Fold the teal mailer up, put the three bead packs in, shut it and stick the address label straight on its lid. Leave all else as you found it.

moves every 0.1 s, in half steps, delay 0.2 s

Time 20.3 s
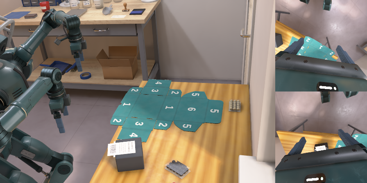C530 R410685514500600501492499600110e377643447 L417666604500600500493500600110e377622667

hold
B500501499
B501504498
B502508496
B504512493
B505515491
B506518489
B507522487
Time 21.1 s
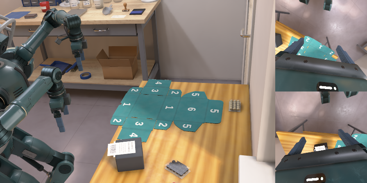C530 R410684517501600501493499600110e376643451 L419666606500600500494500600110e381622671

B507525485
B508528484
B509530482
B510532481
B511534480
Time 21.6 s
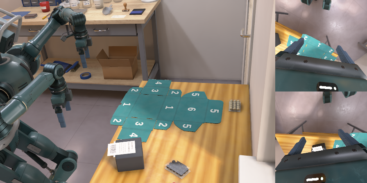C530 R410685526501600501499499600110e372643462 L424666615500600500500500600110e390622681

B512536479
B512537478
B512537478
B512538477
B512538477
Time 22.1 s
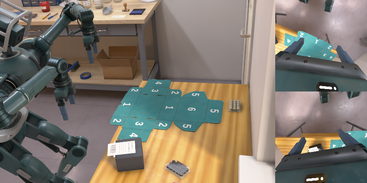C530 R412685538501600501507499600110e369643478 L432666626500600500508500600110e404622695

B511537478
B511536479
B511535479
B511534480
B510532481
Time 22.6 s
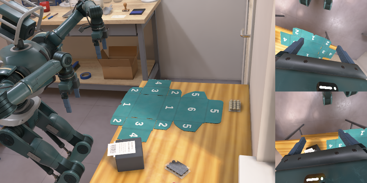C530 R414685551501600501515499599110e366643495 L442666637500600500516500599110e420622709

B509530482
B509527484
B508524486
B506521487
B505519489
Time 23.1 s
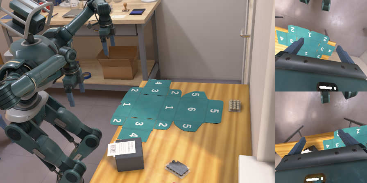C530 R417684562501600501522499598110e366643508 L451666645500600500523500597110e433622718

B504515491
B504511493
B503507496
hold
hold
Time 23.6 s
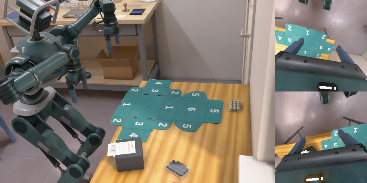C530 R419685567501600501525499597110e366643514 L456666649500600500526500596110e439622722

hold
hold
hold
R519508494500502498460 L519514502500498498460
R542518484499506496460 L542530505497496495460
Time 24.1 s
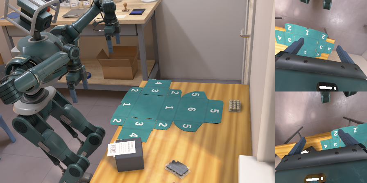C530 R419685567501600501525499597110e366643514 L456666649500600500526500596110e439622722

R568530476498508492460 L568548509496492493460
R584536471498510490460 L582558510496490491460
R591538467497512488460e535506508 L589564510493490489460e516532507
R593540466497512488460e538506512 L591564512493490489460e513530505
R593538466499512488460e540508513 L591564512495490489460
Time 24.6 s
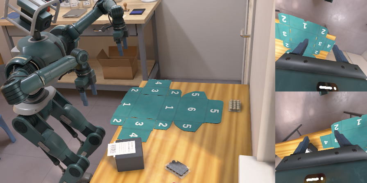C530 R435691562506600500532498595076e373645516 L471677651506600498520501598074e443629724

R593540466499512488460 L591564510495490489460
R593540466497512488460 L591564510493490487460
R593540466497510488460 L591564512493488487460
R593538466497510488464 L591564512495488489467
R593540466497512486500 L591564510495490489500
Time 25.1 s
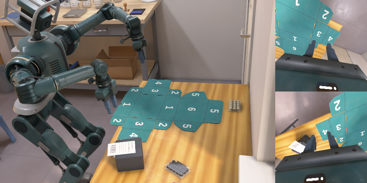C530 R460702553516599497542496591031e385649521 L496695655516598493511505599029e448639722

R591544467497512486500 L590566508493490487500
R587550470499512488500 L586570509493490487500
R580562473499512488500e549530534 L580576510493490489500
R570570476497512488500e545532535 L574578508495490489500
R553560482497510488500 L557566505495490489500
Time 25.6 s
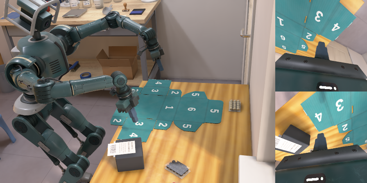C530 R484715544525597494551492585000e399656529 L520714658527596491502509600000e453652715

R536544488498506492500 L538548504496494493500
R519522494 L518524500
L506508499500498498500
R500498500500500498500
R500498500
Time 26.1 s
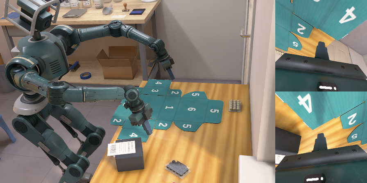C530 R495727540530595490556490582000e405662534 L531727659533594490497512599000e455659710

R502502502 L500502500
R506514507 L506514507
R511526514 L507526513
R514532515 L507532515
R511532512 L507532513
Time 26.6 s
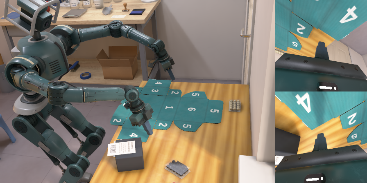C530 R496729541531595490556490582000e406663535 L532729660534594490496512599000e455661710

R506528507 L504530507
R502526502 L502526502
R502522500 L500518500
R502528500 L502516498
hold
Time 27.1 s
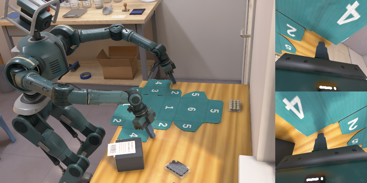C530 R498735544531594490556490582000e408666538 L533736662534593490497512599000e455665709

hold
R498518500 L492510502
R491508504 L482504504e497486523
R473506508503500503500 L461504511502502508500
R452506515504498507500 L444504517503502512500
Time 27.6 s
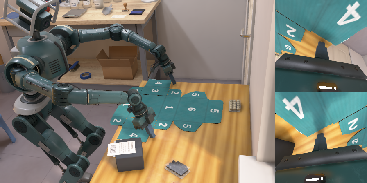C530 R498735544531594490556490582000e408666537 L533736662535593490497512599000e455664711

R442506517505498511500 L441506520505500513500
R444508517503498514500 L442506517506500515500
R450508516503498512500 L448506516505500513500
R456508514504498509500 L456506514505500511500
R465508510504498509500 L465506510502500510500
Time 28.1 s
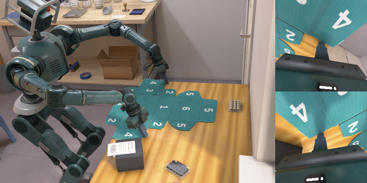C530 R486735547525596492555492583000e402663531 L519736666526596492497509600000e453660720

R473502508 L477500505502498508500e495486507
R475474518505494505500 L486474493500480508500
R473444533507488505500 L494446475498460509540
R457452555509488502500e476468483 L490452447496452509540
R437484574508488500500 L481482424498452509540
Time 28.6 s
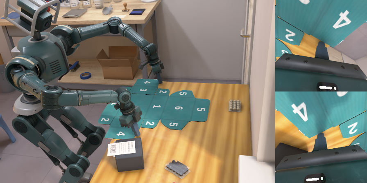C530 R478731551521598497552492585000e397660527 L513733667519598496486507599000e452655720

R428500580506488501500 L474500412498452509540
R429498582506488501500 L471502410497452507540
R427498584509488502500 L472502412495454507540
R427500584509488502500 L472502414495454507540
R427500584508488500500 L474502414497454507540
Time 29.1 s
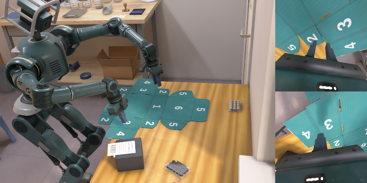C530 R461727572520598505542487590000e391657523 L506729645512599500443507582040e455655701

R427500584508488500500 L472502412498454509540
R427500584509488502500e512496509 L472502412496454509538
R429500584506488501500 L472502414495454507500
R429500582506488501500 L472504414497456507500
R432506581508488500500 L475502419497458507500
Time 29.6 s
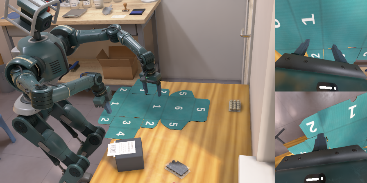C530 R440726595518597514532480593000e393657524 L499729621504600501413503549085e453659679

R458532575509490496500 L484502450499474504500
R489562566510492490500 L494500485
R511584555509496488500
R522586544509498486500 L502500500
R518556525506498490500
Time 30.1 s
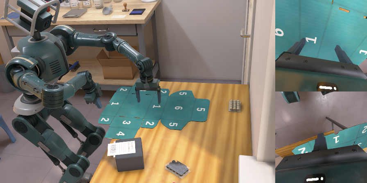C530 R429736615521595523522472594000e403667532 L494729608500600501404500527100e449662667

R508520506
hold
hold
hold
hold
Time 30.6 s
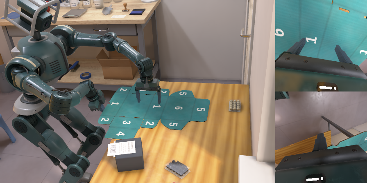C530 R432746620526593527520468593000e404673534 L495729608500600500404500527100e449662666

R502500500
hold
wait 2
R506512499498500492500 L500516500
R514526499497500486500e503514505 L498530500
R516528498496502484500 L498536500
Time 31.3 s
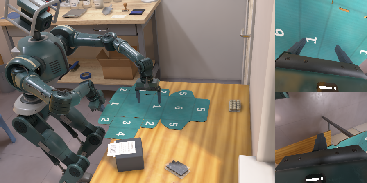C530 R433746619528592526519468593000e404674534 L495731608500600500404500527100e449663666

R518522496498502484500 L500534500
R517512494499500486500 L500528500
R515498494498500490500 L500522500500502500500
R510476498 L500524500
R504454499
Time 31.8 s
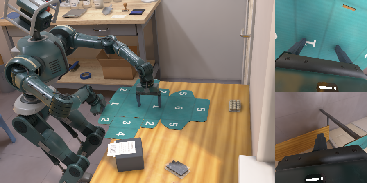C530 R437751618540588524515468593000e404678535 L494736608500600500404500527100e448666665

R502442498500500500500
R504438499
R512436497
R519434496
R529438493
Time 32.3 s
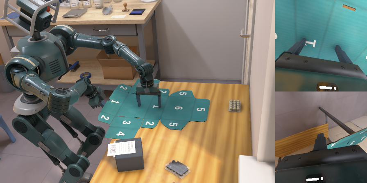C530 R437736618540588524515468594000e404669533 L494736608500600500404500527100e448666665

R539444489
R546450487
R552456486e495464497
R560468484e498472498
R563478481
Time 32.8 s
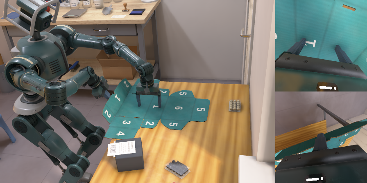C530 R447722616540588524515468593000e403658532 L494736608500600500404500527100e448666665

R565494481
R565512481
R561528480
R553538482
R540538487
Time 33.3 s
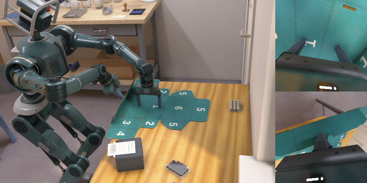C530 R463721611540588524515468593000e404659533 L494736608500600500404500527100e448666665

R526532490
R521526491
hold
hold
R509514494
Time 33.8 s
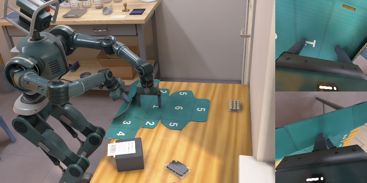C530 R467725610541588525514467593000e405661534 L494736608500600500404500527100e448667665

R496496499
R481476504
R465470508
R456474512
R450486516e492482494
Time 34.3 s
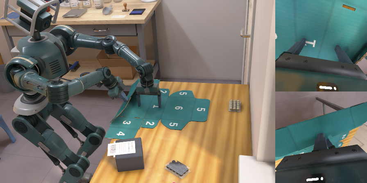C530 R463721611541588524515468593000e404659533 L494736608500600500404500527100e448666665

R446496516
R446508516
R448520514500500502500
R448536506499500506500
R447546492497502513500
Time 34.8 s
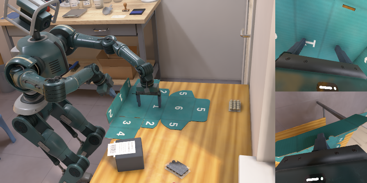C530 R448721615541588524515468593000e403658532 L494736608500600500404500527100e448666665

R457544463490504519500
R467534436484506520500
R472530424480506521500
R476528421482506521500e472488478
R484522420485504516500e466490475
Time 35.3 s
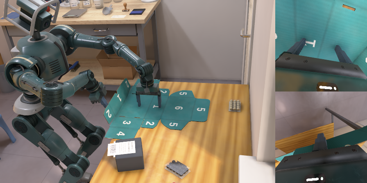C530 R437731604527595512523481595000e398660528 L494736608500600500404500527100e448666665

R490514422488502511500e461494474
R497508451e474498483
R502504483
hold
hold
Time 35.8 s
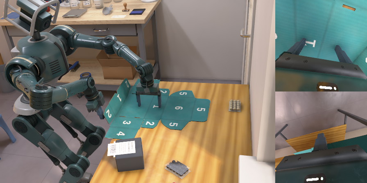C530 R434734589520598504526491596000e391658522 L494736608500600500404500527100e448666665

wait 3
R504504501
hold
R504502499
hold
hold
R518492479
R532482462
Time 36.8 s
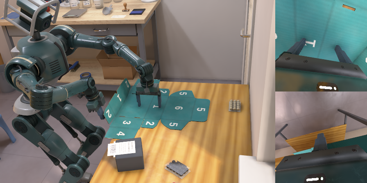C530 R434734589520598504526491596000e391658523 L494736608500600500404500527100e448666665

R542478458500500502500
R550480466
R557482479
R560482492
R558484511
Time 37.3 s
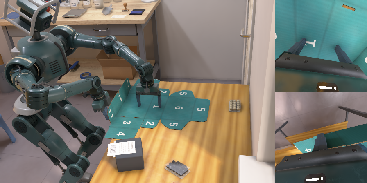C530 R446728580519598504526491596000e389656522 L494736608500600500404500527100e448666665

R555484526
R548490540e548488538
R538496551
R523500556
R510506559
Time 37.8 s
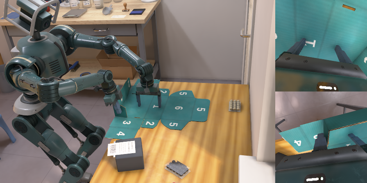C530 R459725588519598503526492596000e401654531 L494736608500600500404500527100e448666665

R493512559
R480516554
R476516540
R481514525
R488508511
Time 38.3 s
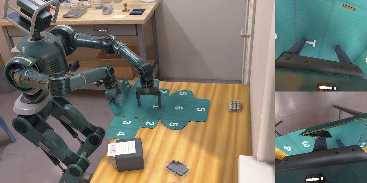C530 R456727603519598503526491596000e408655538 L494736608500600500404500527100e448666665

hold
hold
R505502495
R518496481
R531490466
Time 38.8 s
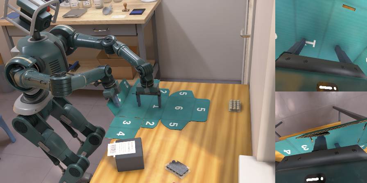C530 R454728604519598504526491596000e408655538 L494736608500600500404500527100e448666665

R530488452
R520490446
R505494443
R493500444
R480506447
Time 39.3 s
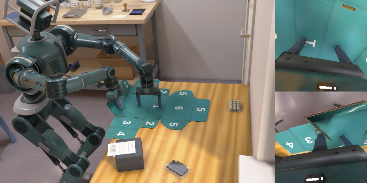C530 R460725592519598504526491596000e403655532 L494736608500600500404500527100e448666665

R475508454e462494470 L499518504500506500500
R484506473e475494481 L501488520499530496500
R496496491 L503454540500558492460
R504458499498496500500 L505422548499570488460
R510424500496492501540 L500414545500572490460e515430573
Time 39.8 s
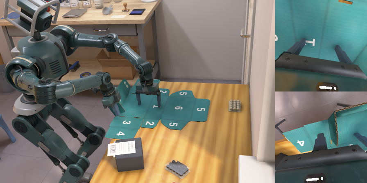C530 R455725582519598504526491596000e395654526 L495732612503600500412502547097e452661673

R524416507497488503540 L501418547500570492460
R537426518497486503540 L495424550502568491460
R555456535496486501540 L470444558502562491460
R571488549496488501540 L445466564500554492460
R577506558496488501540 L427484566501546494460
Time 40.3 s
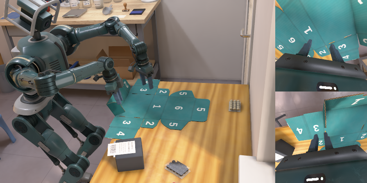C530 R464706586518598503515494599029e400646532 L492711626511599496459508591052e454645695

R577510558498488500540 L419494566501540496460
R572520553498488500540 L414498565501538496466
R567536548496488499540 L415500567501538496500e473488586
R544562531496486499535 L417500566501538496500e469492581
R519586512498486498500 L416502564502536498500e467500579
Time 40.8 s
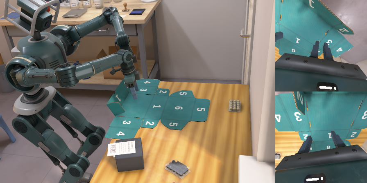C530 R483711601516599502504497600074e417651552 L471709644515598491498510600007e448640722

R505598503498488500500 L418512564502536498500e466510574
R500596500496490501500 L429530557502534498500
R500568500498494498500 L463562535502520498500
R500542498 L496594509502508500500
R500524498 L514606497
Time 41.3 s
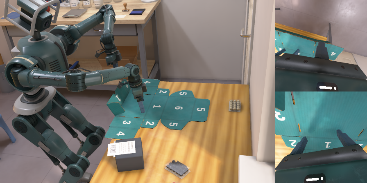C530 R486733603516599501494500600100e420662557 L452715659515598486529509595000e441644740

R500518498 L518600496e522542479
R500520498e503502505 L512564497e513524487
hold
hold
hold
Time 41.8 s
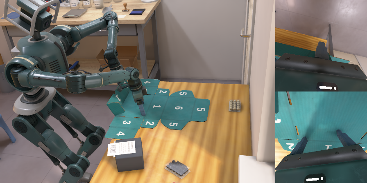C530 R486735603516599502494499600100e420662556 L455735658515598487530508595000e446653736

hold
hold
L504502499
L506502499
hold
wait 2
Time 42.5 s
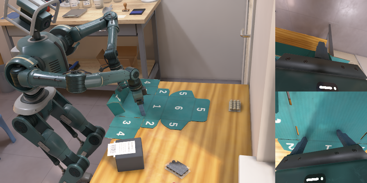C530 R486735603516599502494499600100e420662556 L455735658515598487529508595000e446653736

L525494509
L547486518
L559482515
L560480503
L558480487
L553480473
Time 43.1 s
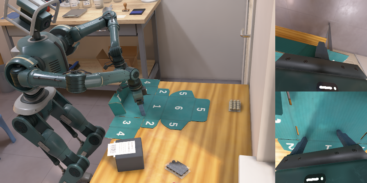C530 R486735603516599502494499600100e420662556 L465732661514598487529508595000e444652738

L542482460
L531484448e521486450
L515490439
L502494438
L487500442
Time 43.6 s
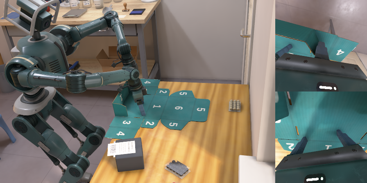C530 R486735603516599502494499600100e420662556 L476727651515598487529508595000e450649726

L475504444498500500500
L463512455
L456516467
L459516481
L469514491
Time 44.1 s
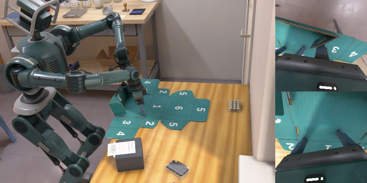C530 R486735603516599502494499600100e420662556 L469727637515598487529509595000e453650715

L483508498
hold
hold
L507502503
L526496506
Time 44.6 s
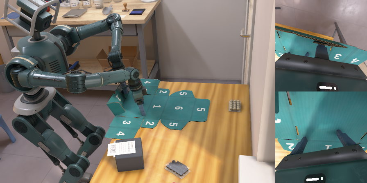C530 R486735603516599502494499600100e420662556 L463729635515598486529509595000e453650714

L544488512e496492511
L550486523
L545490535
L535496545
L524498552
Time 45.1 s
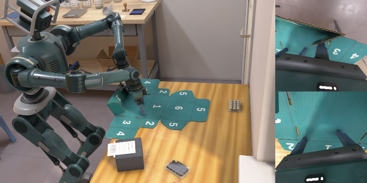C530 R486735603516599502494499600100e420662556 L472727639514598486529509595000e452649718

L511504555
R502516498 L504508554
R513506495498504502500 L516504543500500502500
R526490488501508504460 L533498529501500506540
R538472469504516507460 L556498522504500507540
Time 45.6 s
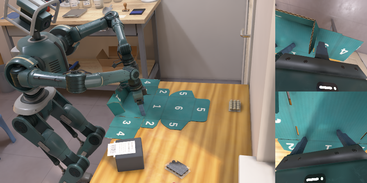C530 R486734603516599502494499600100e420663557 L476727653514598486530509595000e448651730

R538458450504520509460 L574498518504500509540
R520472428506520509461 L580504500502500510540e520508454
R500494412506520507500 L582510481502500510534
R492504403506520507500 L582512471504500509500
R491504408506520509500 L580512471504500507500
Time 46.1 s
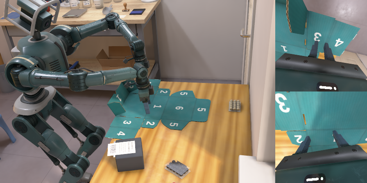C530 R494728590509600504510495599067e420662556 L494727657506599489529509595030e452653722

R491502418504518507500 L574512475502498508500
R491502426504514507500 L566510477501498506500
R495510442503512505500 L551516480501500504500
R498526472 L526530488
R499536496 L507538494502500500500
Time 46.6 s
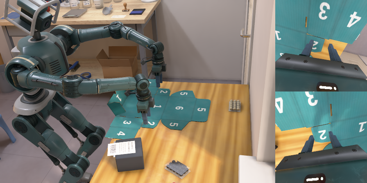C530 R491729567503600508526491596051e416665549 L513730649498600491528509596050e456662698

R501532504 L502532500
R501524504 L500524498
L500512500
R500514502
hold
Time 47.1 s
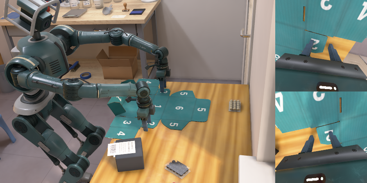C530 R491735565503600508528492596051e417668550 L515736648498600492528508596050e456666694

hold
R507510511 L502508491
R510508518 L505506485
R514508524504500499500 L503504479
R512506526 L499504480
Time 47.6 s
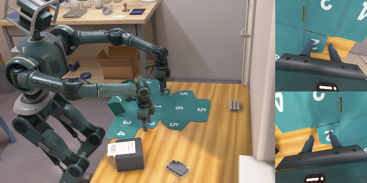C530 R492735565502600506529493596052e418668552 L515736648498600493528507596051e456667692

R507506521 L499502486
R503502514 L498500490
R502494510 L499492494
R502486510 L499484496
R503476512 L499476494
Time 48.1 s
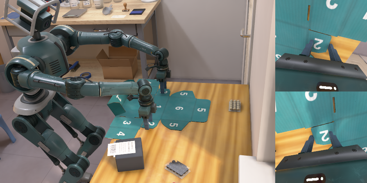C530 R493735568502600507529493595051e418668553 L515736645498600493528508596051e456666690

R503472512 L496472491
R506472515 L495472487
R503476512504500499500 L495476489496502501500
R496490491514500497500 L505490511486502503500
R488508468523500493500 L512506534477500507500
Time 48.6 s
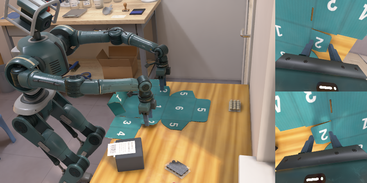C530 R494729570502600507529492595052e418665553 L515730644498600492528508596052e456663691

R491526469519500494500 L510526533481498506500
R498534490512500497500 L502534510488500503500
R505526511506500499500 L498526490494500501500
R504512519 L496512481
R507504523 L493502479
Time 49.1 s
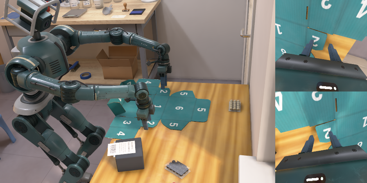C530 R492734565506598521528478593051e415669547 L517734648494598479528522594050e456668697

R507500521 L497498486
R504490518 L498486490
R503476512 L497474488
R506466517 L494466483498502500500
R507464523 L493464477
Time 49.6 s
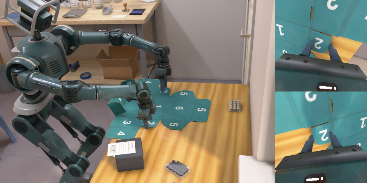C530 R493732569506598520528479594052e416668549 L516733645494598479527522594051e456666696

R509466529 L489468472
R510470535 L488472466
R511480540506498499500 L487480460497500503500
R513484540508500498500 L489486460495500503500
R513490540511500495500 L489490460488500503500
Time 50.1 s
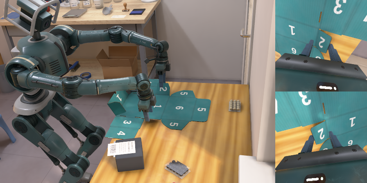C530 R495724575506598521528478594051e418664552 L514724639494598479528522593051e456662693

R512494542517500494493 L489494460482500504494
R511498540521500493500 L489498461477500507500
R513500538523500493486 L489500461475500508486
R510510535518500496500 L490510465482500504500
R510520533510500498500 L490518467492500502500
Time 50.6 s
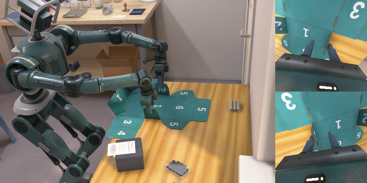C530 R498721585511593534526464590040e418667553 L511722628489593465526537589041e456665692

R509528531 L491528469
R508534525 L492534475
R506536517 L496536482
R502536510 L498536490
R501524504 L499522496
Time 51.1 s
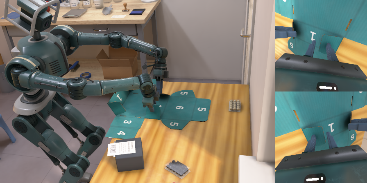C530 R501728594512591541526458587036e420672558 L508729620488591460526542587036e455670687

L500510500
L500504500
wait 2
R500504498498500500500 L500500502
R498484490488500503500 L502480508510500498500e503474497
R495460479479500507503 L506458519521500493503
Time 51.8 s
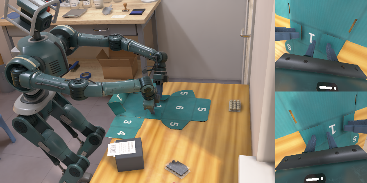C530 R501731594512591540526458587036e421673559 L508732619488591460526542587036e455671686

R490450465471500509500 L510452533531500491500
R488462456467500510500 L508464543533500490500
R487480454471500509500 L488480536524500490500
R486494458475500508500 L463496527514498489500
R487500462479500507493e501482506 L448504522508498490500
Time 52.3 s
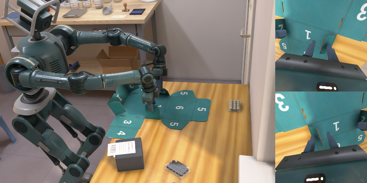C530 R499722586506598518528481594039e422663561 L509723627495598481528520594039e455660688

R500504473482500502500 L437508504508500488500
R513508485486500493500 L428514482511500485500
R521516491490500490500 L427522459512500483500
R523516493489500488500 L434524443511498483500
R516510496492500492500 L455518455508498488500
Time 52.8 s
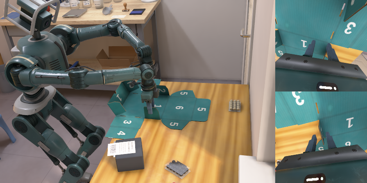C530 R499723579506600501528497596032e422661563 L493725628508599491529507596039e455651697

R506504499 L481506482
hold
L500500500
hold
hold
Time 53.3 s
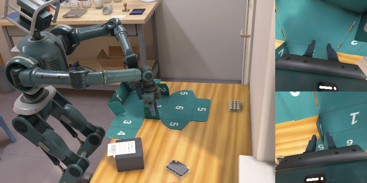C530 R501725578510599497528500596032e423662564 L486728620515599495528500596039e455650691

hold
R498498498 L498500500
hold
hold
hold
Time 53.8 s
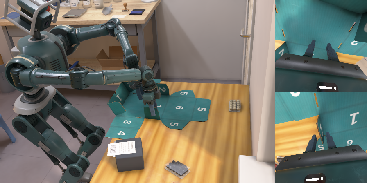C530 R501725578510599497528500596032e422662563 L485728620515599495528500596039e455650691

R498502502500500500495 L500510502500500500540
R499502504 L498520502500500500540
R501500504500502500495 L499524504500500500540
R501500504500502500495 L499524504500500500540
L500530502500500500540
R500500502500498500495 L500534500500500500534
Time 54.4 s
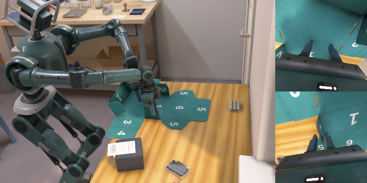C530 R501725579510599497529500596023e423662563 L485732621515599495528500596062e455653691

L500528500
R500500500500500500495 L500526502
L502528508
R502504500500500500497
hold
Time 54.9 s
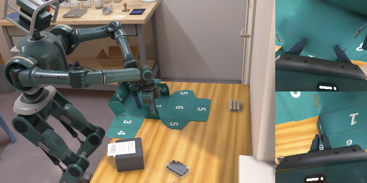C530 R501725579510599497529500596012e423662563 L485736620516599495529500596099e455655689

R502502500500500500497
hold
R501500496
R499498494498502502500
R495494495
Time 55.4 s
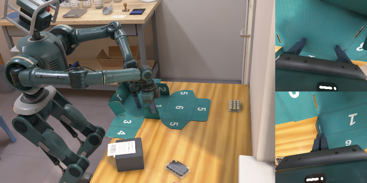C530 R501725580511599498528499596003e422662563 L485736620516599495529500596099e455655689

R489488496499500504497
R483482498
R478476501497500505500
R472474504497500507504
R468476505500500508500
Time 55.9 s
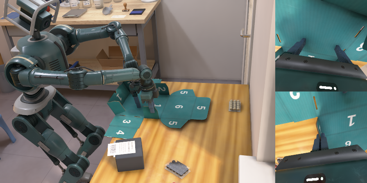C530 R498723580511599498529498596003e421659558 L484736620515599495530500595099e455655690

R464480506500498508500
R464484506500498508500
R463488509500498508504
R463494510496498501500
R465498510494498491500
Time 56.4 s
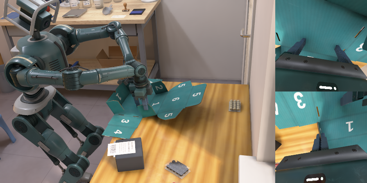C530 R490720582508600499530499595004e417656551 L484736620515599495530501595099e455655690

R465504510491496478504
R464512512488496468500
R466520512488498464500
R469528509487498468500 L508524506
R471534509487498470500 L508512506
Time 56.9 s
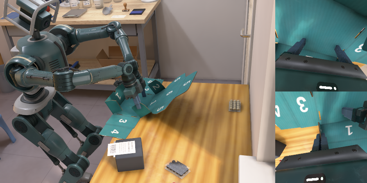C530 R482719584531595491530499595004e409650540 L484736620515599496529500596099e455655690

R473538508490498474500e492504492 L506492507498496500510e499486506
R479540505495498487500 L496454511497474503500
R482536504 L481414508495450505500
R486532503 L474404512493430506500
R490530502 L473414516494416508500
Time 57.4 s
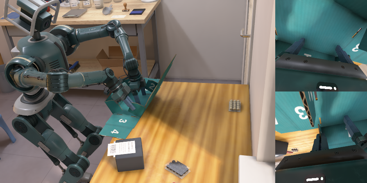C530 R475723586554583484530499596004e406650537 L483729622515599496516501599109e454648692

L474424522494410510500
L478436528494410510500e484450528
L495460548492410508500e487462542
L512486569492410510500e491482558
L522510579494414510500
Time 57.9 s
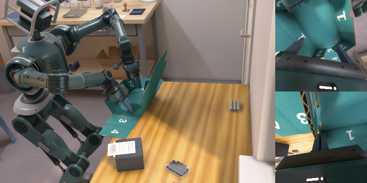C530 R474725587553583485529499596003e406651537 L476708628510600500440506580109e450635701

L523524575495424507500
L517518545497454505500
L507508515498484502500
hold
hold
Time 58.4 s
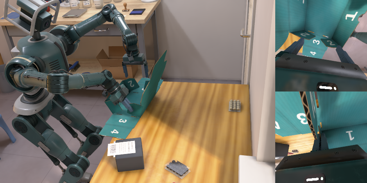C530 R474725587553583484529499596003e406651537 L481710645504600498404504529109e449635712

hold
hold
hold
L504504499
hold
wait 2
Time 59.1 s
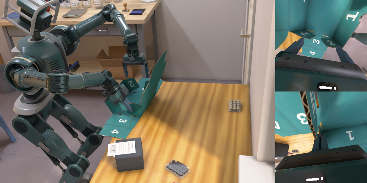C530 R474725587553583485529499596003e406651537 L481710645504600499404504529109e449635712

R502516498498498502490 L504508501500506498500
L505516503500510498500
L505520505500512498500
L507520505500512498500
L512514499500508498500
L519512494500502498500
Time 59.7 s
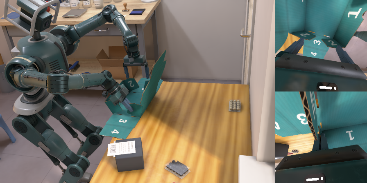C530 R474725587554583485529499596003e406651537 L482713646506600498407506536109e450637713

L522512491499500496500
L521512491497500495493
L519514492496500493500
L515514494496500491486
L513514495495500489500
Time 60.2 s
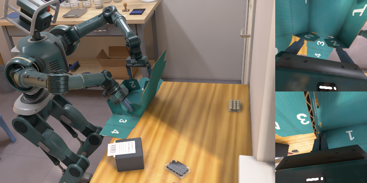C530 R474725587554583485529498596002e406651537 L486714644508600497408509538103e451639711

L511512495495500489500
L506516499500500498500
R502516498497500505526 L502520500504500509500
L500522500505500511500
R502514498499498504500 L498520500504500507500
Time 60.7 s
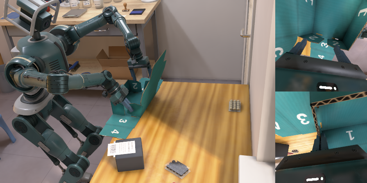C530 R474725587554583485529498596002e406651537 L489715643513599495409514538092e451640711

L497518503
R500492500 L497518503501500504490
R492454502 L495520503501500506500
R482416500502502502500 L491522506504500507482
R463414490513506505500 L487524507504500509500
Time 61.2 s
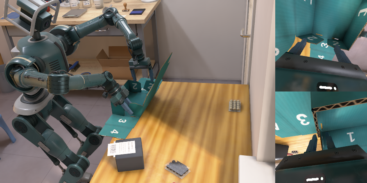C530 R473725587552584485529500596028e406649537 L489716643510599496408510538089e451640710

R443438476527512512472 L487524507505500511492e504504489
R427474461543516519500 L487526507507500515500e505510487
R417504453554520522500 L489526505507500515500e507514484
R412516448559522523500 L490526500
R414520448559524523500 L491526496504498507503
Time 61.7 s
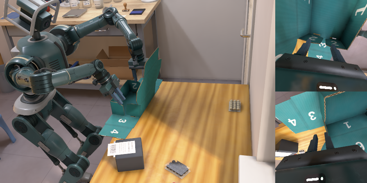C530 R459708581543590502539480590015e384647520 L487716644504600498408505539067e452640709

R425534443554522520500 L492526492
R442550435547518518500 L490526490501500506506
R460564431539514516500 L490526492501500506500
R472572431532512513500 L490528492503500505504
R476574430530512514500 L490526492
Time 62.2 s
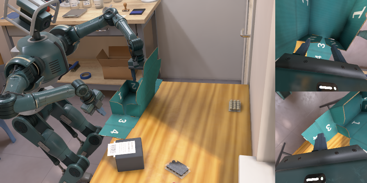C530 R439717564531587540560450562000e353661510 L486716641502600499408503538072e452640706

R478570433527510512500 L490528494
R489544460516506507500 L493526497501498504500
L494526501
R502500502
hold
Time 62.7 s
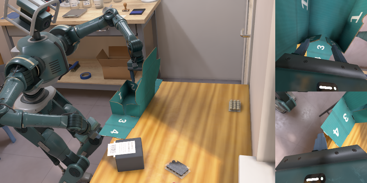C530 R434733549527578556570444545000e348665510 L485716639502600499407502538075e452640705

hold
hold
R504502501
hold
hold
R502500502
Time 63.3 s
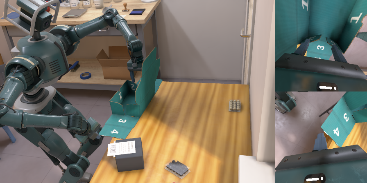C530 R434733550527579555569444545000e349665510 L485717639502600499407503538075e452640705

hold
hold
L495524505503500505497
L495526503503500505494
hold
R502502500 L497528503503500505490
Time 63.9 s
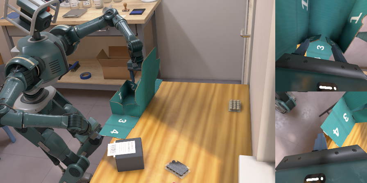C530 R434733550527579555570444545000e349665510 L485717639502600499407502538075e452640704

hold
hold
L498524502501500506500
hold
hold
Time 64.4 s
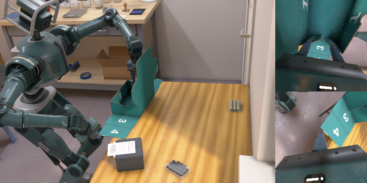C530 R434733550527579555569444545000e349665510 L484717639501600500407501538064e452641704

R504538507 L498524502503500505500
R504572516500498500500e533510501
R509570529
R517548537
R517536537
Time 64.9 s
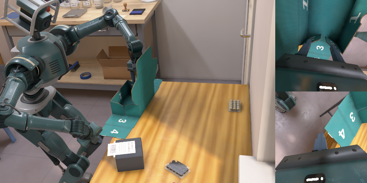C530 R435743553527579556569444546000e354667510 L484717639501600500407501537064e452641704

R514520526
R507482511
R502442500498500500500
R504414499496498499500
R506404507494494499500
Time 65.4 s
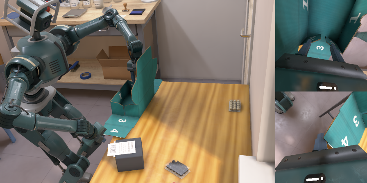C530 R437742559527579555569444546000e357666510 L484717639501600500407501537064e452641704

R511408520490486494500e496472499 Le503512495
R515418529490480490510e511472502
R516426535489478488506
R519434537489478488513
R519444539490478490500
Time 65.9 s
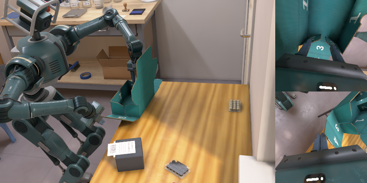C530 R439718565526582551558445560006e356660510 L484717639501600500407501537064e452641704

R520452543490476490520
R521460548489476488500
R524466550489478488516
R526474551492482492500
R526482551492484494513e551478517
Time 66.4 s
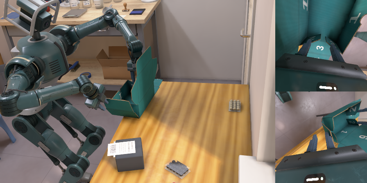C530 R444705577524585547537447576035e366654512 L484717639501600500407501537064e452641704

R525492546e548476520
R522498542496498501525
R522508540494500501500
R520520543493500504500
R520534543495500505500
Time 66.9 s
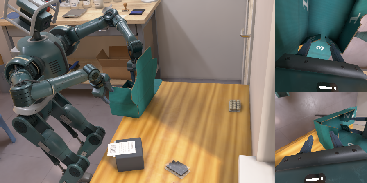C530 R450702590523587544530451582066e380649518 L484717639501600500407501537064e452641704

R520542545495500505500
R516546535495500505500
R512544524493500506500
R507534515489502505500
R506524507485502506496
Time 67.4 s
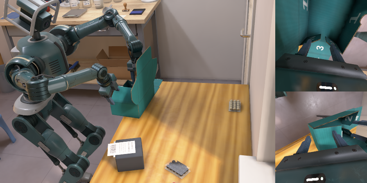C530 R454712600519590539532457584073e393649525 L484717639501600500407501537064e452641704

R505518505485500506500
R505520503483500508497
R504522501485500507500e527486527
R504522499487500505500
R503522497487500505500
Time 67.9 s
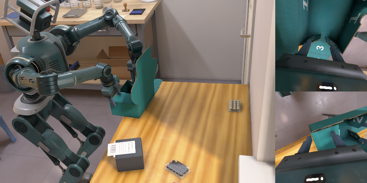C530 R454717602514596526535471589066e400646532 L484717639501600500407501537064e452641704

R502524498485500506494
R501522496479502509500
R501520496474502510496
R501520496469502509500
R501520494469502509500
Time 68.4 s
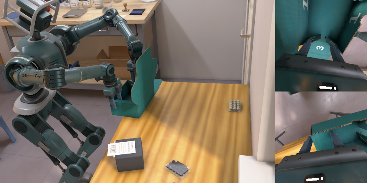C530 R454722601508599509537489592056e407644539 L484717639501600500407501537064e452641704

R498516492472502511500
R498508490474500510500
R497506488474500510500
R497506488474502510497
R497504488473502508500
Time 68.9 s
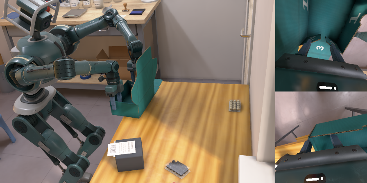C530 R453725599499598482538517591056e414642552 L484717639501600500407501537064e452641704

R497504488473502508490
R497508488483502506500e511496530
R497510488493500504490
R498510490
R497510488498500502490
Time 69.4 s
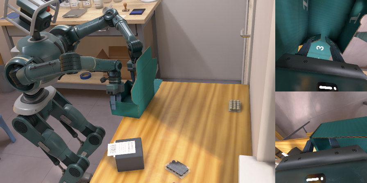C530 R452726596494593465538535586042e418641560 L484717639501600500407501537064e452641704

R497510486498500502490
R496512484497500503490
R497512488498500502490
R500514490503500503490
R501516494513500505490
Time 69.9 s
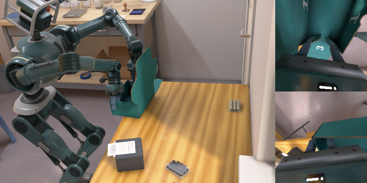C530 R451726595495594466538533586029e417640558 L484717639501600499407501537064e452641704

R502518500522500507490
R504518501528500508490
R504518501531500509490
R502516502529502518491
R502514500529504526492
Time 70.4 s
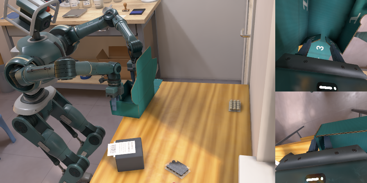C530 R452726596492599488536514592016e413644548 L484717639501600500407501537064e452641704

R502512500528504533500
R503510497526502531494
R503508497515502521494
R502508498504502509495
R503508497499502504495
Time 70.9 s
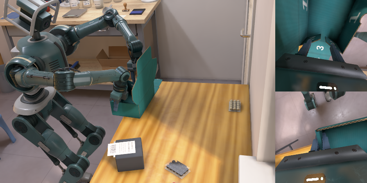C530 R452727596472595512537499593010e412653544 L484717639501600500407501537064e452641704

R503508497499502504495
hold
hold
R502516500501502504508
R502526502
R502534502
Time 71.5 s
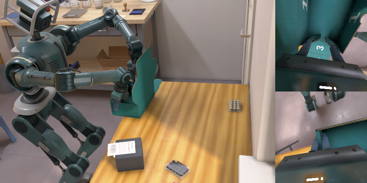C530 R452727596471595511537500593009e412653544 L484717639501600500407501537064e452641704

R503532503500502502508
R503530503
R503528503
R503526503
R501530504
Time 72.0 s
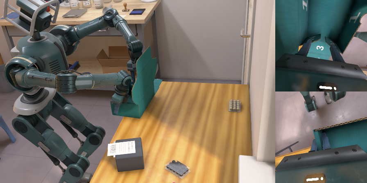C530 R452732596470595512537500593010e413656545 L484717639501600500407501537064e452641704

R499534504
R497538505
R497540505
R495542505505500511508
Re509522510
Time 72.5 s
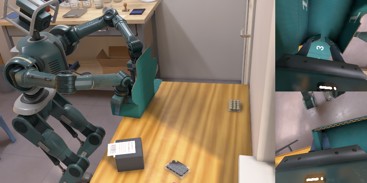C530 R453733596475596510538500593011e413656544 L484717639501600500407501537064e453641704

hold
hold
hold
hold
hold
R493528506506500515490
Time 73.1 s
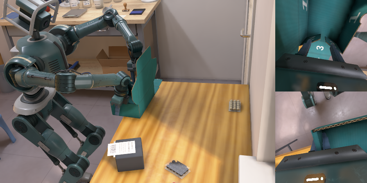C530 R453733596476597510538500593010e413655545 L484717639501600500407501537064e453641704

R495518505
R497506505
R499496504
hold
R499498504
hold
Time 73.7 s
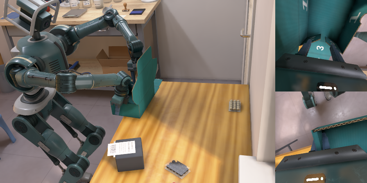C530 R453733596474596510537500593009e413655544 L485717639500600500407500537063e452641704

hold
R499500504
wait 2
R501498504504500509508
R502498502
R504504501504500509508
R504514501
R505520503
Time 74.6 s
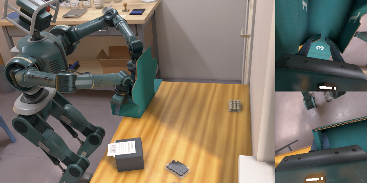C530 R453732596472595511536500593010e413656545 L484717639501600500407501537064e452641704

R504526501
R502532502501502506500
R502536502
R500538502
R499540504
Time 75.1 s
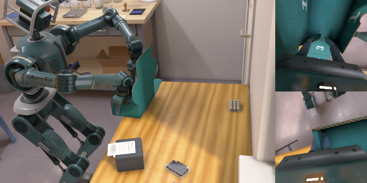C530 R453733596475596510537500593010e413656545 L484717639501600500407501537064e453641704

hold
R497538505506502515508
hold
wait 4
R497528505506500517490
R497516505
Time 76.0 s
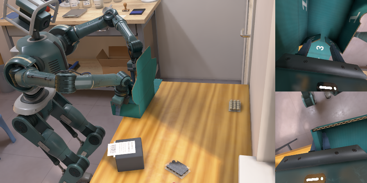C530 R454733596477597510537500593011e413656545 L484717639501600500407501537064e453641704

R499506504
R499496504
R499496504
R499498504505502513500
hold
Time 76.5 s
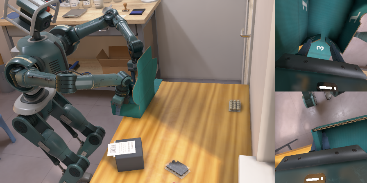C530 R454733595475596510536500593009e413656545 L485717639500600500407500537063e453641704

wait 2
R501498504505502511508
R502498502
R504506499504502509508
R504514501
R504520501
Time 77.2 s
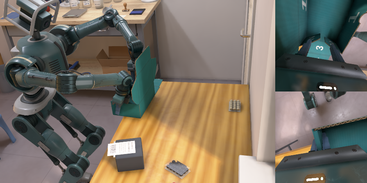C530 R454732596472595511536500593010e414656545 L484717639500600500407500537064e453641704

R504528501
R502532500501502506500
R502536500
R500540502
R498540502
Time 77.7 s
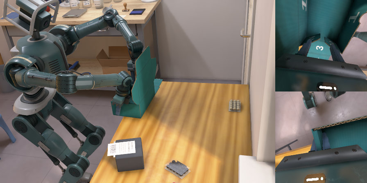C530 R454733595474596510536500593010e413656545 L484717639501600500407501537064e453641703

hold
R497538503
hold
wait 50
R497528503506502517504e509520512 L500510510
R497520503e509514512 L502498516
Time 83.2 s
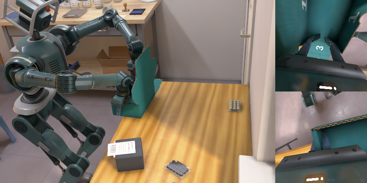C530 R455733595477597510537500593010e413656545 L484717639501600500407501537064e453641703

R498510502 L498488517
R498502502 L495478507
R500504500505498513500 L496484501500498500500
R502508498502494510500 L500496500500496500500
R507510494502492508500 L502502500500494502500
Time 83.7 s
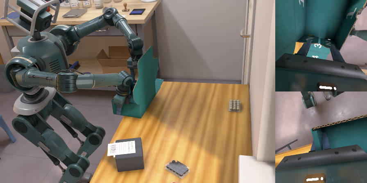C530 R455732596473596511538500593010e414656546 L484714642499600501407499537065e452639707

R511510493502490508500 L502504500500492502500
R513510493502490508500 L500504500500490500500
R512512491501490506500 L500502500500490500500
R509512494501490506500 L500502500500492500500
R505512495 L499500504498496500494
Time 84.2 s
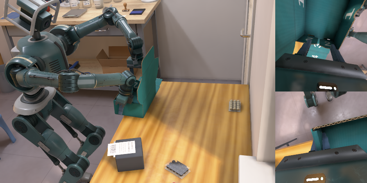C530 R458732594472595509531500595009e415657548 L483714642499600501405499530065e452639707

R502514498502496508500 L487484525493510497500
R500516498 L476470549484524493494
L482482566475536491500
R496516501 L492504574471544490494
L497514577469548491500
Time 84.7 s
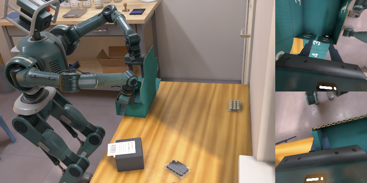C530 R460732593473596508528500596009e416657549 L480709649502600492408505539055e447638724

L499514576467550489494
L499516576467550489500
L501520576469548489494
L507536576473544490500
L515552573477538491494e462540540
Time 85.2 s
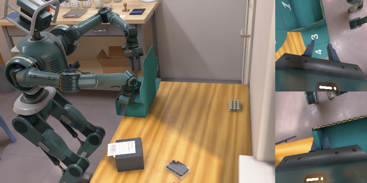C530 R460732593473596508528500596009e416657548 L478712670501592461436530570039e432652753

L518562568480534492500e478532521
L521566565482530494494e490532510
L522570567482530494500e498530502
L520566561484528493494
R496514499503498512504 L512540536490516494500
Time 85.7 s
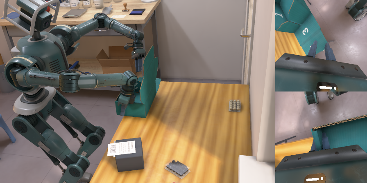C530 R460732593473596508528500596009e416657548 L482727689492582444463550578025e426662759

L505514511496506499494
hold
L503502497502500500496
L502502498
L502502500500500500497
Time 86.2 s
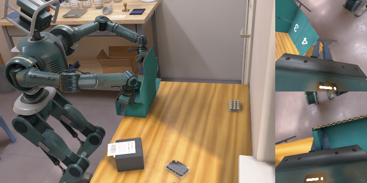C530 R460732593473596508528500596009e416657548 L484734696487578439473556578008e427664759

hold
L502502500
hold
L502508498
L500538492
L498568482
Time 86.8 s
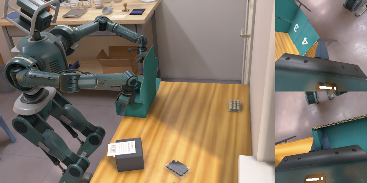C530 R460732593473596508528500596009e416657548 L484734696488578439473556578000e427665759

L493568469
L491550459
L491534461
L493520471
L497482486502500500500
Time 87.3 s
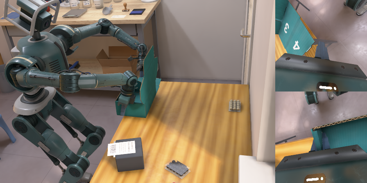C530 R460732593473596508528500596009e416657548 L482748689488578439473556578000e431670754

L502442500504502499500e489470513
L502414500503504497500e487462515
L498404492503506495500e484464518
L496408481502512489500e488468509
L493416471503520485506
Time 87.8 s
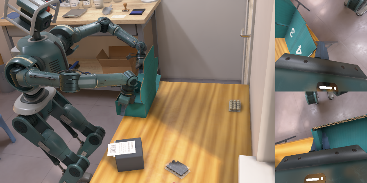C530 R460732593473596508528500596009e416657549 L481735686488580441476555580000e429663757

L490426463503522485500
L489434460503522485515
L488444458500524484500
L488450456500524484517
L487458452501522485500
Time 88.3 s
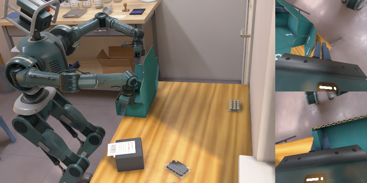C530 R460732593473596508527500596009e416657548 L479714677489583445499555583014e429657757

L487468445503522485516
L489476443503520487500
L489482443502516489512e526480469
L488490449503508495500e520478473
L490498455504502499525
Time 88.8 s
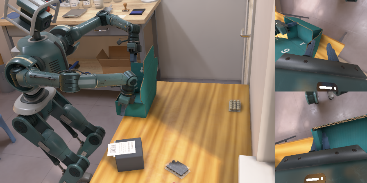C530 R460732593473596508527500596009e416657548 L475704663490585449523552582043e435652750

L490510457506500499500
L490518455506500499500
L491532451506500501500
L493540450507500503500
L497544460508500500500
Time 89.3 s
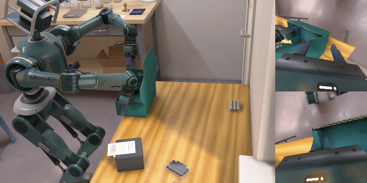C530 R460732593473596508527500596009e416657548 L472706651491588453526547584072e442649741

L502542471508498498500
L502532483512498497500
L502524489514498497496e513484468
L500522492516500496500
L501520494515500494495
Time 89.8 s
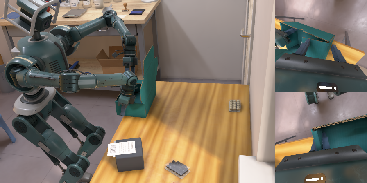C530 R460733593473596508527500596009e416657548 L470715643492592461526539588072e447649731

L502522498515498494500
L502522500516498496500
L502524502514500497500
L502522502516500496494
L503522503521498493500
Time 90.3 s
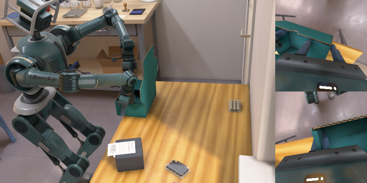C530 R460733593474596508527500596009e416657548 L470720642497597475527525593066e450646724

L503522503526498490495
L503522503528498489500
L503520503529498491497
L504516507529498491500
L504510509527498492500
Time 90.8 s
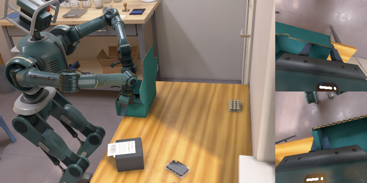C530 R460733593474596508527500596009e416657548 L471725643505600497527502596054e452642712

L504506509527498492500
L502506510527498492500e499484449
L502506510527500492500
L502506510525498492490
L505508511517498494500
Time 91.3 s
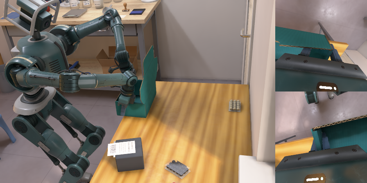C530 R460733593474596508527500596009e416657548 L471727645513597522525476594054e452639698

L505510511510500498490
L504512507504500499490
R494510501503500514500 L504512509502500500490
L506512509500500502490
L506512509502500502490
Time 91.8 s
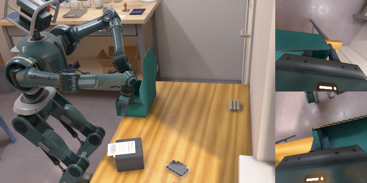C530 R460733593475596507527500596010e415657548 L472727648517593532522465591041e452639695

L504512507500500502490
L503512505499502504490
L502514500491502512490
L501516496484500520490
L503516493481500523490
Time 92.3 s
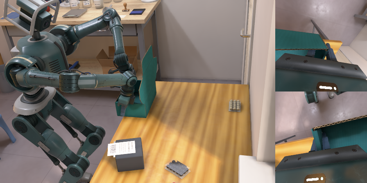C530 R460733593474596508527500596009e416657548 L472727649515594529524468592028e452639699

L503516493481500525490
L503514493485498532490
L501512496491498539491
L501510496495498542492
L501508496497496540493
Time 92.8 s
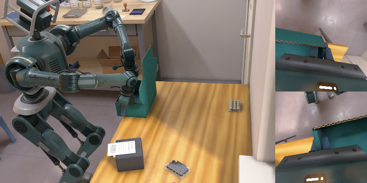C530 R460733593474596508528500596009e416657548 L472728648491599512528491596015e454647708

L501506496500498525494
L501506496502500510495
L503508495501498504495
L503508497499498504495
hold
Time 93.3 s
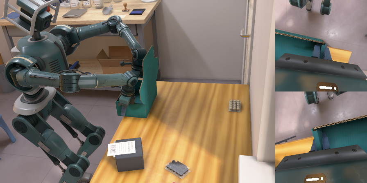C530 R461733593473596508528500596009e416657549 L472728648470595509528499596009e455652706

hold
L503516497499498504508
L502524498
L502532500
L502532500498498502508
L502530500
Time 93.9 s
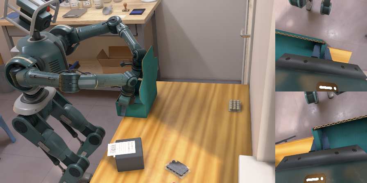C530 R461733593474596508528500596010e416657548 L472730648469595509528500596010e455653705

L500526500
L500524500
L498528500e502508491
L498532500e502514491
L496538501e503524493
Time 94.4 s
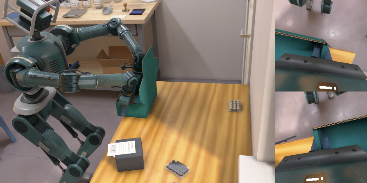C530 R461733593473596508528500596009e416657549 L472734648471595508528500596010e455654705

L494538501e503524493
L493540504
hold
hold
hold
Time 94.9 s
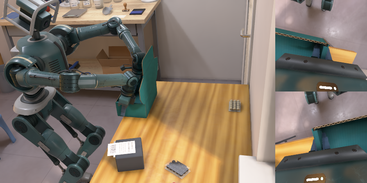C530 R460733593473596508528500596009e416657549 L473735648475597507528500596010e455654706

R497506503503498512492 L492528502504498516492
R502500502 L494518501
R505488493 L496508501
R507478484 L498500500
R509484469 L501492494
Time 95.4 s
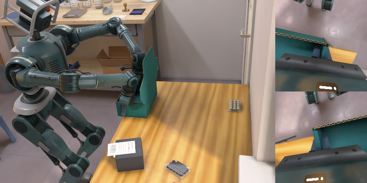C530 R461732592471595509527500596009e416658549 L473734647473596507527500596009e455654705

R513492460 L505486487
R512498464 L512488479
L513496475
L509500484
L505500493
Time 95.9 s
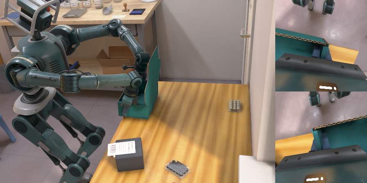C530 R463730586467594510527499596009e416658549 L475731641469595509527500596009e456655698

hold
hold
hold
B504497500
B512492500
B521487500
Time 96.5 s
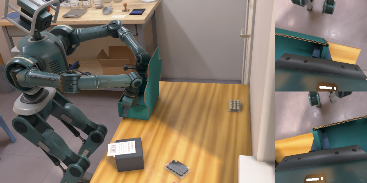C530 R463730585468594509527500596009e416658548 L476731641469595509528500596009e456655697

L501500496 B530482500
B537477500
B543472500
B548469500
B553467501
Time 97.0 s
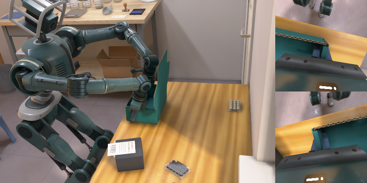C530 R477730571468594509527500596009e430658533 L490731626469595509527500596009e470655682

B555466501
B556465500
B556465500
B555465500
B553467500
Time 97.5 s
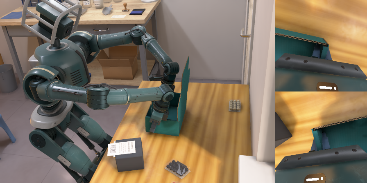C530 R502730545468594509527500596009e454658507 L514731600469595509527500596009e494655656

B549470500
B544473501
B537476501
B530481500
B522486500
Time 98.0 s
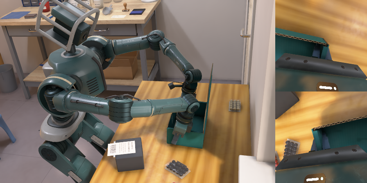C530 R523730523468594509527500596009e475658485 L535732578469595509527500596009e515655634

B514492500
hold
hold
hold
hold
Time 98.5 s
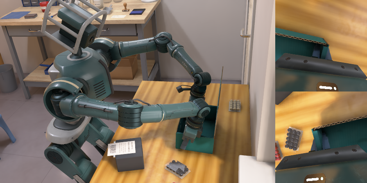C530 R528730517468594509527500596009e481658480 L540731572469595509527500596009e520655629

hold
hold
R500508500500500500500 L500508500500500500500
R500516500 L500516500
R500516500 L500516500
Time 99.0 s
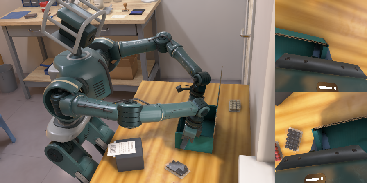C530 R528730517468594509527500596009e481658480 L540732572469595509527500596009e520655629

R500514500500500502521 L500514500500500502521
R500514500 L500514500
hold
R498508498
hold
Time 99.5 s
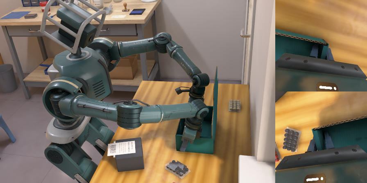C530 R528732517470595509527499596030e481659480 L540734572472596508527500596027e520656629

hold
R500504498501500504500 L500504502501500504500
R502488498500500498500 L502486502500500498500
R505464497495500489500 L506462499498500490500
R510434498493500479500 L508432498495500479500
R510418498493500471500 L508416498491500471500
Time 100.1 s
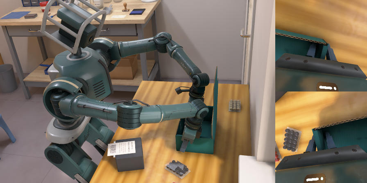C530 R529730517472596508527500596030e479656478 L541732572474596508527500596030e520653631

R508414498492500467500 L506414499491500469500e480430539
R502424491491504469540 L507422505491500469540
R484454457494524481540e451458458 L527452537494500475540
R465486418497544495540 L549486569496500484540
R456504399500554500539 L559502585495500489540
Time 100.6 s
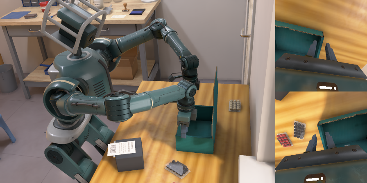C530 R530710515498600501530499595034e469641469 L543711573501600500527500596038e515638643

R457506401500554500500 L561502587495500487540
R463502420500544500500 L560500585497500486540
R475502444500530502500 L565500577497500486540
R487502470500516502500 L578502556497500486532e492506520
Re496494499 L593502530496500484500e506510490
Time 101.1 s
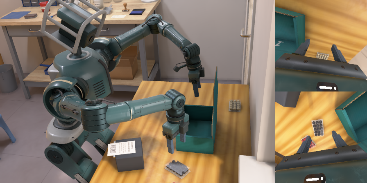C530 R519710491500600501569499573078e453642455 L559710595513599496527500596083e510641660

L598500498496500484500e520514463
L597502474497500486500
L597502459497500486500
L593504458497500486500
L576504466497500488500
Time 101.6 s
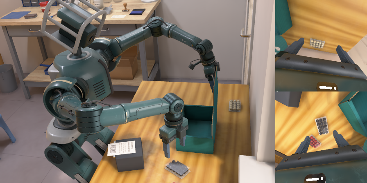C530 R518710488500600502572499570078e452642455 L585711598526596493528500596110e516646649

L553502473498500490500
L527500484
hold
hold
hold
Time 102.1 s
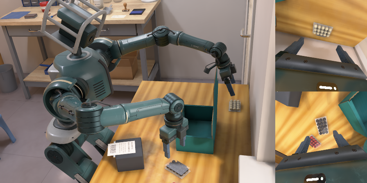C530 R518710488500600501572499570078e452642455 L600711591533594491528499596110e519651638

hold
hold
R500500498
R498500498 L498498502
hold
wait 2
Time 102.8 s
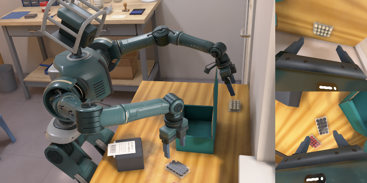C530 R518710488500600501572499570078e452642454 L599711592534594491528499596110e519650638

R501532504498500500500
R504564507498500498500
R504576507498500498500
R501572506
R501564504
R500554500
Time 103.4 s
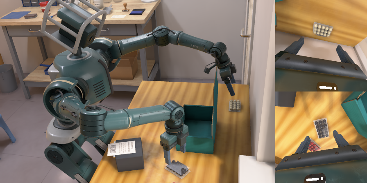C530 R519723490500600500572500570078e455648455 L599711592534594491528499596110e519650638

R500540500e509510504
R500528500
R500514500
hold
hold
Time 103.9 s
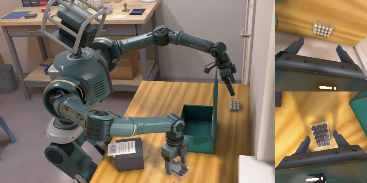C530 R519734490500600500572500570078e458651456 L599711592534594491528499596110e519650638

R500498500500500500497
hold
R500500500500500500497
hold
R500500500500500500497
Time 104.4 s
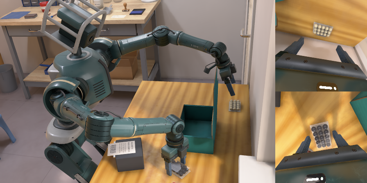C530 R519734490500600500572500570072e458651456 L599711592534594491528499596110e519650638

hold
R500500500500500500497
hold
R500500500500500500497
hold
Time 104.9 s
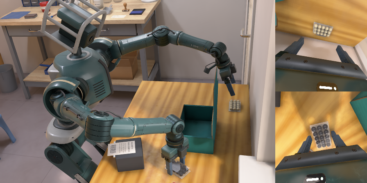C530 R519734490500600500572500570066e458651456 L599711592534594491528499596110e519650638

R500500500500500500497
hold
R500500500500500500497
hold
R500500500500500500497
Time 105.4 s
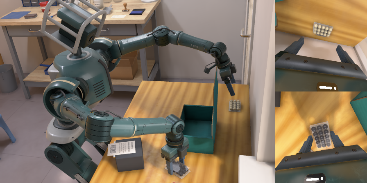C530 R519734490500600500572500570057e458651456 L599711592534594491528499596110e519650638

hold
hold
R500500500500500500497
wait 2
R500452502
R502402502
R504382507500498500500
R508390517500496500500
R525416546500488500500e523460530
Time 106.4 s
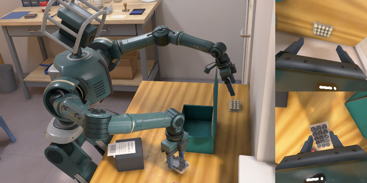C530 R519721490500600500572500570056e455645455 L599711592534594491528499596110e519650638

R540446575498480500500e553468551
R549474596498478500500e568482564
R550494601500476500500e571496570
R550502603502476500500e568504573
R552500603502476500500e566506581
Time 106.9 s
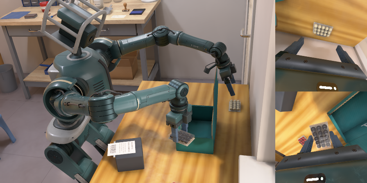C530 R528704508500600499560501580056e468638469 L599711592534594491528499596110e519650638

R552500603500474500500
R552500603500474500500
R550500603500476500500
R550500599500476498500
R541500581500480498500
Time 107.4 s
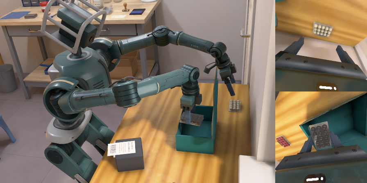C530 R542705537500600500540501592056e484642494 L599711592534594491528499596110e519650638

R529500557502486500500
R515498527
R504500507500498498500
hold
hold
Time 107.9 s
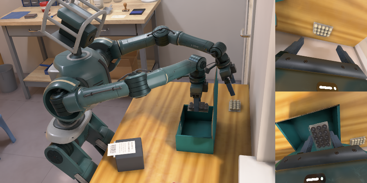C530 R549705553500600500527500596056e488645509 L599711592534594491528499596110e519650638

R508536498
R512574499
R510590500
R504584499
R502574498
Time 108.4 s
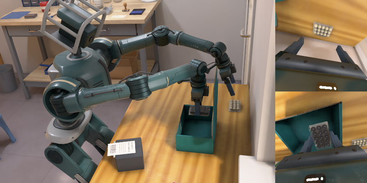C530 R551715553500600500527500596056e490653510 L599711592533594491528499596110e519650638

R500562500
R500546500
R500532502500500500511e500510508
R500516500
hold
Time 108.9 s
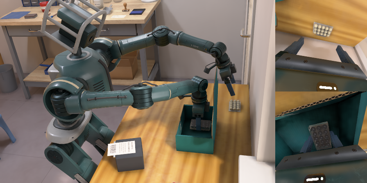C530 R551732552500600500527500596056e491661511 L599711592534594491528499596110e519650638

hold
R500496500
R500480500
R498458500
R496434501
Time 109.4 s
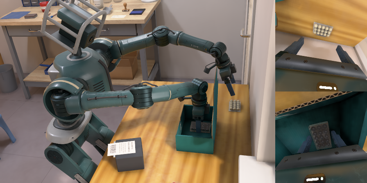C530 R551733553500600500527500596067e491660511 L599711592534594491528499596110e519650638

R495414503
R495408503
R492412494500500500511
R481448453
R469484409
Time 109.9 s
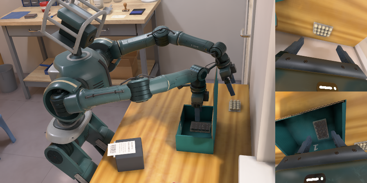C530 R550712553501600500527500596067e489648508 L599711592534594491528499596110e519650638

R464504387
R461504386500502502500
R462502390e452488408
R462502388e448488416
R462504388e445496420
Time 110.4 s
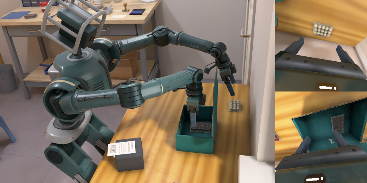C530 R542708527501600500528500596078e479643482 L599711592534594491528499596110e519650638

R462504390e444502427
R462504390500502502500e442504433
R462502388
R464502387
R464502389
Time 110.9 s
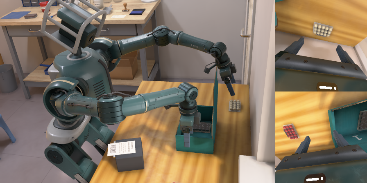C530 R531709496500600500529500596078e462643462 L599711592534594491528499596110e519650638

R462504390500502500500
R463504394e444508464
R470502413
R480500439
R490500467
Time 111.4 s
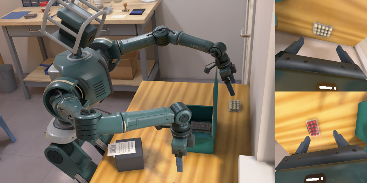C530 R522710467501600500529499596078e447646450 L599711592534594491528499596110e519650638

R497500488
hold
hold
R502532502498504500500
R502564502500506500500
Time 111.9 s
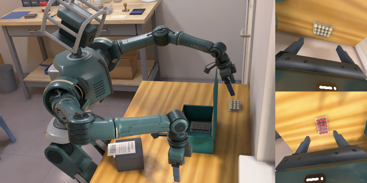C530 R520710460501600500529500596078e445647449 L599711592534594491528499596110e519650638

R502578502500506502500
R502574500500506500500
R500564500
R500554500e507512503
R500540500e509506504
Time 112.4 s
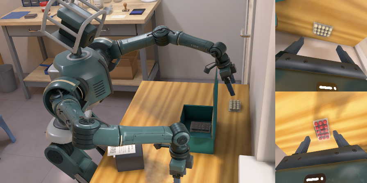C530 R520727460500600500534500594078e448654450 L599711592534594491528499596110e519650638

R500526500e507506503
R500514500e500506500
Re500502500
hold
R500498500500502500497
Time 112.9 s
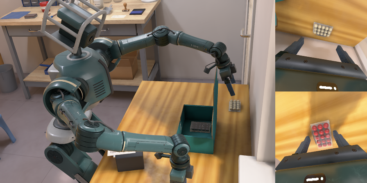C530 R520735460500600500534500594078e450656450 L599711592534594491528499596110e519650638

hold
R500500500500500500497
hold
R500500500500500500497
hold
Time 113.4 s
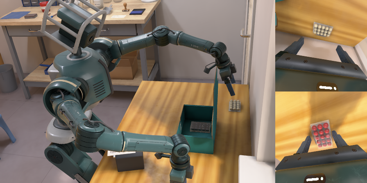C530 R520735460500600500535500594071e450655450 L599711592534594491528499596110e519650638

R500500500500500500497
hold
R500500500500500500497
hold
R500500500500500500497
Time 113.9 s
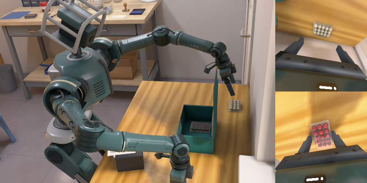C530 R520735460500600500535500594063e450655450 L599711592534594491528499596110e519650638

hold
R500500500500500500497
hold
R500500500500500500497
hold
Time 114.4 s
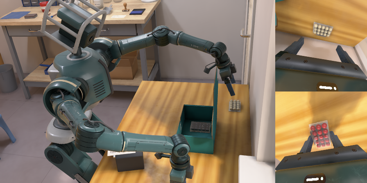C530 R520735460500600500535500594056e450655450 L599711592534594491528499596110e519650638

R500500500500500500497
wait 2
R500456500
R500410502
R501390504
R505398511
R514416536500498500500
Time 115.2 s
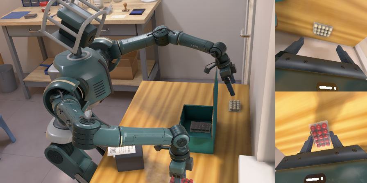C530 R520719461501600500535500594056e447650450 L599711592534594491528499596110e519650638

R523436564
R530464585498498502500e542474531
R535488597500496500500e552480537
R535500599500496500500e555486541
R535500599500496500500
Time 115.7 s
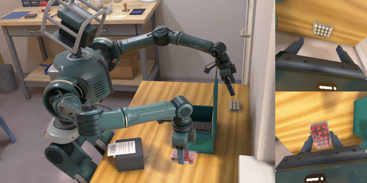C530 R527705479500600499532500595056e455643456 L599711592534594491528499596110e519650638

R535500601
R535500601500498500500
R535500599502496500500
R535500599502496500500e552496564
R535500599500496498500
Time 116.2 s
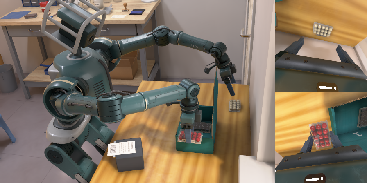C530 R536705506500600500529500596056e471642470 L599711592534594491528499596110e519650638

R535500597
R526500578500498500500
R519500555
R511498528502498500500
hold
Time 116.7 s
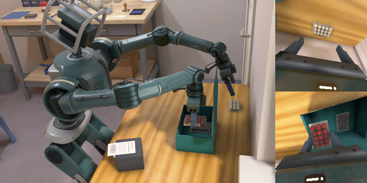C530 R544705529500600499527501596056e482642488 L599711592534594491528499596110e519650638

R500500500
hold
R500506500
R503536497
R505570497
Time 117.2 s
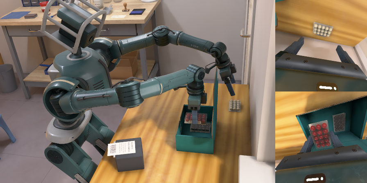C530 R544705530500600500527500596056e482643488 L599711592534594491528499596110e519650638

R506586499
R504586499e510536506
R500574500
R500560500
R500546500
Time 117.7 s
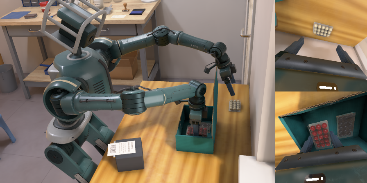C530 R545726530500600500527500596056e485653489 L599711592534594491528499596110e519650638

R500532500500500498511
R500516500
hold
R500500500
R500496500
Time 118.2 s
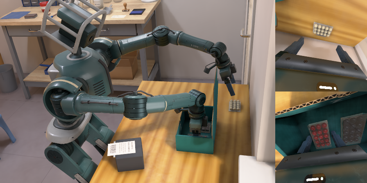C530 R545733530501600500527500596067e485657490 L599711592534594491528499596110e519650638

R500480500
R498458500
R496432501
R494414501
R494406501
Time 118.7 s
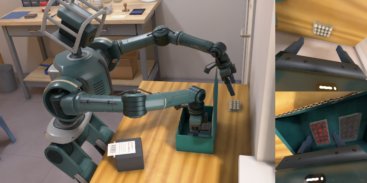C530 R545725530501600500527500596067e484652489 L599711592534594491528499596110e519650638

R490412494500502500497
R480436457500504498500
R466462415499508496497e451468429
R460476396499510494500e436474416
R458476397498510492497e430480420
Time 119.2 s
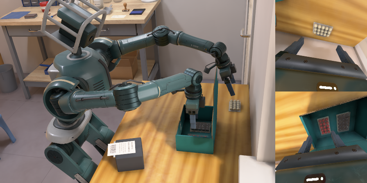C530 R540705521503600499530500595061e477641479 L599711592533594491528499596110e519650638

R458476397498510492500
R457476395498510492497
R457476395499510494500
R461476400499510494497
R467480419499508494500
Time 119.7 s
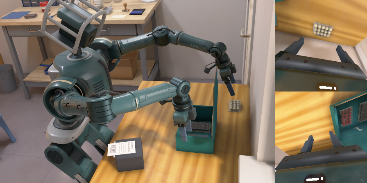C530 R529698492511599497539498592055e456638459 L599711592534594491528499596110e519650638

R476486442499506496497e458498477
R489492470
R498498492498500500497
hold
R500502500500500500497
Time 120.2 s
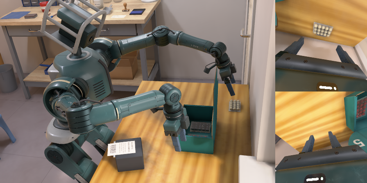C530 R524695479514599496543498590046e446639452 L599711592534594491528499596110e519650638

hold
L500504500
R500500502 L498532500
L494560501498498500500
L497574503
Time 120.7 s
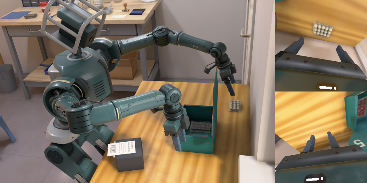C530 R524695479514599496543498590043e446639452 L599714592534594491528499596110e519651638

R500500500500500500497 L500572502
L505562497
L511550495
L512536497
L508526498
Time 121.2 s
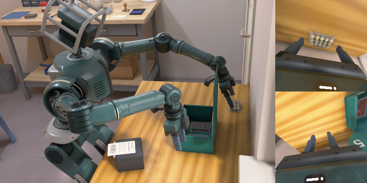C530 R524695479514599496543498590040e446639452 L600731592533594491527500596110e520661636

L506514499
hold
hold
L498500500500500502497
hold
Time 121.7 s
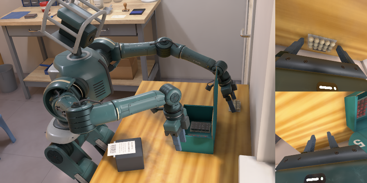C530 R524695479514599496543498590040e446639452 L601735591533594490527500596110e520664634

L500500500500500500497
hold
L500500502500500500497
hold
L500500500500500500497
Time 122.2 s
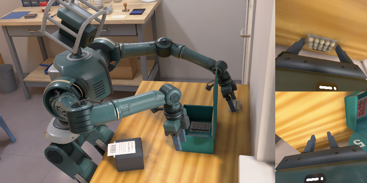C530 R524695479514599496543498590040e446639452 L601735591533594491527500596101e520664634

hold
L500500500500500500497
hold
L500500500500500500497
hold
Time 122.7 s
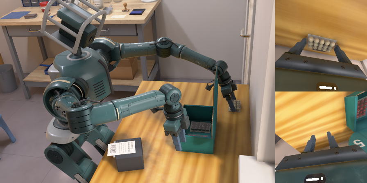C530 R524695479514599496543498590040e446639452 L601735591533594491527500596095e520664634

L500500500500500500497
hold
L500500500500500500497
hold
L500500500500500500497
L500500500500500500497
L500500500500500500497
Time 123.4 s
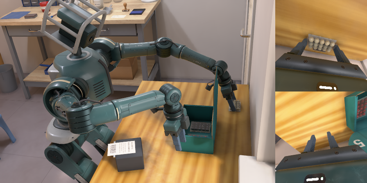C530 R524695479514599496543498590040e446639452 L601735591533594491527500596087e520664634

hold
L500500500500500500497
L500492500
L500450500500500500497
L498404500
L490382502e495432522
L478390509500500500497e488430536
L450420524e479436568
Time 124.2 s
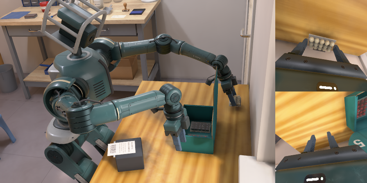C530 R524695479514599496543498590040e446639452 L601721591533594491527500596086e519654637

L420454535e467446596
L401480541e460458602
L394494539
L395502508
L404504467
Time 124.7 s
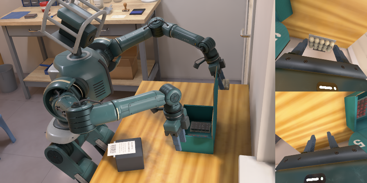C530 R524695479514599496543498590040e446639452 L582705599534594491527500596085e510641660

L428502426
L450502399e522478433
R500500500 L460502388
L462500388
L462500388
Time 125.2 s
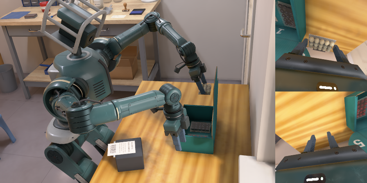C530 R524695479514599496543498590040e446639452 L561706583533594491527500596085e512636652

L464500387
L464500389e506494402
L465500391e500496402
L469500411
L477500436
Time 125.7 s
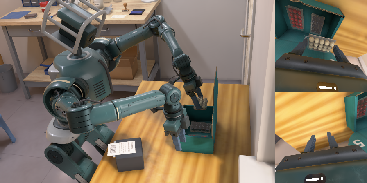C530 R524695479514599496543498590040e446639452 L551706553533594491527500596085e515634626

L488500466
L497500488
hold
hold
L500528498
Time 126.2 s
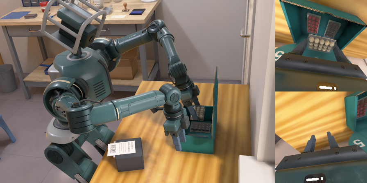C530 R524695479514599496543498590040e446639452 L547706541533594491527500596085e514635617

L499558494
L501572496
L503568497
L502560500
L502550500
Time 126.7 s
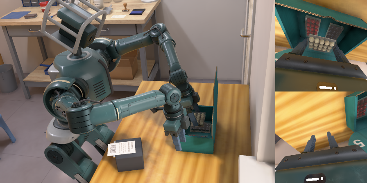C530 R524695479514599496543498590040e446639452 L548718540533594491527500596085e516642615

L502538500
L500526500500500500516
L500512500
hold
hold
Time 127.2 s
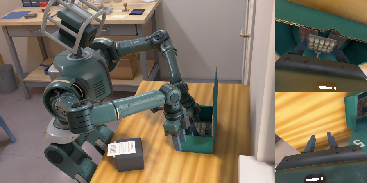C530 R524695479514599496543498590040e446639452 L548729540533594490527500596091e517647613

L498498500
L498484500
R501502506500500500496 L498466500
R513512538498496502500 L496446501e494466508
R523524575498490502500 L494434501e490458510
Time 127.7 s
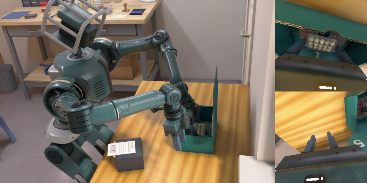C530 R524695479514599496543498590040e446639453 L548727540533594491527500596101e517645614

R530530594498486502500 L495428503
R530530594500486502500 L494432510500500502497
R529530592500488502500 L502456545503500512500
R527530590498488502500e559500552 L509484586505500521500
R523524575498490502500 L514498606506500525497
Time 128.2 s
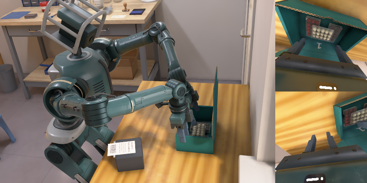C530 R530702500512599497534499594036e462639463 L546709542532594491527500596098e515636620

R516516552500494502500 L511500602507500523500
R508508525502496500500 L508500580506500519497
R504502507 L507498558506500515500
L503498530504500507497
L500500508
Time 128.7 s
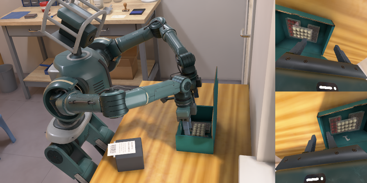C530 R534707515510599497527500596036e470640471 L549708567512599496527501596092e516639639

L500500500500500500497
hold
L500500500500500500497
hold
L500500500500500500497
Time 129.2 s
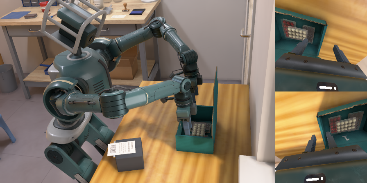C530 R534707515511599497527500596036e470640470 L549708569510599497527501596083e516639640

hold
L502500500500500500497
hold
L500500500500500500497
hold
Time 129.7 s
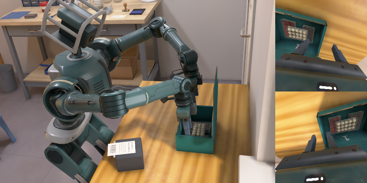C530 R534707515511599497527500596036e470640470 L550708569510599497527500596077e516639639

L500500500500500500497
hold
L500500500500500500497
hold
L500500500500500500497
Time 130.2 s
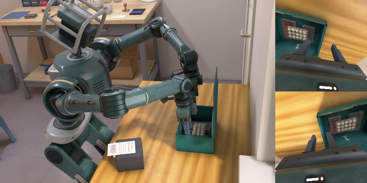C530 R534707514511599497527500596036e470640470 L550708569510599497527500596068e516639639

hold
L500500500500500500497
hold
L500500500500500500497
hold
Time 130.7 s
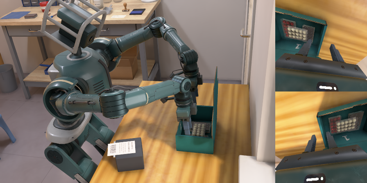C530 R534707515511599497527500596036e470640470 L550708569510599497527500596063e516639639

L500500500500500500497
hold
L500500500500500500497
hold
L500500500500500500497
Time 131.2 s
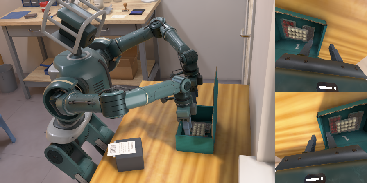C530 R534707515511599497527500596036e470640470 L550708569510599497527500596054e516639639

hold
L500500500500500500497
R500502500 L500502500500500500492
R502520500 L502520500
R504544499 L506544501500500500493e505514495
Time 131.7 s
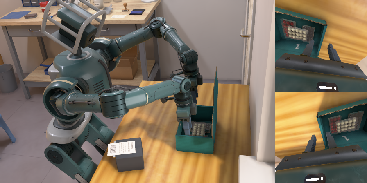C530 R534707515511599497527500596036e470640470 L550708569510599497527500596044e516639639

R506558499 L509558502
R506558499 L506560501
R504548499 L504550499
R502536500 L502536500
R502520500 L502520500
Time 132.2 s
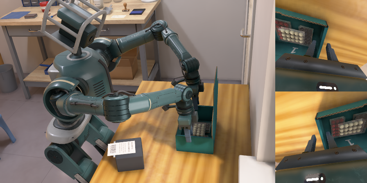C530 R536719514510599497527500596036e473646471 L551721569510599497527500596036e518645638

hold
hold
R500498500500500502492 L500500500500498500492
hold
R500500500500500500492
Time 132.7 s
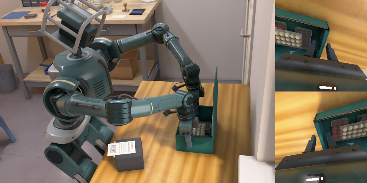C530 R536723514510599497527500596035e473648471 L551724569510599497527500596036e518646637

L500500500500500500492
R500500500500500500492
L500500500500502500492
R500500500498500500494
L500500500500500500495
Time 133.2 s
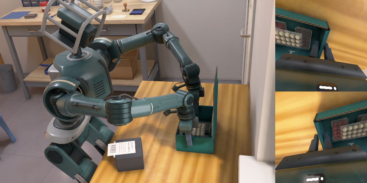C530 R536723514510599497527500596015e473648471 L551724569510599497526500596016e518646637

R500500498500500500496
hold
hold
L500500502500500500497
L500500502500500500497
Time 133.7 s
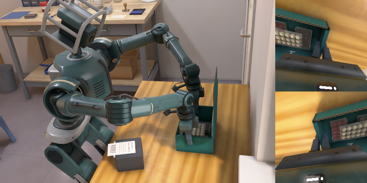C530 R536723515510599498527499596009e473648471 L551724569510599497527500596009e518646637

L500500502500498500497
L500500502500498500497
R499500496
L500500502500500500497
R500500498 L500500502500500500497
L502500500
R500494500 L502494500500500500497
R498486500 L500486500500500500497
R496482501 L497482503
R492486502 L493484504500498500497
R494492501 L495490503502498500497
hold
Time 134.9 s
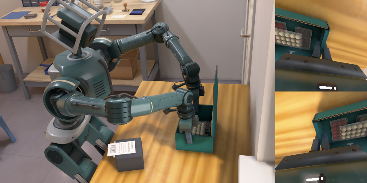C530 R536720515510599498527500596009e473646471 L551722569510599497527500596009e518645638

L500500500500500500500
hold
hold
B496503500
B487510500
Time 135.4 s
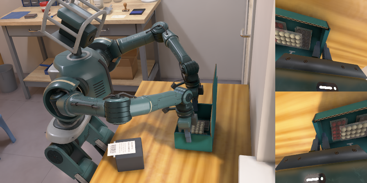C530 R535720515510599498527500596009e472646471 L550721569510599497527500596009e518645638

L498498502500500500497 B477518500
L497496505500500500497 B469524499
L498496502 B463529499
B460531499
L500498502500500500497 B460531500
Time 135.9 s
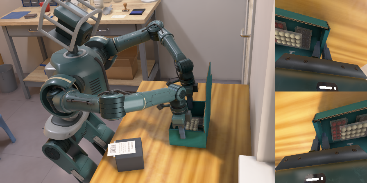C530 R527720526510600498527500596009e462646484 L542721580510599497527500596009e508645651

L500498500500500500497 B463529500
L500500500500498500497 B469524500
L500500500500498500497 B477518499
B486511499
hold
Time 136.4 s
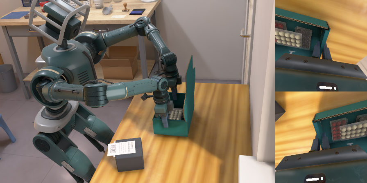C530 R511720546510599498527500596009e448646503 L526721600510599497527500596009e494645670

hold
hold
hold
hold
hold
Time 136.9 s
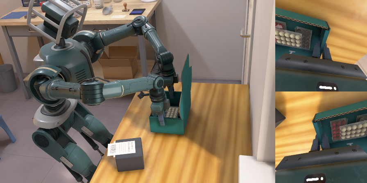C530 R510720547510600498527499596009e447646504 L525721602510599497527500596009e493645670

R500508500500500500500 L500508500500500500500
R500516500 L500514500
R500516500 L500514500
R500510500500500500521 L500510500500500500521
L500506500
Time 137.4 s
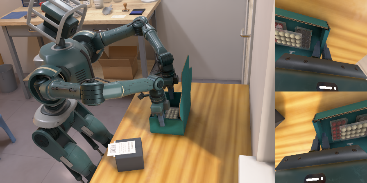C530 R510722548510600498527499596009e447648504 L525723602510599497527500596009e493646670

R500502500
hold
R500498500 L500498500
R506482499501500504500 L503482497501500504500
R512462497502500508500 L509462496502500508500
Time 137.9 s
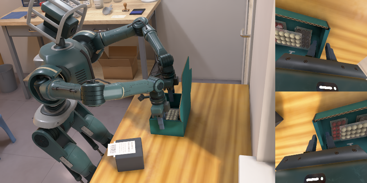C530 R510723547510600498527499596030e447648504 L525724602510599497527500596030e493646670

R512438497503500512500 L512438497503500512500
R507420496506504515510 L510420500504496516510
R502414491509528512500 L506414507499474515500
R499418486510552508500 L503418512496450511500
R496420482510562506500e480462494 L504418516494440512500e487462515
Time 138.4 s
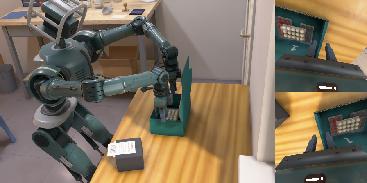C530 R512708547500600501531499595040e448643506 L527709601500600499523501597030e492642668

R494420483509562504500 L504418518494438512500
R496420482509562504500 L506420517494436510500
R498420482510564506500 L506422517494436510500
R502428481510564506500 L512428516494438510500
R510438479509562504500 L519438512494438510500
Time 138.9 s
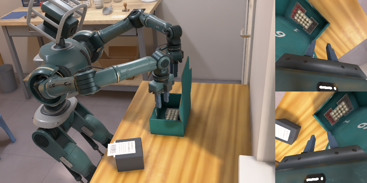C530 R511686542498599512578494562040e442634504 L529687606493599491466506594040e488632673

R523454476511562504500 L530454507492438512500
R537472473512562506500 L544472502492438512500e499494480
R554492469510562506500 L563492498494438510500
R565506469509560504500 L572504494496440509500
R557512472507550503500 L562512494495450507500
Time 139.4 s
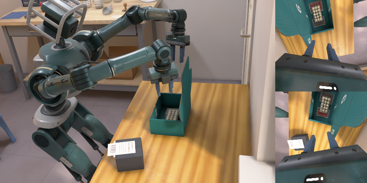C530 R517672535503598522600495507040e444632507 L537674608491598480419505558040e488630669

R541510480505536503500 L544510496497464505500
R520504489502518502500 L522504499498482502500
hold
L500500500
hold
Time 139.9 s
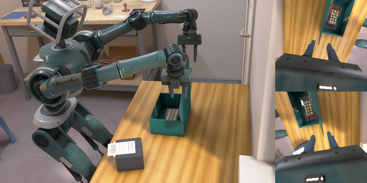C530 R528675530508596525596499473040e449636513 L549676607494597475404501527040e490634661

hold
hold
R502500500 L502500500
L502500498
R502500500
hold
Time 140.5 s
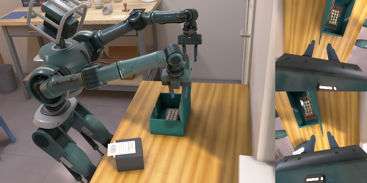C530 R528675530508596525596499473040e450636513 L550676607494597475404501528040e490634661

hold
R502524508500504500500e497500495 L503524495500498500500
R506546515498506500496 L504546491500498500496
R507550515 L504550489500498500500
R505542513500502500496 L500542490
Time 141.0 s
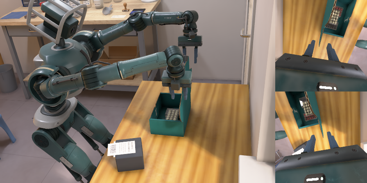C530 R529679531509597524596499471038e450636513 L550681606494597475404501527039e491636661

R502538510500500500496 L498538490500500500496
R502536508500500500496 L498534492
R501522506500500500496 L499522494500500500496
R500508502500500500496 L500508498
R500500500500500500496 L500500500500500500496
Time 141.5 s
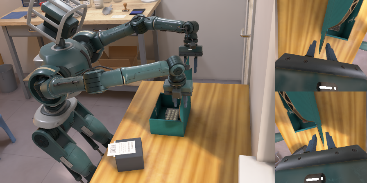C530 R530689534509597524595499470028e450640512 L550690603494597475404501526028e492640662

R500500500500500500496
R500500500500500500496 L500500500500500500496
R500498500500500500496
R500498500500500500496 L500498500500500500496
R500500500500500500496
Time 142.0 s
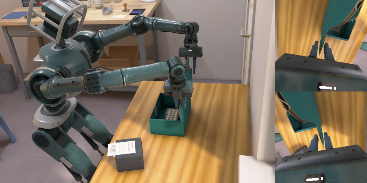C530 R530689534509597524595499470018e450640512 L550690603494597475404501526020e492640662

R500500500500500500496 L500500500500500500496
R500500500500500500496
R500500500500500500497 L500500500500500500497
R500500500500500500497
L500500500500500500497
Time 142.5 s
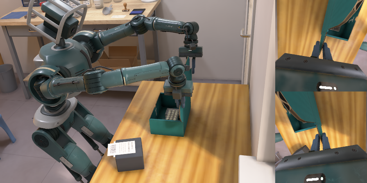C530 R530689534509597524595499470008e450640512 L550690603494597475404501526009e492640662

R500500500500500500497
L500500500500500500497
hold
hold
R500500500500502500500 L500500500500498500505
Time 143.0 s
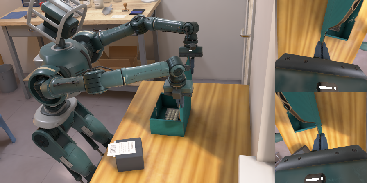C530 R530689534509597524595499470002e450640512 L550690603494597475404501526002e492640662

R494500501500516500505 L496500501500484500500
R491500504500532500500 L490500502500468500500
R489500505500538498500 L488500503500460500500
R489500507500538500500 L488500501500460500500e490474527
R491500506500538500500 L487500499500460502500e488474521
R491500506500540500500 L487500499500460502500e488476517
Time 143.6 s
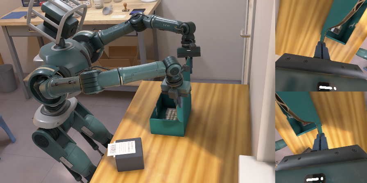C530 R528689535514597522586499450003e446636507 L548690604501597474400502503002e490636668

R492500508500540500500 L487500499500460502500
R492500508500540500500 L487500497500460502500
R492500510500540500500e488474503 L489500496500460502500
R492500510500540500500 L488500494500460502500
R494500510500538500500 L488500494500462502500
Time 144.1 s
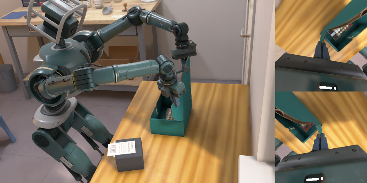C530 R525689537521596516562499422003e442631506 L544690603510596475406501467002e487630672

R496500509500538500500 L488500494500462502500
R496500511500540500500 L490500492500460502500e494488493
R496500511498540500500 L490500492500460502500e496492493
R496500511498540500500 L490500492500460502500
R498500511500540500500e503492512 L490500492500460502500
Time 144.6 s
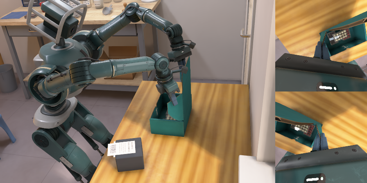C530 R524689540525596508530500405003e441625508 L541690601518596480424501435002e485625671

R499500513500540500500e507496513 L492500492500460502500e498494484
R501500512498540500500 L494500491500460502500e501500485
R501500512498540500500 L493500489500460502500
R500500510498538498500e512500516 L493500489500460502500
R502500510500538498500e514504515 L495500489500460502500e501502477
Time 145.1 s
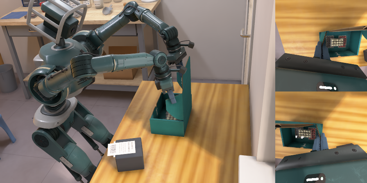C530 R523689544526597498493500400003e442623514 L539690599523596488453500412003e484623666

R502500510500538498500e510496518 L496502491500462500500e503506485
R492504508495524487500e492488502 L489506498495476489500e495490505
R479510507490508476500e474488477 L479512507492490475500e487480532
R470516505491500469500e468490466 L472518513491498469500e487484542
R470520505490500467500e470494468 L470520513490500467500e489490540
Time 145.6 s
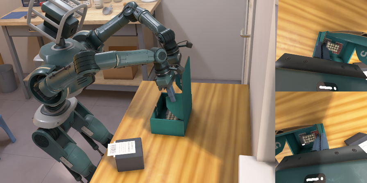C530 R522690547531595489466500406003e442622514 L537691596532594493479500402003e483621666

R470522505488500468500e479502472 L470524513492500467500e494496534
R468526505488498468500e488510474 L472526513493500469500e502506526
R470530505489498470500e497520476 L474530512493502469500e509518522
R473532506491498471500e503530479 L476534512493502471500e515532519
R476534503492498475500e509530486 L478534511494502475500e520540514
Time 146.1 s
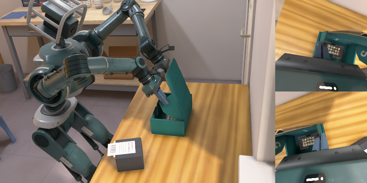C530 R514695549559579482469502405003e437623506 L529696599560579485477498403003e482621674

R482530502492498481523 L484530510497502480500e518534506
R488522501496498491500 L489522507500500490500
L495512503500500500500
hold
R497498503
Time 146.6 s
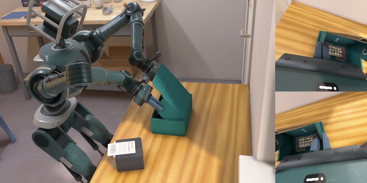C530 R510701550573565479471501404021e438628504 L524702600574564480475499403002e485627676

R483484506
R465466510497496503500
R456450512488480511500
R454442513477464518500e442446491
R460444511474456520500e439448493
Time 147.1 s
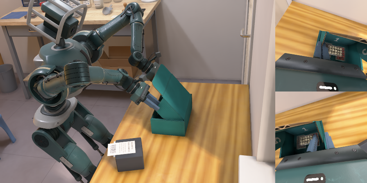C530 R504696551572566480474499403026e433623503 L524702600574564480475499403002e485627676

R465450510472456523500e443462493
R469454509472454523500e449472493
R473454508472454523534
R478454511472454523500
R485456514472454523500
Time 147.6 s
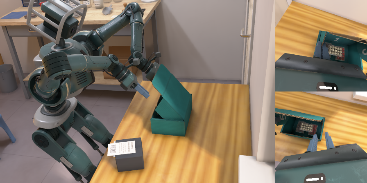C530 R494682554564576491518473405026e418613501 L524702600574564480475499403002e485627676

R500458518472454523500
R518460527472454523500
R547462536470454521500
R570462546470454521500
R581464551472454523500
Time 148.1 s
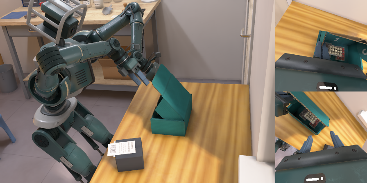C530 R494670559551586494561460431060e422610506 L524702600574564480475499403002e485627676

R583466551474456520500
R569472540479464515500
R549480528484474512500
R528488514491486506500
hold
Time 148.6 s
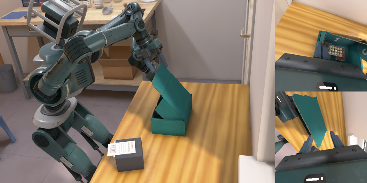C530 R514661572537592490587462470060e441612526 L524702601574564480475499403002e485627676

hold
R500500498502500498500
hold
hold
R510514500
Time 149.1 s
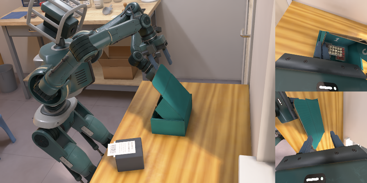C530 R516660573536593490589462474060e441612527 L524702600574564480475499403002e485627676

R518530500
R522538499
R518538500 L498506500501500504524
R507536503500498500500e507506503
R495534503 L494506501
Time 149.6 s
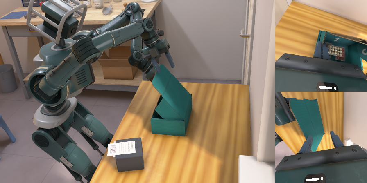C530 R520666573536593490589462474060e445616527 L524702601574564480475499403002e485627676

R492520502 L465500510
R498508500 L437498519499502504500e489488517
L433506528493504524500e483492551
L441516530486508546496e477506585
L467518516478510558500e481532595
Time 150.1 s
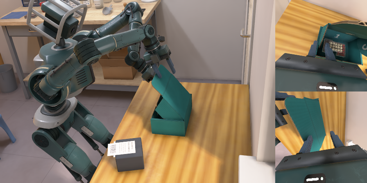C530 R519672573537593490589462475060e445616527 L515703603571568479474497404026e483626681

L490514500474512557496e488552583
L505512493464512547496
L506512492451512536500
L507510494443512528496
L505508497441512522500
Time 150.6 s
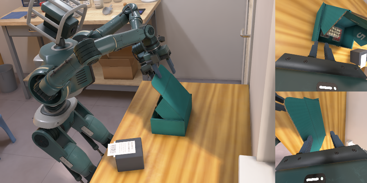C530 R519672573536593490589462475060e445616527 L510707605530583453474459412018e479640704

L503506497445510521496
L503504497451510519500
L504504499455512520497
L502504500456514522500
L500504498454516523497
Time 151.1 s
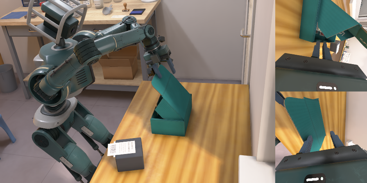C530 R519672573536593490589462475060e445616527 L511709604509553416481418446006e473664717

L499504496451518526500
L503504495451516528500
L514514489467510518500
L521522483
L515524486
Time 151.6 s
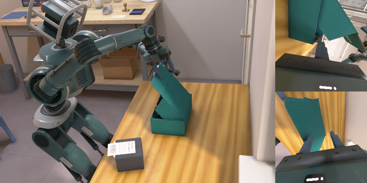C530 R519672574536593490589462475060e445616527 L512710604488513402499401487000e472685713

L507520494
hold
L502508500
hold
hold
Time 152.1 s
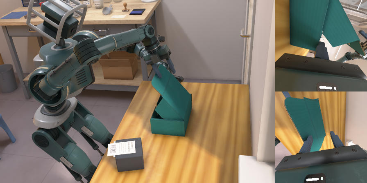C530 R519672574537593490589462475060e445616527 L515714602487510401499401490000e474688710

R509502521501500506513 L502508500
R514504542503500512525
R505514558504500516500 L502510500
R493526557506502517517
R480532539506500515500
R473534518503500512500
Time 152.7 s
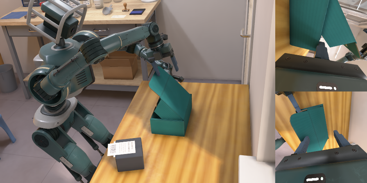C530 R520675584526596493592473474090e451620536 L515714602487510401499400490000e474688710

R474542510502500508500
R479552507
R491556504
R500554500
R508548498
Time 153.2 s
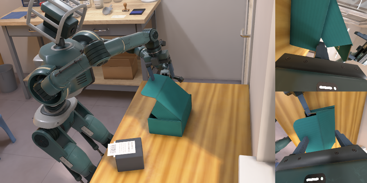C530 R514686587521598494594478473089e453623535 L514714601486510401499400490000e474688710

R514542497500500500496
R515536494
R519530494502500498493
R519526494
R521520493500500498479 L500510502501498496500
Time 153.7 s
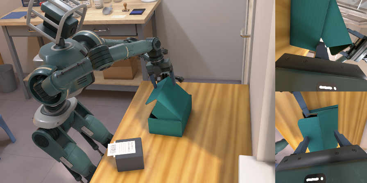C530 R517695586520598494594479474078e455628535 L515714601487510401499400490000e474688710

R516518496 L498508502497502470500
R510516498500500498484 L492506502495506442500
L490506502493508417500
R504510499 L486508503490510404500
R506510499e501498504 L486510503488512396500e485518506
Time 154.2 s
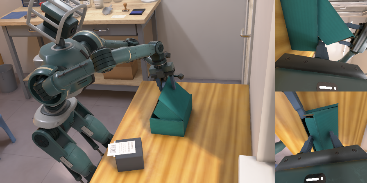C530 R519698586521598494594479473055e457630536 L514713601488510401460408496000e472691710

R503512497 L484510504488512394500e485518506
R502516498 L484514504488512394500e482522504
R500522498500500502507 L486514503490510404500
R500530498 L490514502495508442500
R500532498500500500504 L494512501499504480500
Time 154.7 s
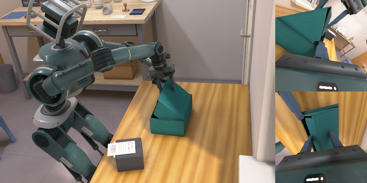C530 R519700586521598494594479473062e457630536 L511714602488509401402480510000e468696711

R500530498 L498510502
R500530498500500500509 L498510502
R498532498
R500532498
R498530498
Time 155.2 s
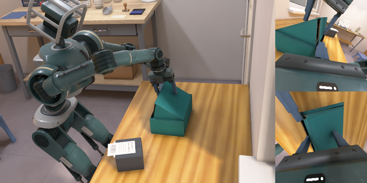C530 R518706586522597495594477473077e458632536 L511714602487509401401490512000e467697711

hold
hold
hold
R492510500499502504516 L496498509
R484512502499502504533 L493488514
R478508503498504502500 L496486511
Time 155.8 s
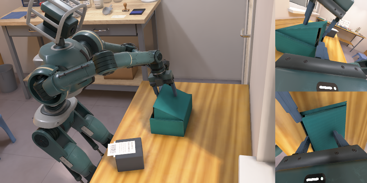C530 R518709586522597495594477473077e458633536 L510714602487509401401490512000e467697712

R478508501500504502500
R484514500
R489524498
R492530500
R494530499
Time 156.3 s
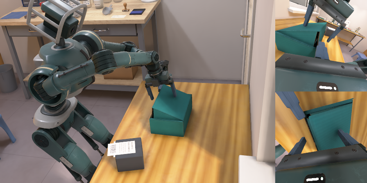C530 R513711588522597494593478471110e458632535 L510712604487510401401489512000e466695713

R497526497
R497522497
R499518496 L500500500
R499516496
hold
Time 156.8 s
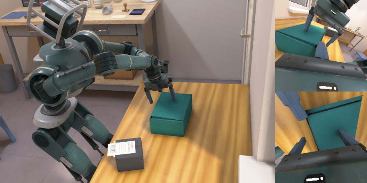C530 R512717588521598494593478471110e459634536 L510712604487510401401489512000e466695713

hold
hold
R501480496 L500480498512520481500
R497458495500502502500 L500460498522538462500
R482458486509508502500 L507458494527544455500
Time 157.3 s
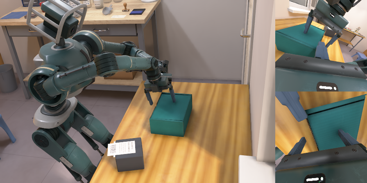C530 R512718588521598494593478471110e458634535 L509712604485511402401490514000e468694712

R464476476518516506500e473478447 L510466491527544455500
R441478458528526508500 L519472483525546455500
R422472446537534510500 L524478478525546457530
R415470442540536511500 L527482473527544455500
R415468444540538511500 L531486472527544455500
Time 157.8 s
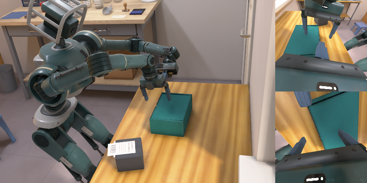C530 R502708581516598507588488455110e448629517 L513702601459545421419522555000e485682696

R415468444540538511500 L533490472525544455500
R415470444540536511460 L534490470525544455500
R415470442540536511460e368540401 L534490470527544455500
R415470444542536511460e358554416 L534488470527544455500
R415472444542536511460e347572431 L532490470525544455500
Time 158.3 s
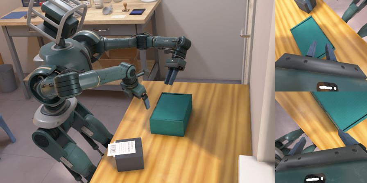C530 R479700565515591538567519428100e418635486 L522698594458579455462530588030e495667670

R418474439540538513460 L534490470525544455500
R425484431540538513460 L534490470525544455500
R435496423542538513463 L532490470525544457500
R447510414544538512500 L527492475521536464500
R461520409542538513500e378606542 L521494483513526475500
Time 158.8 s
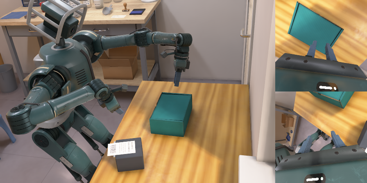C530 R458693547525573564536554424055e375661475 L531695586485598490513512598030e493653647

R470528404540536513500 L511498493507512486500
R473534401540536511500 L503500497
R475536399538536512500e437550547
R475534401538536512500
R477534401540536511500
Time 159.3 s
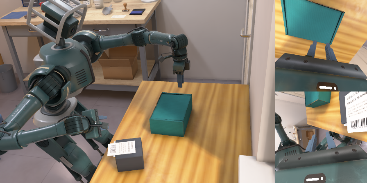C530 R448699521543548576505583445032e348682488 L535694582500600500529500596030e492651643

R476534403538536512500e473522527
R480528421531530509500e484520520
R487520443522522507500e491512512
R494510473511512504500
R498504492 L500502500500502500500
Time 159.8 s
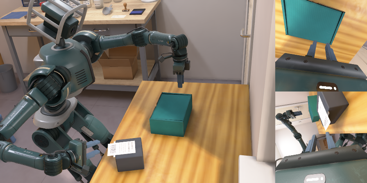C530 R442707496563528572484596477032e342688494 L535693582500600500529500596030e492651643

hold
hold
R511516512507500494500
R522532524515500486500
R527536529517500484500
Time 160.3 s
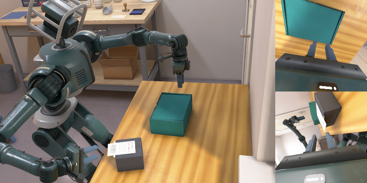C530 R442709495565525571483597481032e342689495 L535694582500600500530500595030e492651643

R525532529515500486500e519546510
R528520533510500491500e523590540
R533508536505500495500e538624565
R530500532e540598557
R521498522e528554535
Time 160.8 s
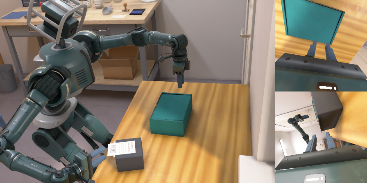C530 R449716503567508574494600494032e349709503 L535694582500600500530500595030e492651643

R510498510e513520513
R503500503500500500500 L500500500
hold
R500500500500500500496
R500500498
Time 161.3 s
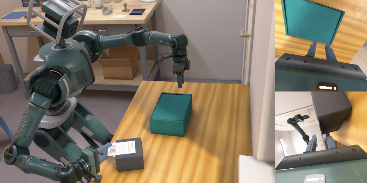C530 R453716507567508574495600495032e353716507 L535694582500600500530500595030e492651643

R500500498500500500496
R500500500500500500496
R500500500500500500496
R500500500500500500496
R500500500500500500496
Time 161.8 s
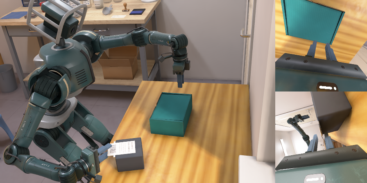C530 R453716507567508574495600495022e353716507 L535694582500600500530500595030e492651643

R500500500500500500496
R500500500500500500496
R500500500500500500496
R500500500500500500496
R500500500500500500497
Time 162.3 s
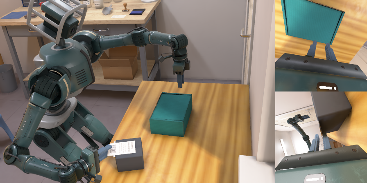C530 R453716507567508574495600495012e353716507 L535694582500600500530500595030e492651643

R500500500500500500497
hold
R498498498500500500497
R495488495e491486490
R490472490e483468479
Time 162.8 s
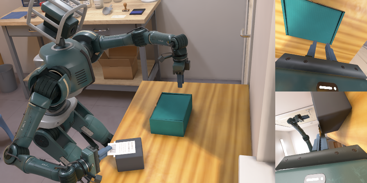C530 R453716507567508574495600495000e353716507 L535694582500600500530500595030e492651643

R486456485e475452471
R486442483500502500500e476452475
R494428493500506502500e480466484
R508424508501510504500e486478491
R533450538503510503500e498488492
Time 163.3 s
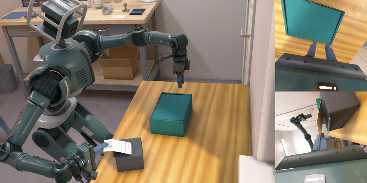C530 R450705503568508573494600495000e347705501 L535694582500600500530500595030e492651643

R558480565503510503500e510494490
R569494577501510504500e520494481
R566496573500508502500e520466461
R555496561500508502500e517404432
R544500549500508502500e524380427
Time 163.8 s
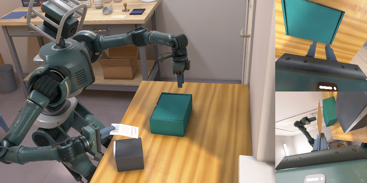C530 R463695518574510567490599497000e350700495 L535694582500600500530500595030e492651643

R539502544500506502500e541396439
R536502539502506502500e551418453
R530502532e550438466
R527500529500504502500e548452475
R527498527500504502500
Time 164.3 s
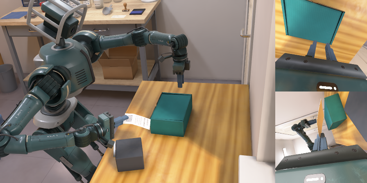C530 R474695531577510563488599499000e360675480 L535694582500600500530500595030e492651643

R525498527500504502500
R525498527500504502500
R525498527500504500500
R526500525500506500500
R526500523
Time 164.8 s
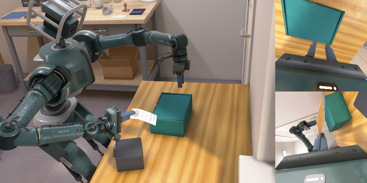C530 R481695539579512560486599499000e374663475 L535694582500600500530500595030e492651643

R526500525500504502500e542498496 Le500500500
R526498525500504502500
R527498529500504502500
R532496534500506500500e557496499
R536500539500506502500
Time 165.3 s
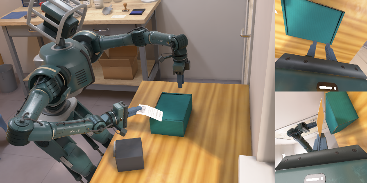C530 R488695546581513558484599500000e387661474 L535694582500600500530500595030e492651643

R538502539500506502500
R548500548500508502500e594474515
R559500562501510504500e618470532
R568500573501510504500e630464548
R568498575501510504500e625468564
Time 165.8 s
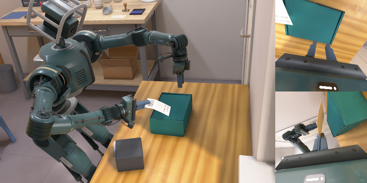C530 R499695559583514553483599502000e412656478 L535694582500600500530500595030e492651643

R557498563501508504500e595476558
R544500547501506504500e566484546
R525498527500504502500
hold
R500500500
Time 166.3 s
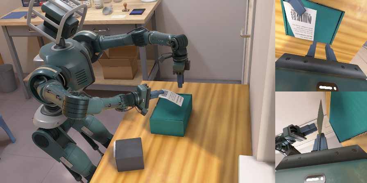C530 R514695576586516548480598504000e435650492 L535694582500600500530500595030e492651643

hold
hold
hold
R500520500 L497512488
R500540502500502500500 L493522477
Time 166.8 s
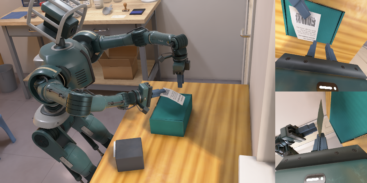C530 R515694576587516547480598504000e436650492 L535694582500600500530500595030e492651643

R498548502 L491526471
R497546503 L492526473
R491544504 L492526473
R488542503 L494526473
R490536502 L492526473
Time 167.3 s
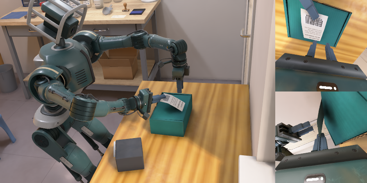C530 R514705577587516546480598504000e439658493 L533700576500600500530500595030e491654637

R492526502 L492524475
L494514485
R498504500
hold
hold
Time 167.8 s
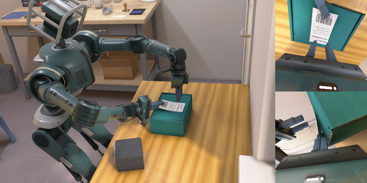C530 R512712577587516546480598504000e439663493 L531705570500600500530500595030e489656633

L501516496
L501532494
L500540492
L503538493
L501534496
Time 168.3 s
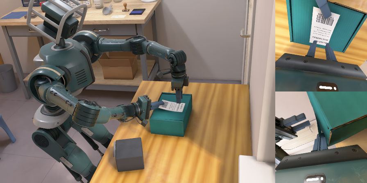C530 R512712577587516546480598504000e439663493 L531709570500600500530500595030e489659631

L500528498
L500520498
R500498500500500500517 L500516500
R500498500 L500516500
R500494500
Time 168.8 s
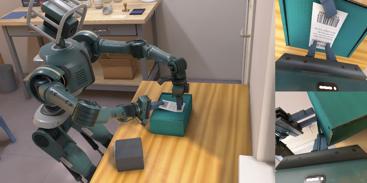C530 R512712577587516546480598504001e439663493 L531716569500600500530500595030e489662631

R498498500 L500516500
R498498500
hold
R500498498
R488498491
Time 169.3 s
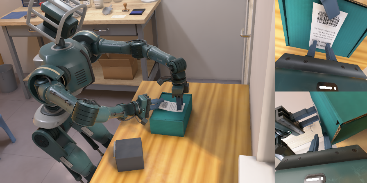C530 R512710577587516546480598504017e439661493 L531716569501600500530500595030e489662631

R473494480
R460490462
R456486444 L500512500
R462484431 L498498500
R472482424e398504450 L492482502
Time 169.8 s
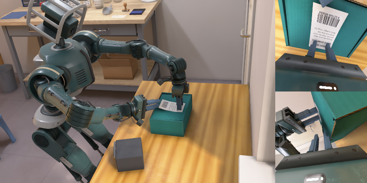C530 R505708571587516546480598504017e429660485 L531716569501600500530500595030e489662631

R476480423e389512454 L475478508
R474480422500500500540e387512464 L462488513
R474482424500500500540 L462508513
R477482425500498500540 L469518509
R478482429502498500540 L482522504
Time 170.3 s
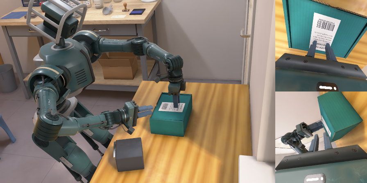C530 R497703550587516546480598504022e399662475 L525713571500600500530500595030e492661639

R479484435502500500540 L494520501
R483486442500500500540 L500516500
R485490452500500500540
R491494469500500500540 L498506502
R499498486500500500538 L495488503
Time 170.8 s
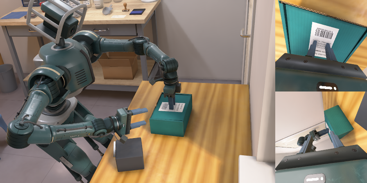C530 R491698532587516547480598504067e379665475 L522716571501600500530500595030e492662641

L483478506
L467482510
L461500511
L465514510
L475522508
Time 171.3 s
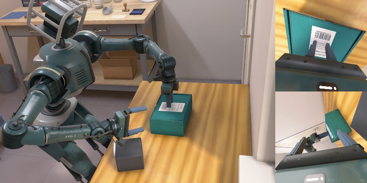C530 R490698529587516546480598504110e377665475 L517713573500600500530500595030e493661645

L489524505
L498520500
R500500500
L500504500
L500482500
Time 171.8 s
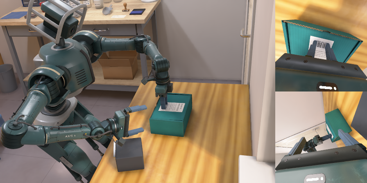C530 R490698529587516546480598504110e377665475 L513716574500600500530500595030e494663647

L500450508
L501420522
L504416544500500500540
L506432570500500500540
L508446587500500500540e502472582
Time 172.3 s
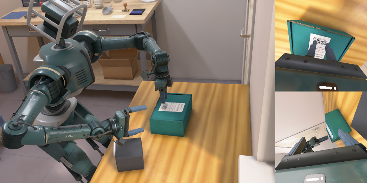C530 R490698529587516546480598504110e377665475 L513704578500600500530500595031e494656652

L509454592500500500540e497476587
L507454593500500500540
L507454595500500502540
L507456595500500502539e483474576
L509456592e475468578
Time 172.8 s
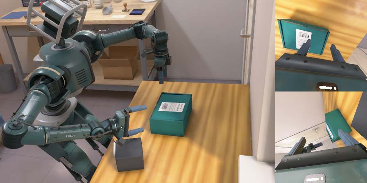C530 R490698529587516546480598504110e377664475 L515690602500600499530501595075e493650675

L507460583e475472563
L504470563e480482546
L503482538e486486528
L502492516
hold
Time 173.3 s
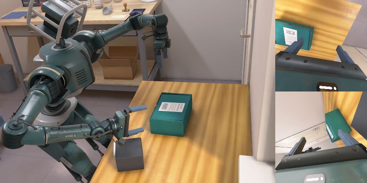C530 R490698529587516546480598504110e377665475 L517679623500600499530501595110e487643690

hold
hold
hold
hold
hold
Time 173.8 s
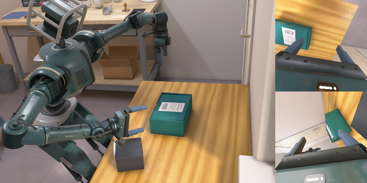C530 R490698529587516546480598504110e377665475 L517679624499600499530501595110e487643691

hold
hold
hold
hold
hold
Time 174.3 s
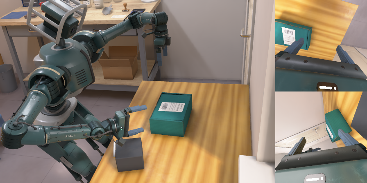C530 R490698529587516546480598504110e377665475 L517679624499600499530501595110e487643691

done
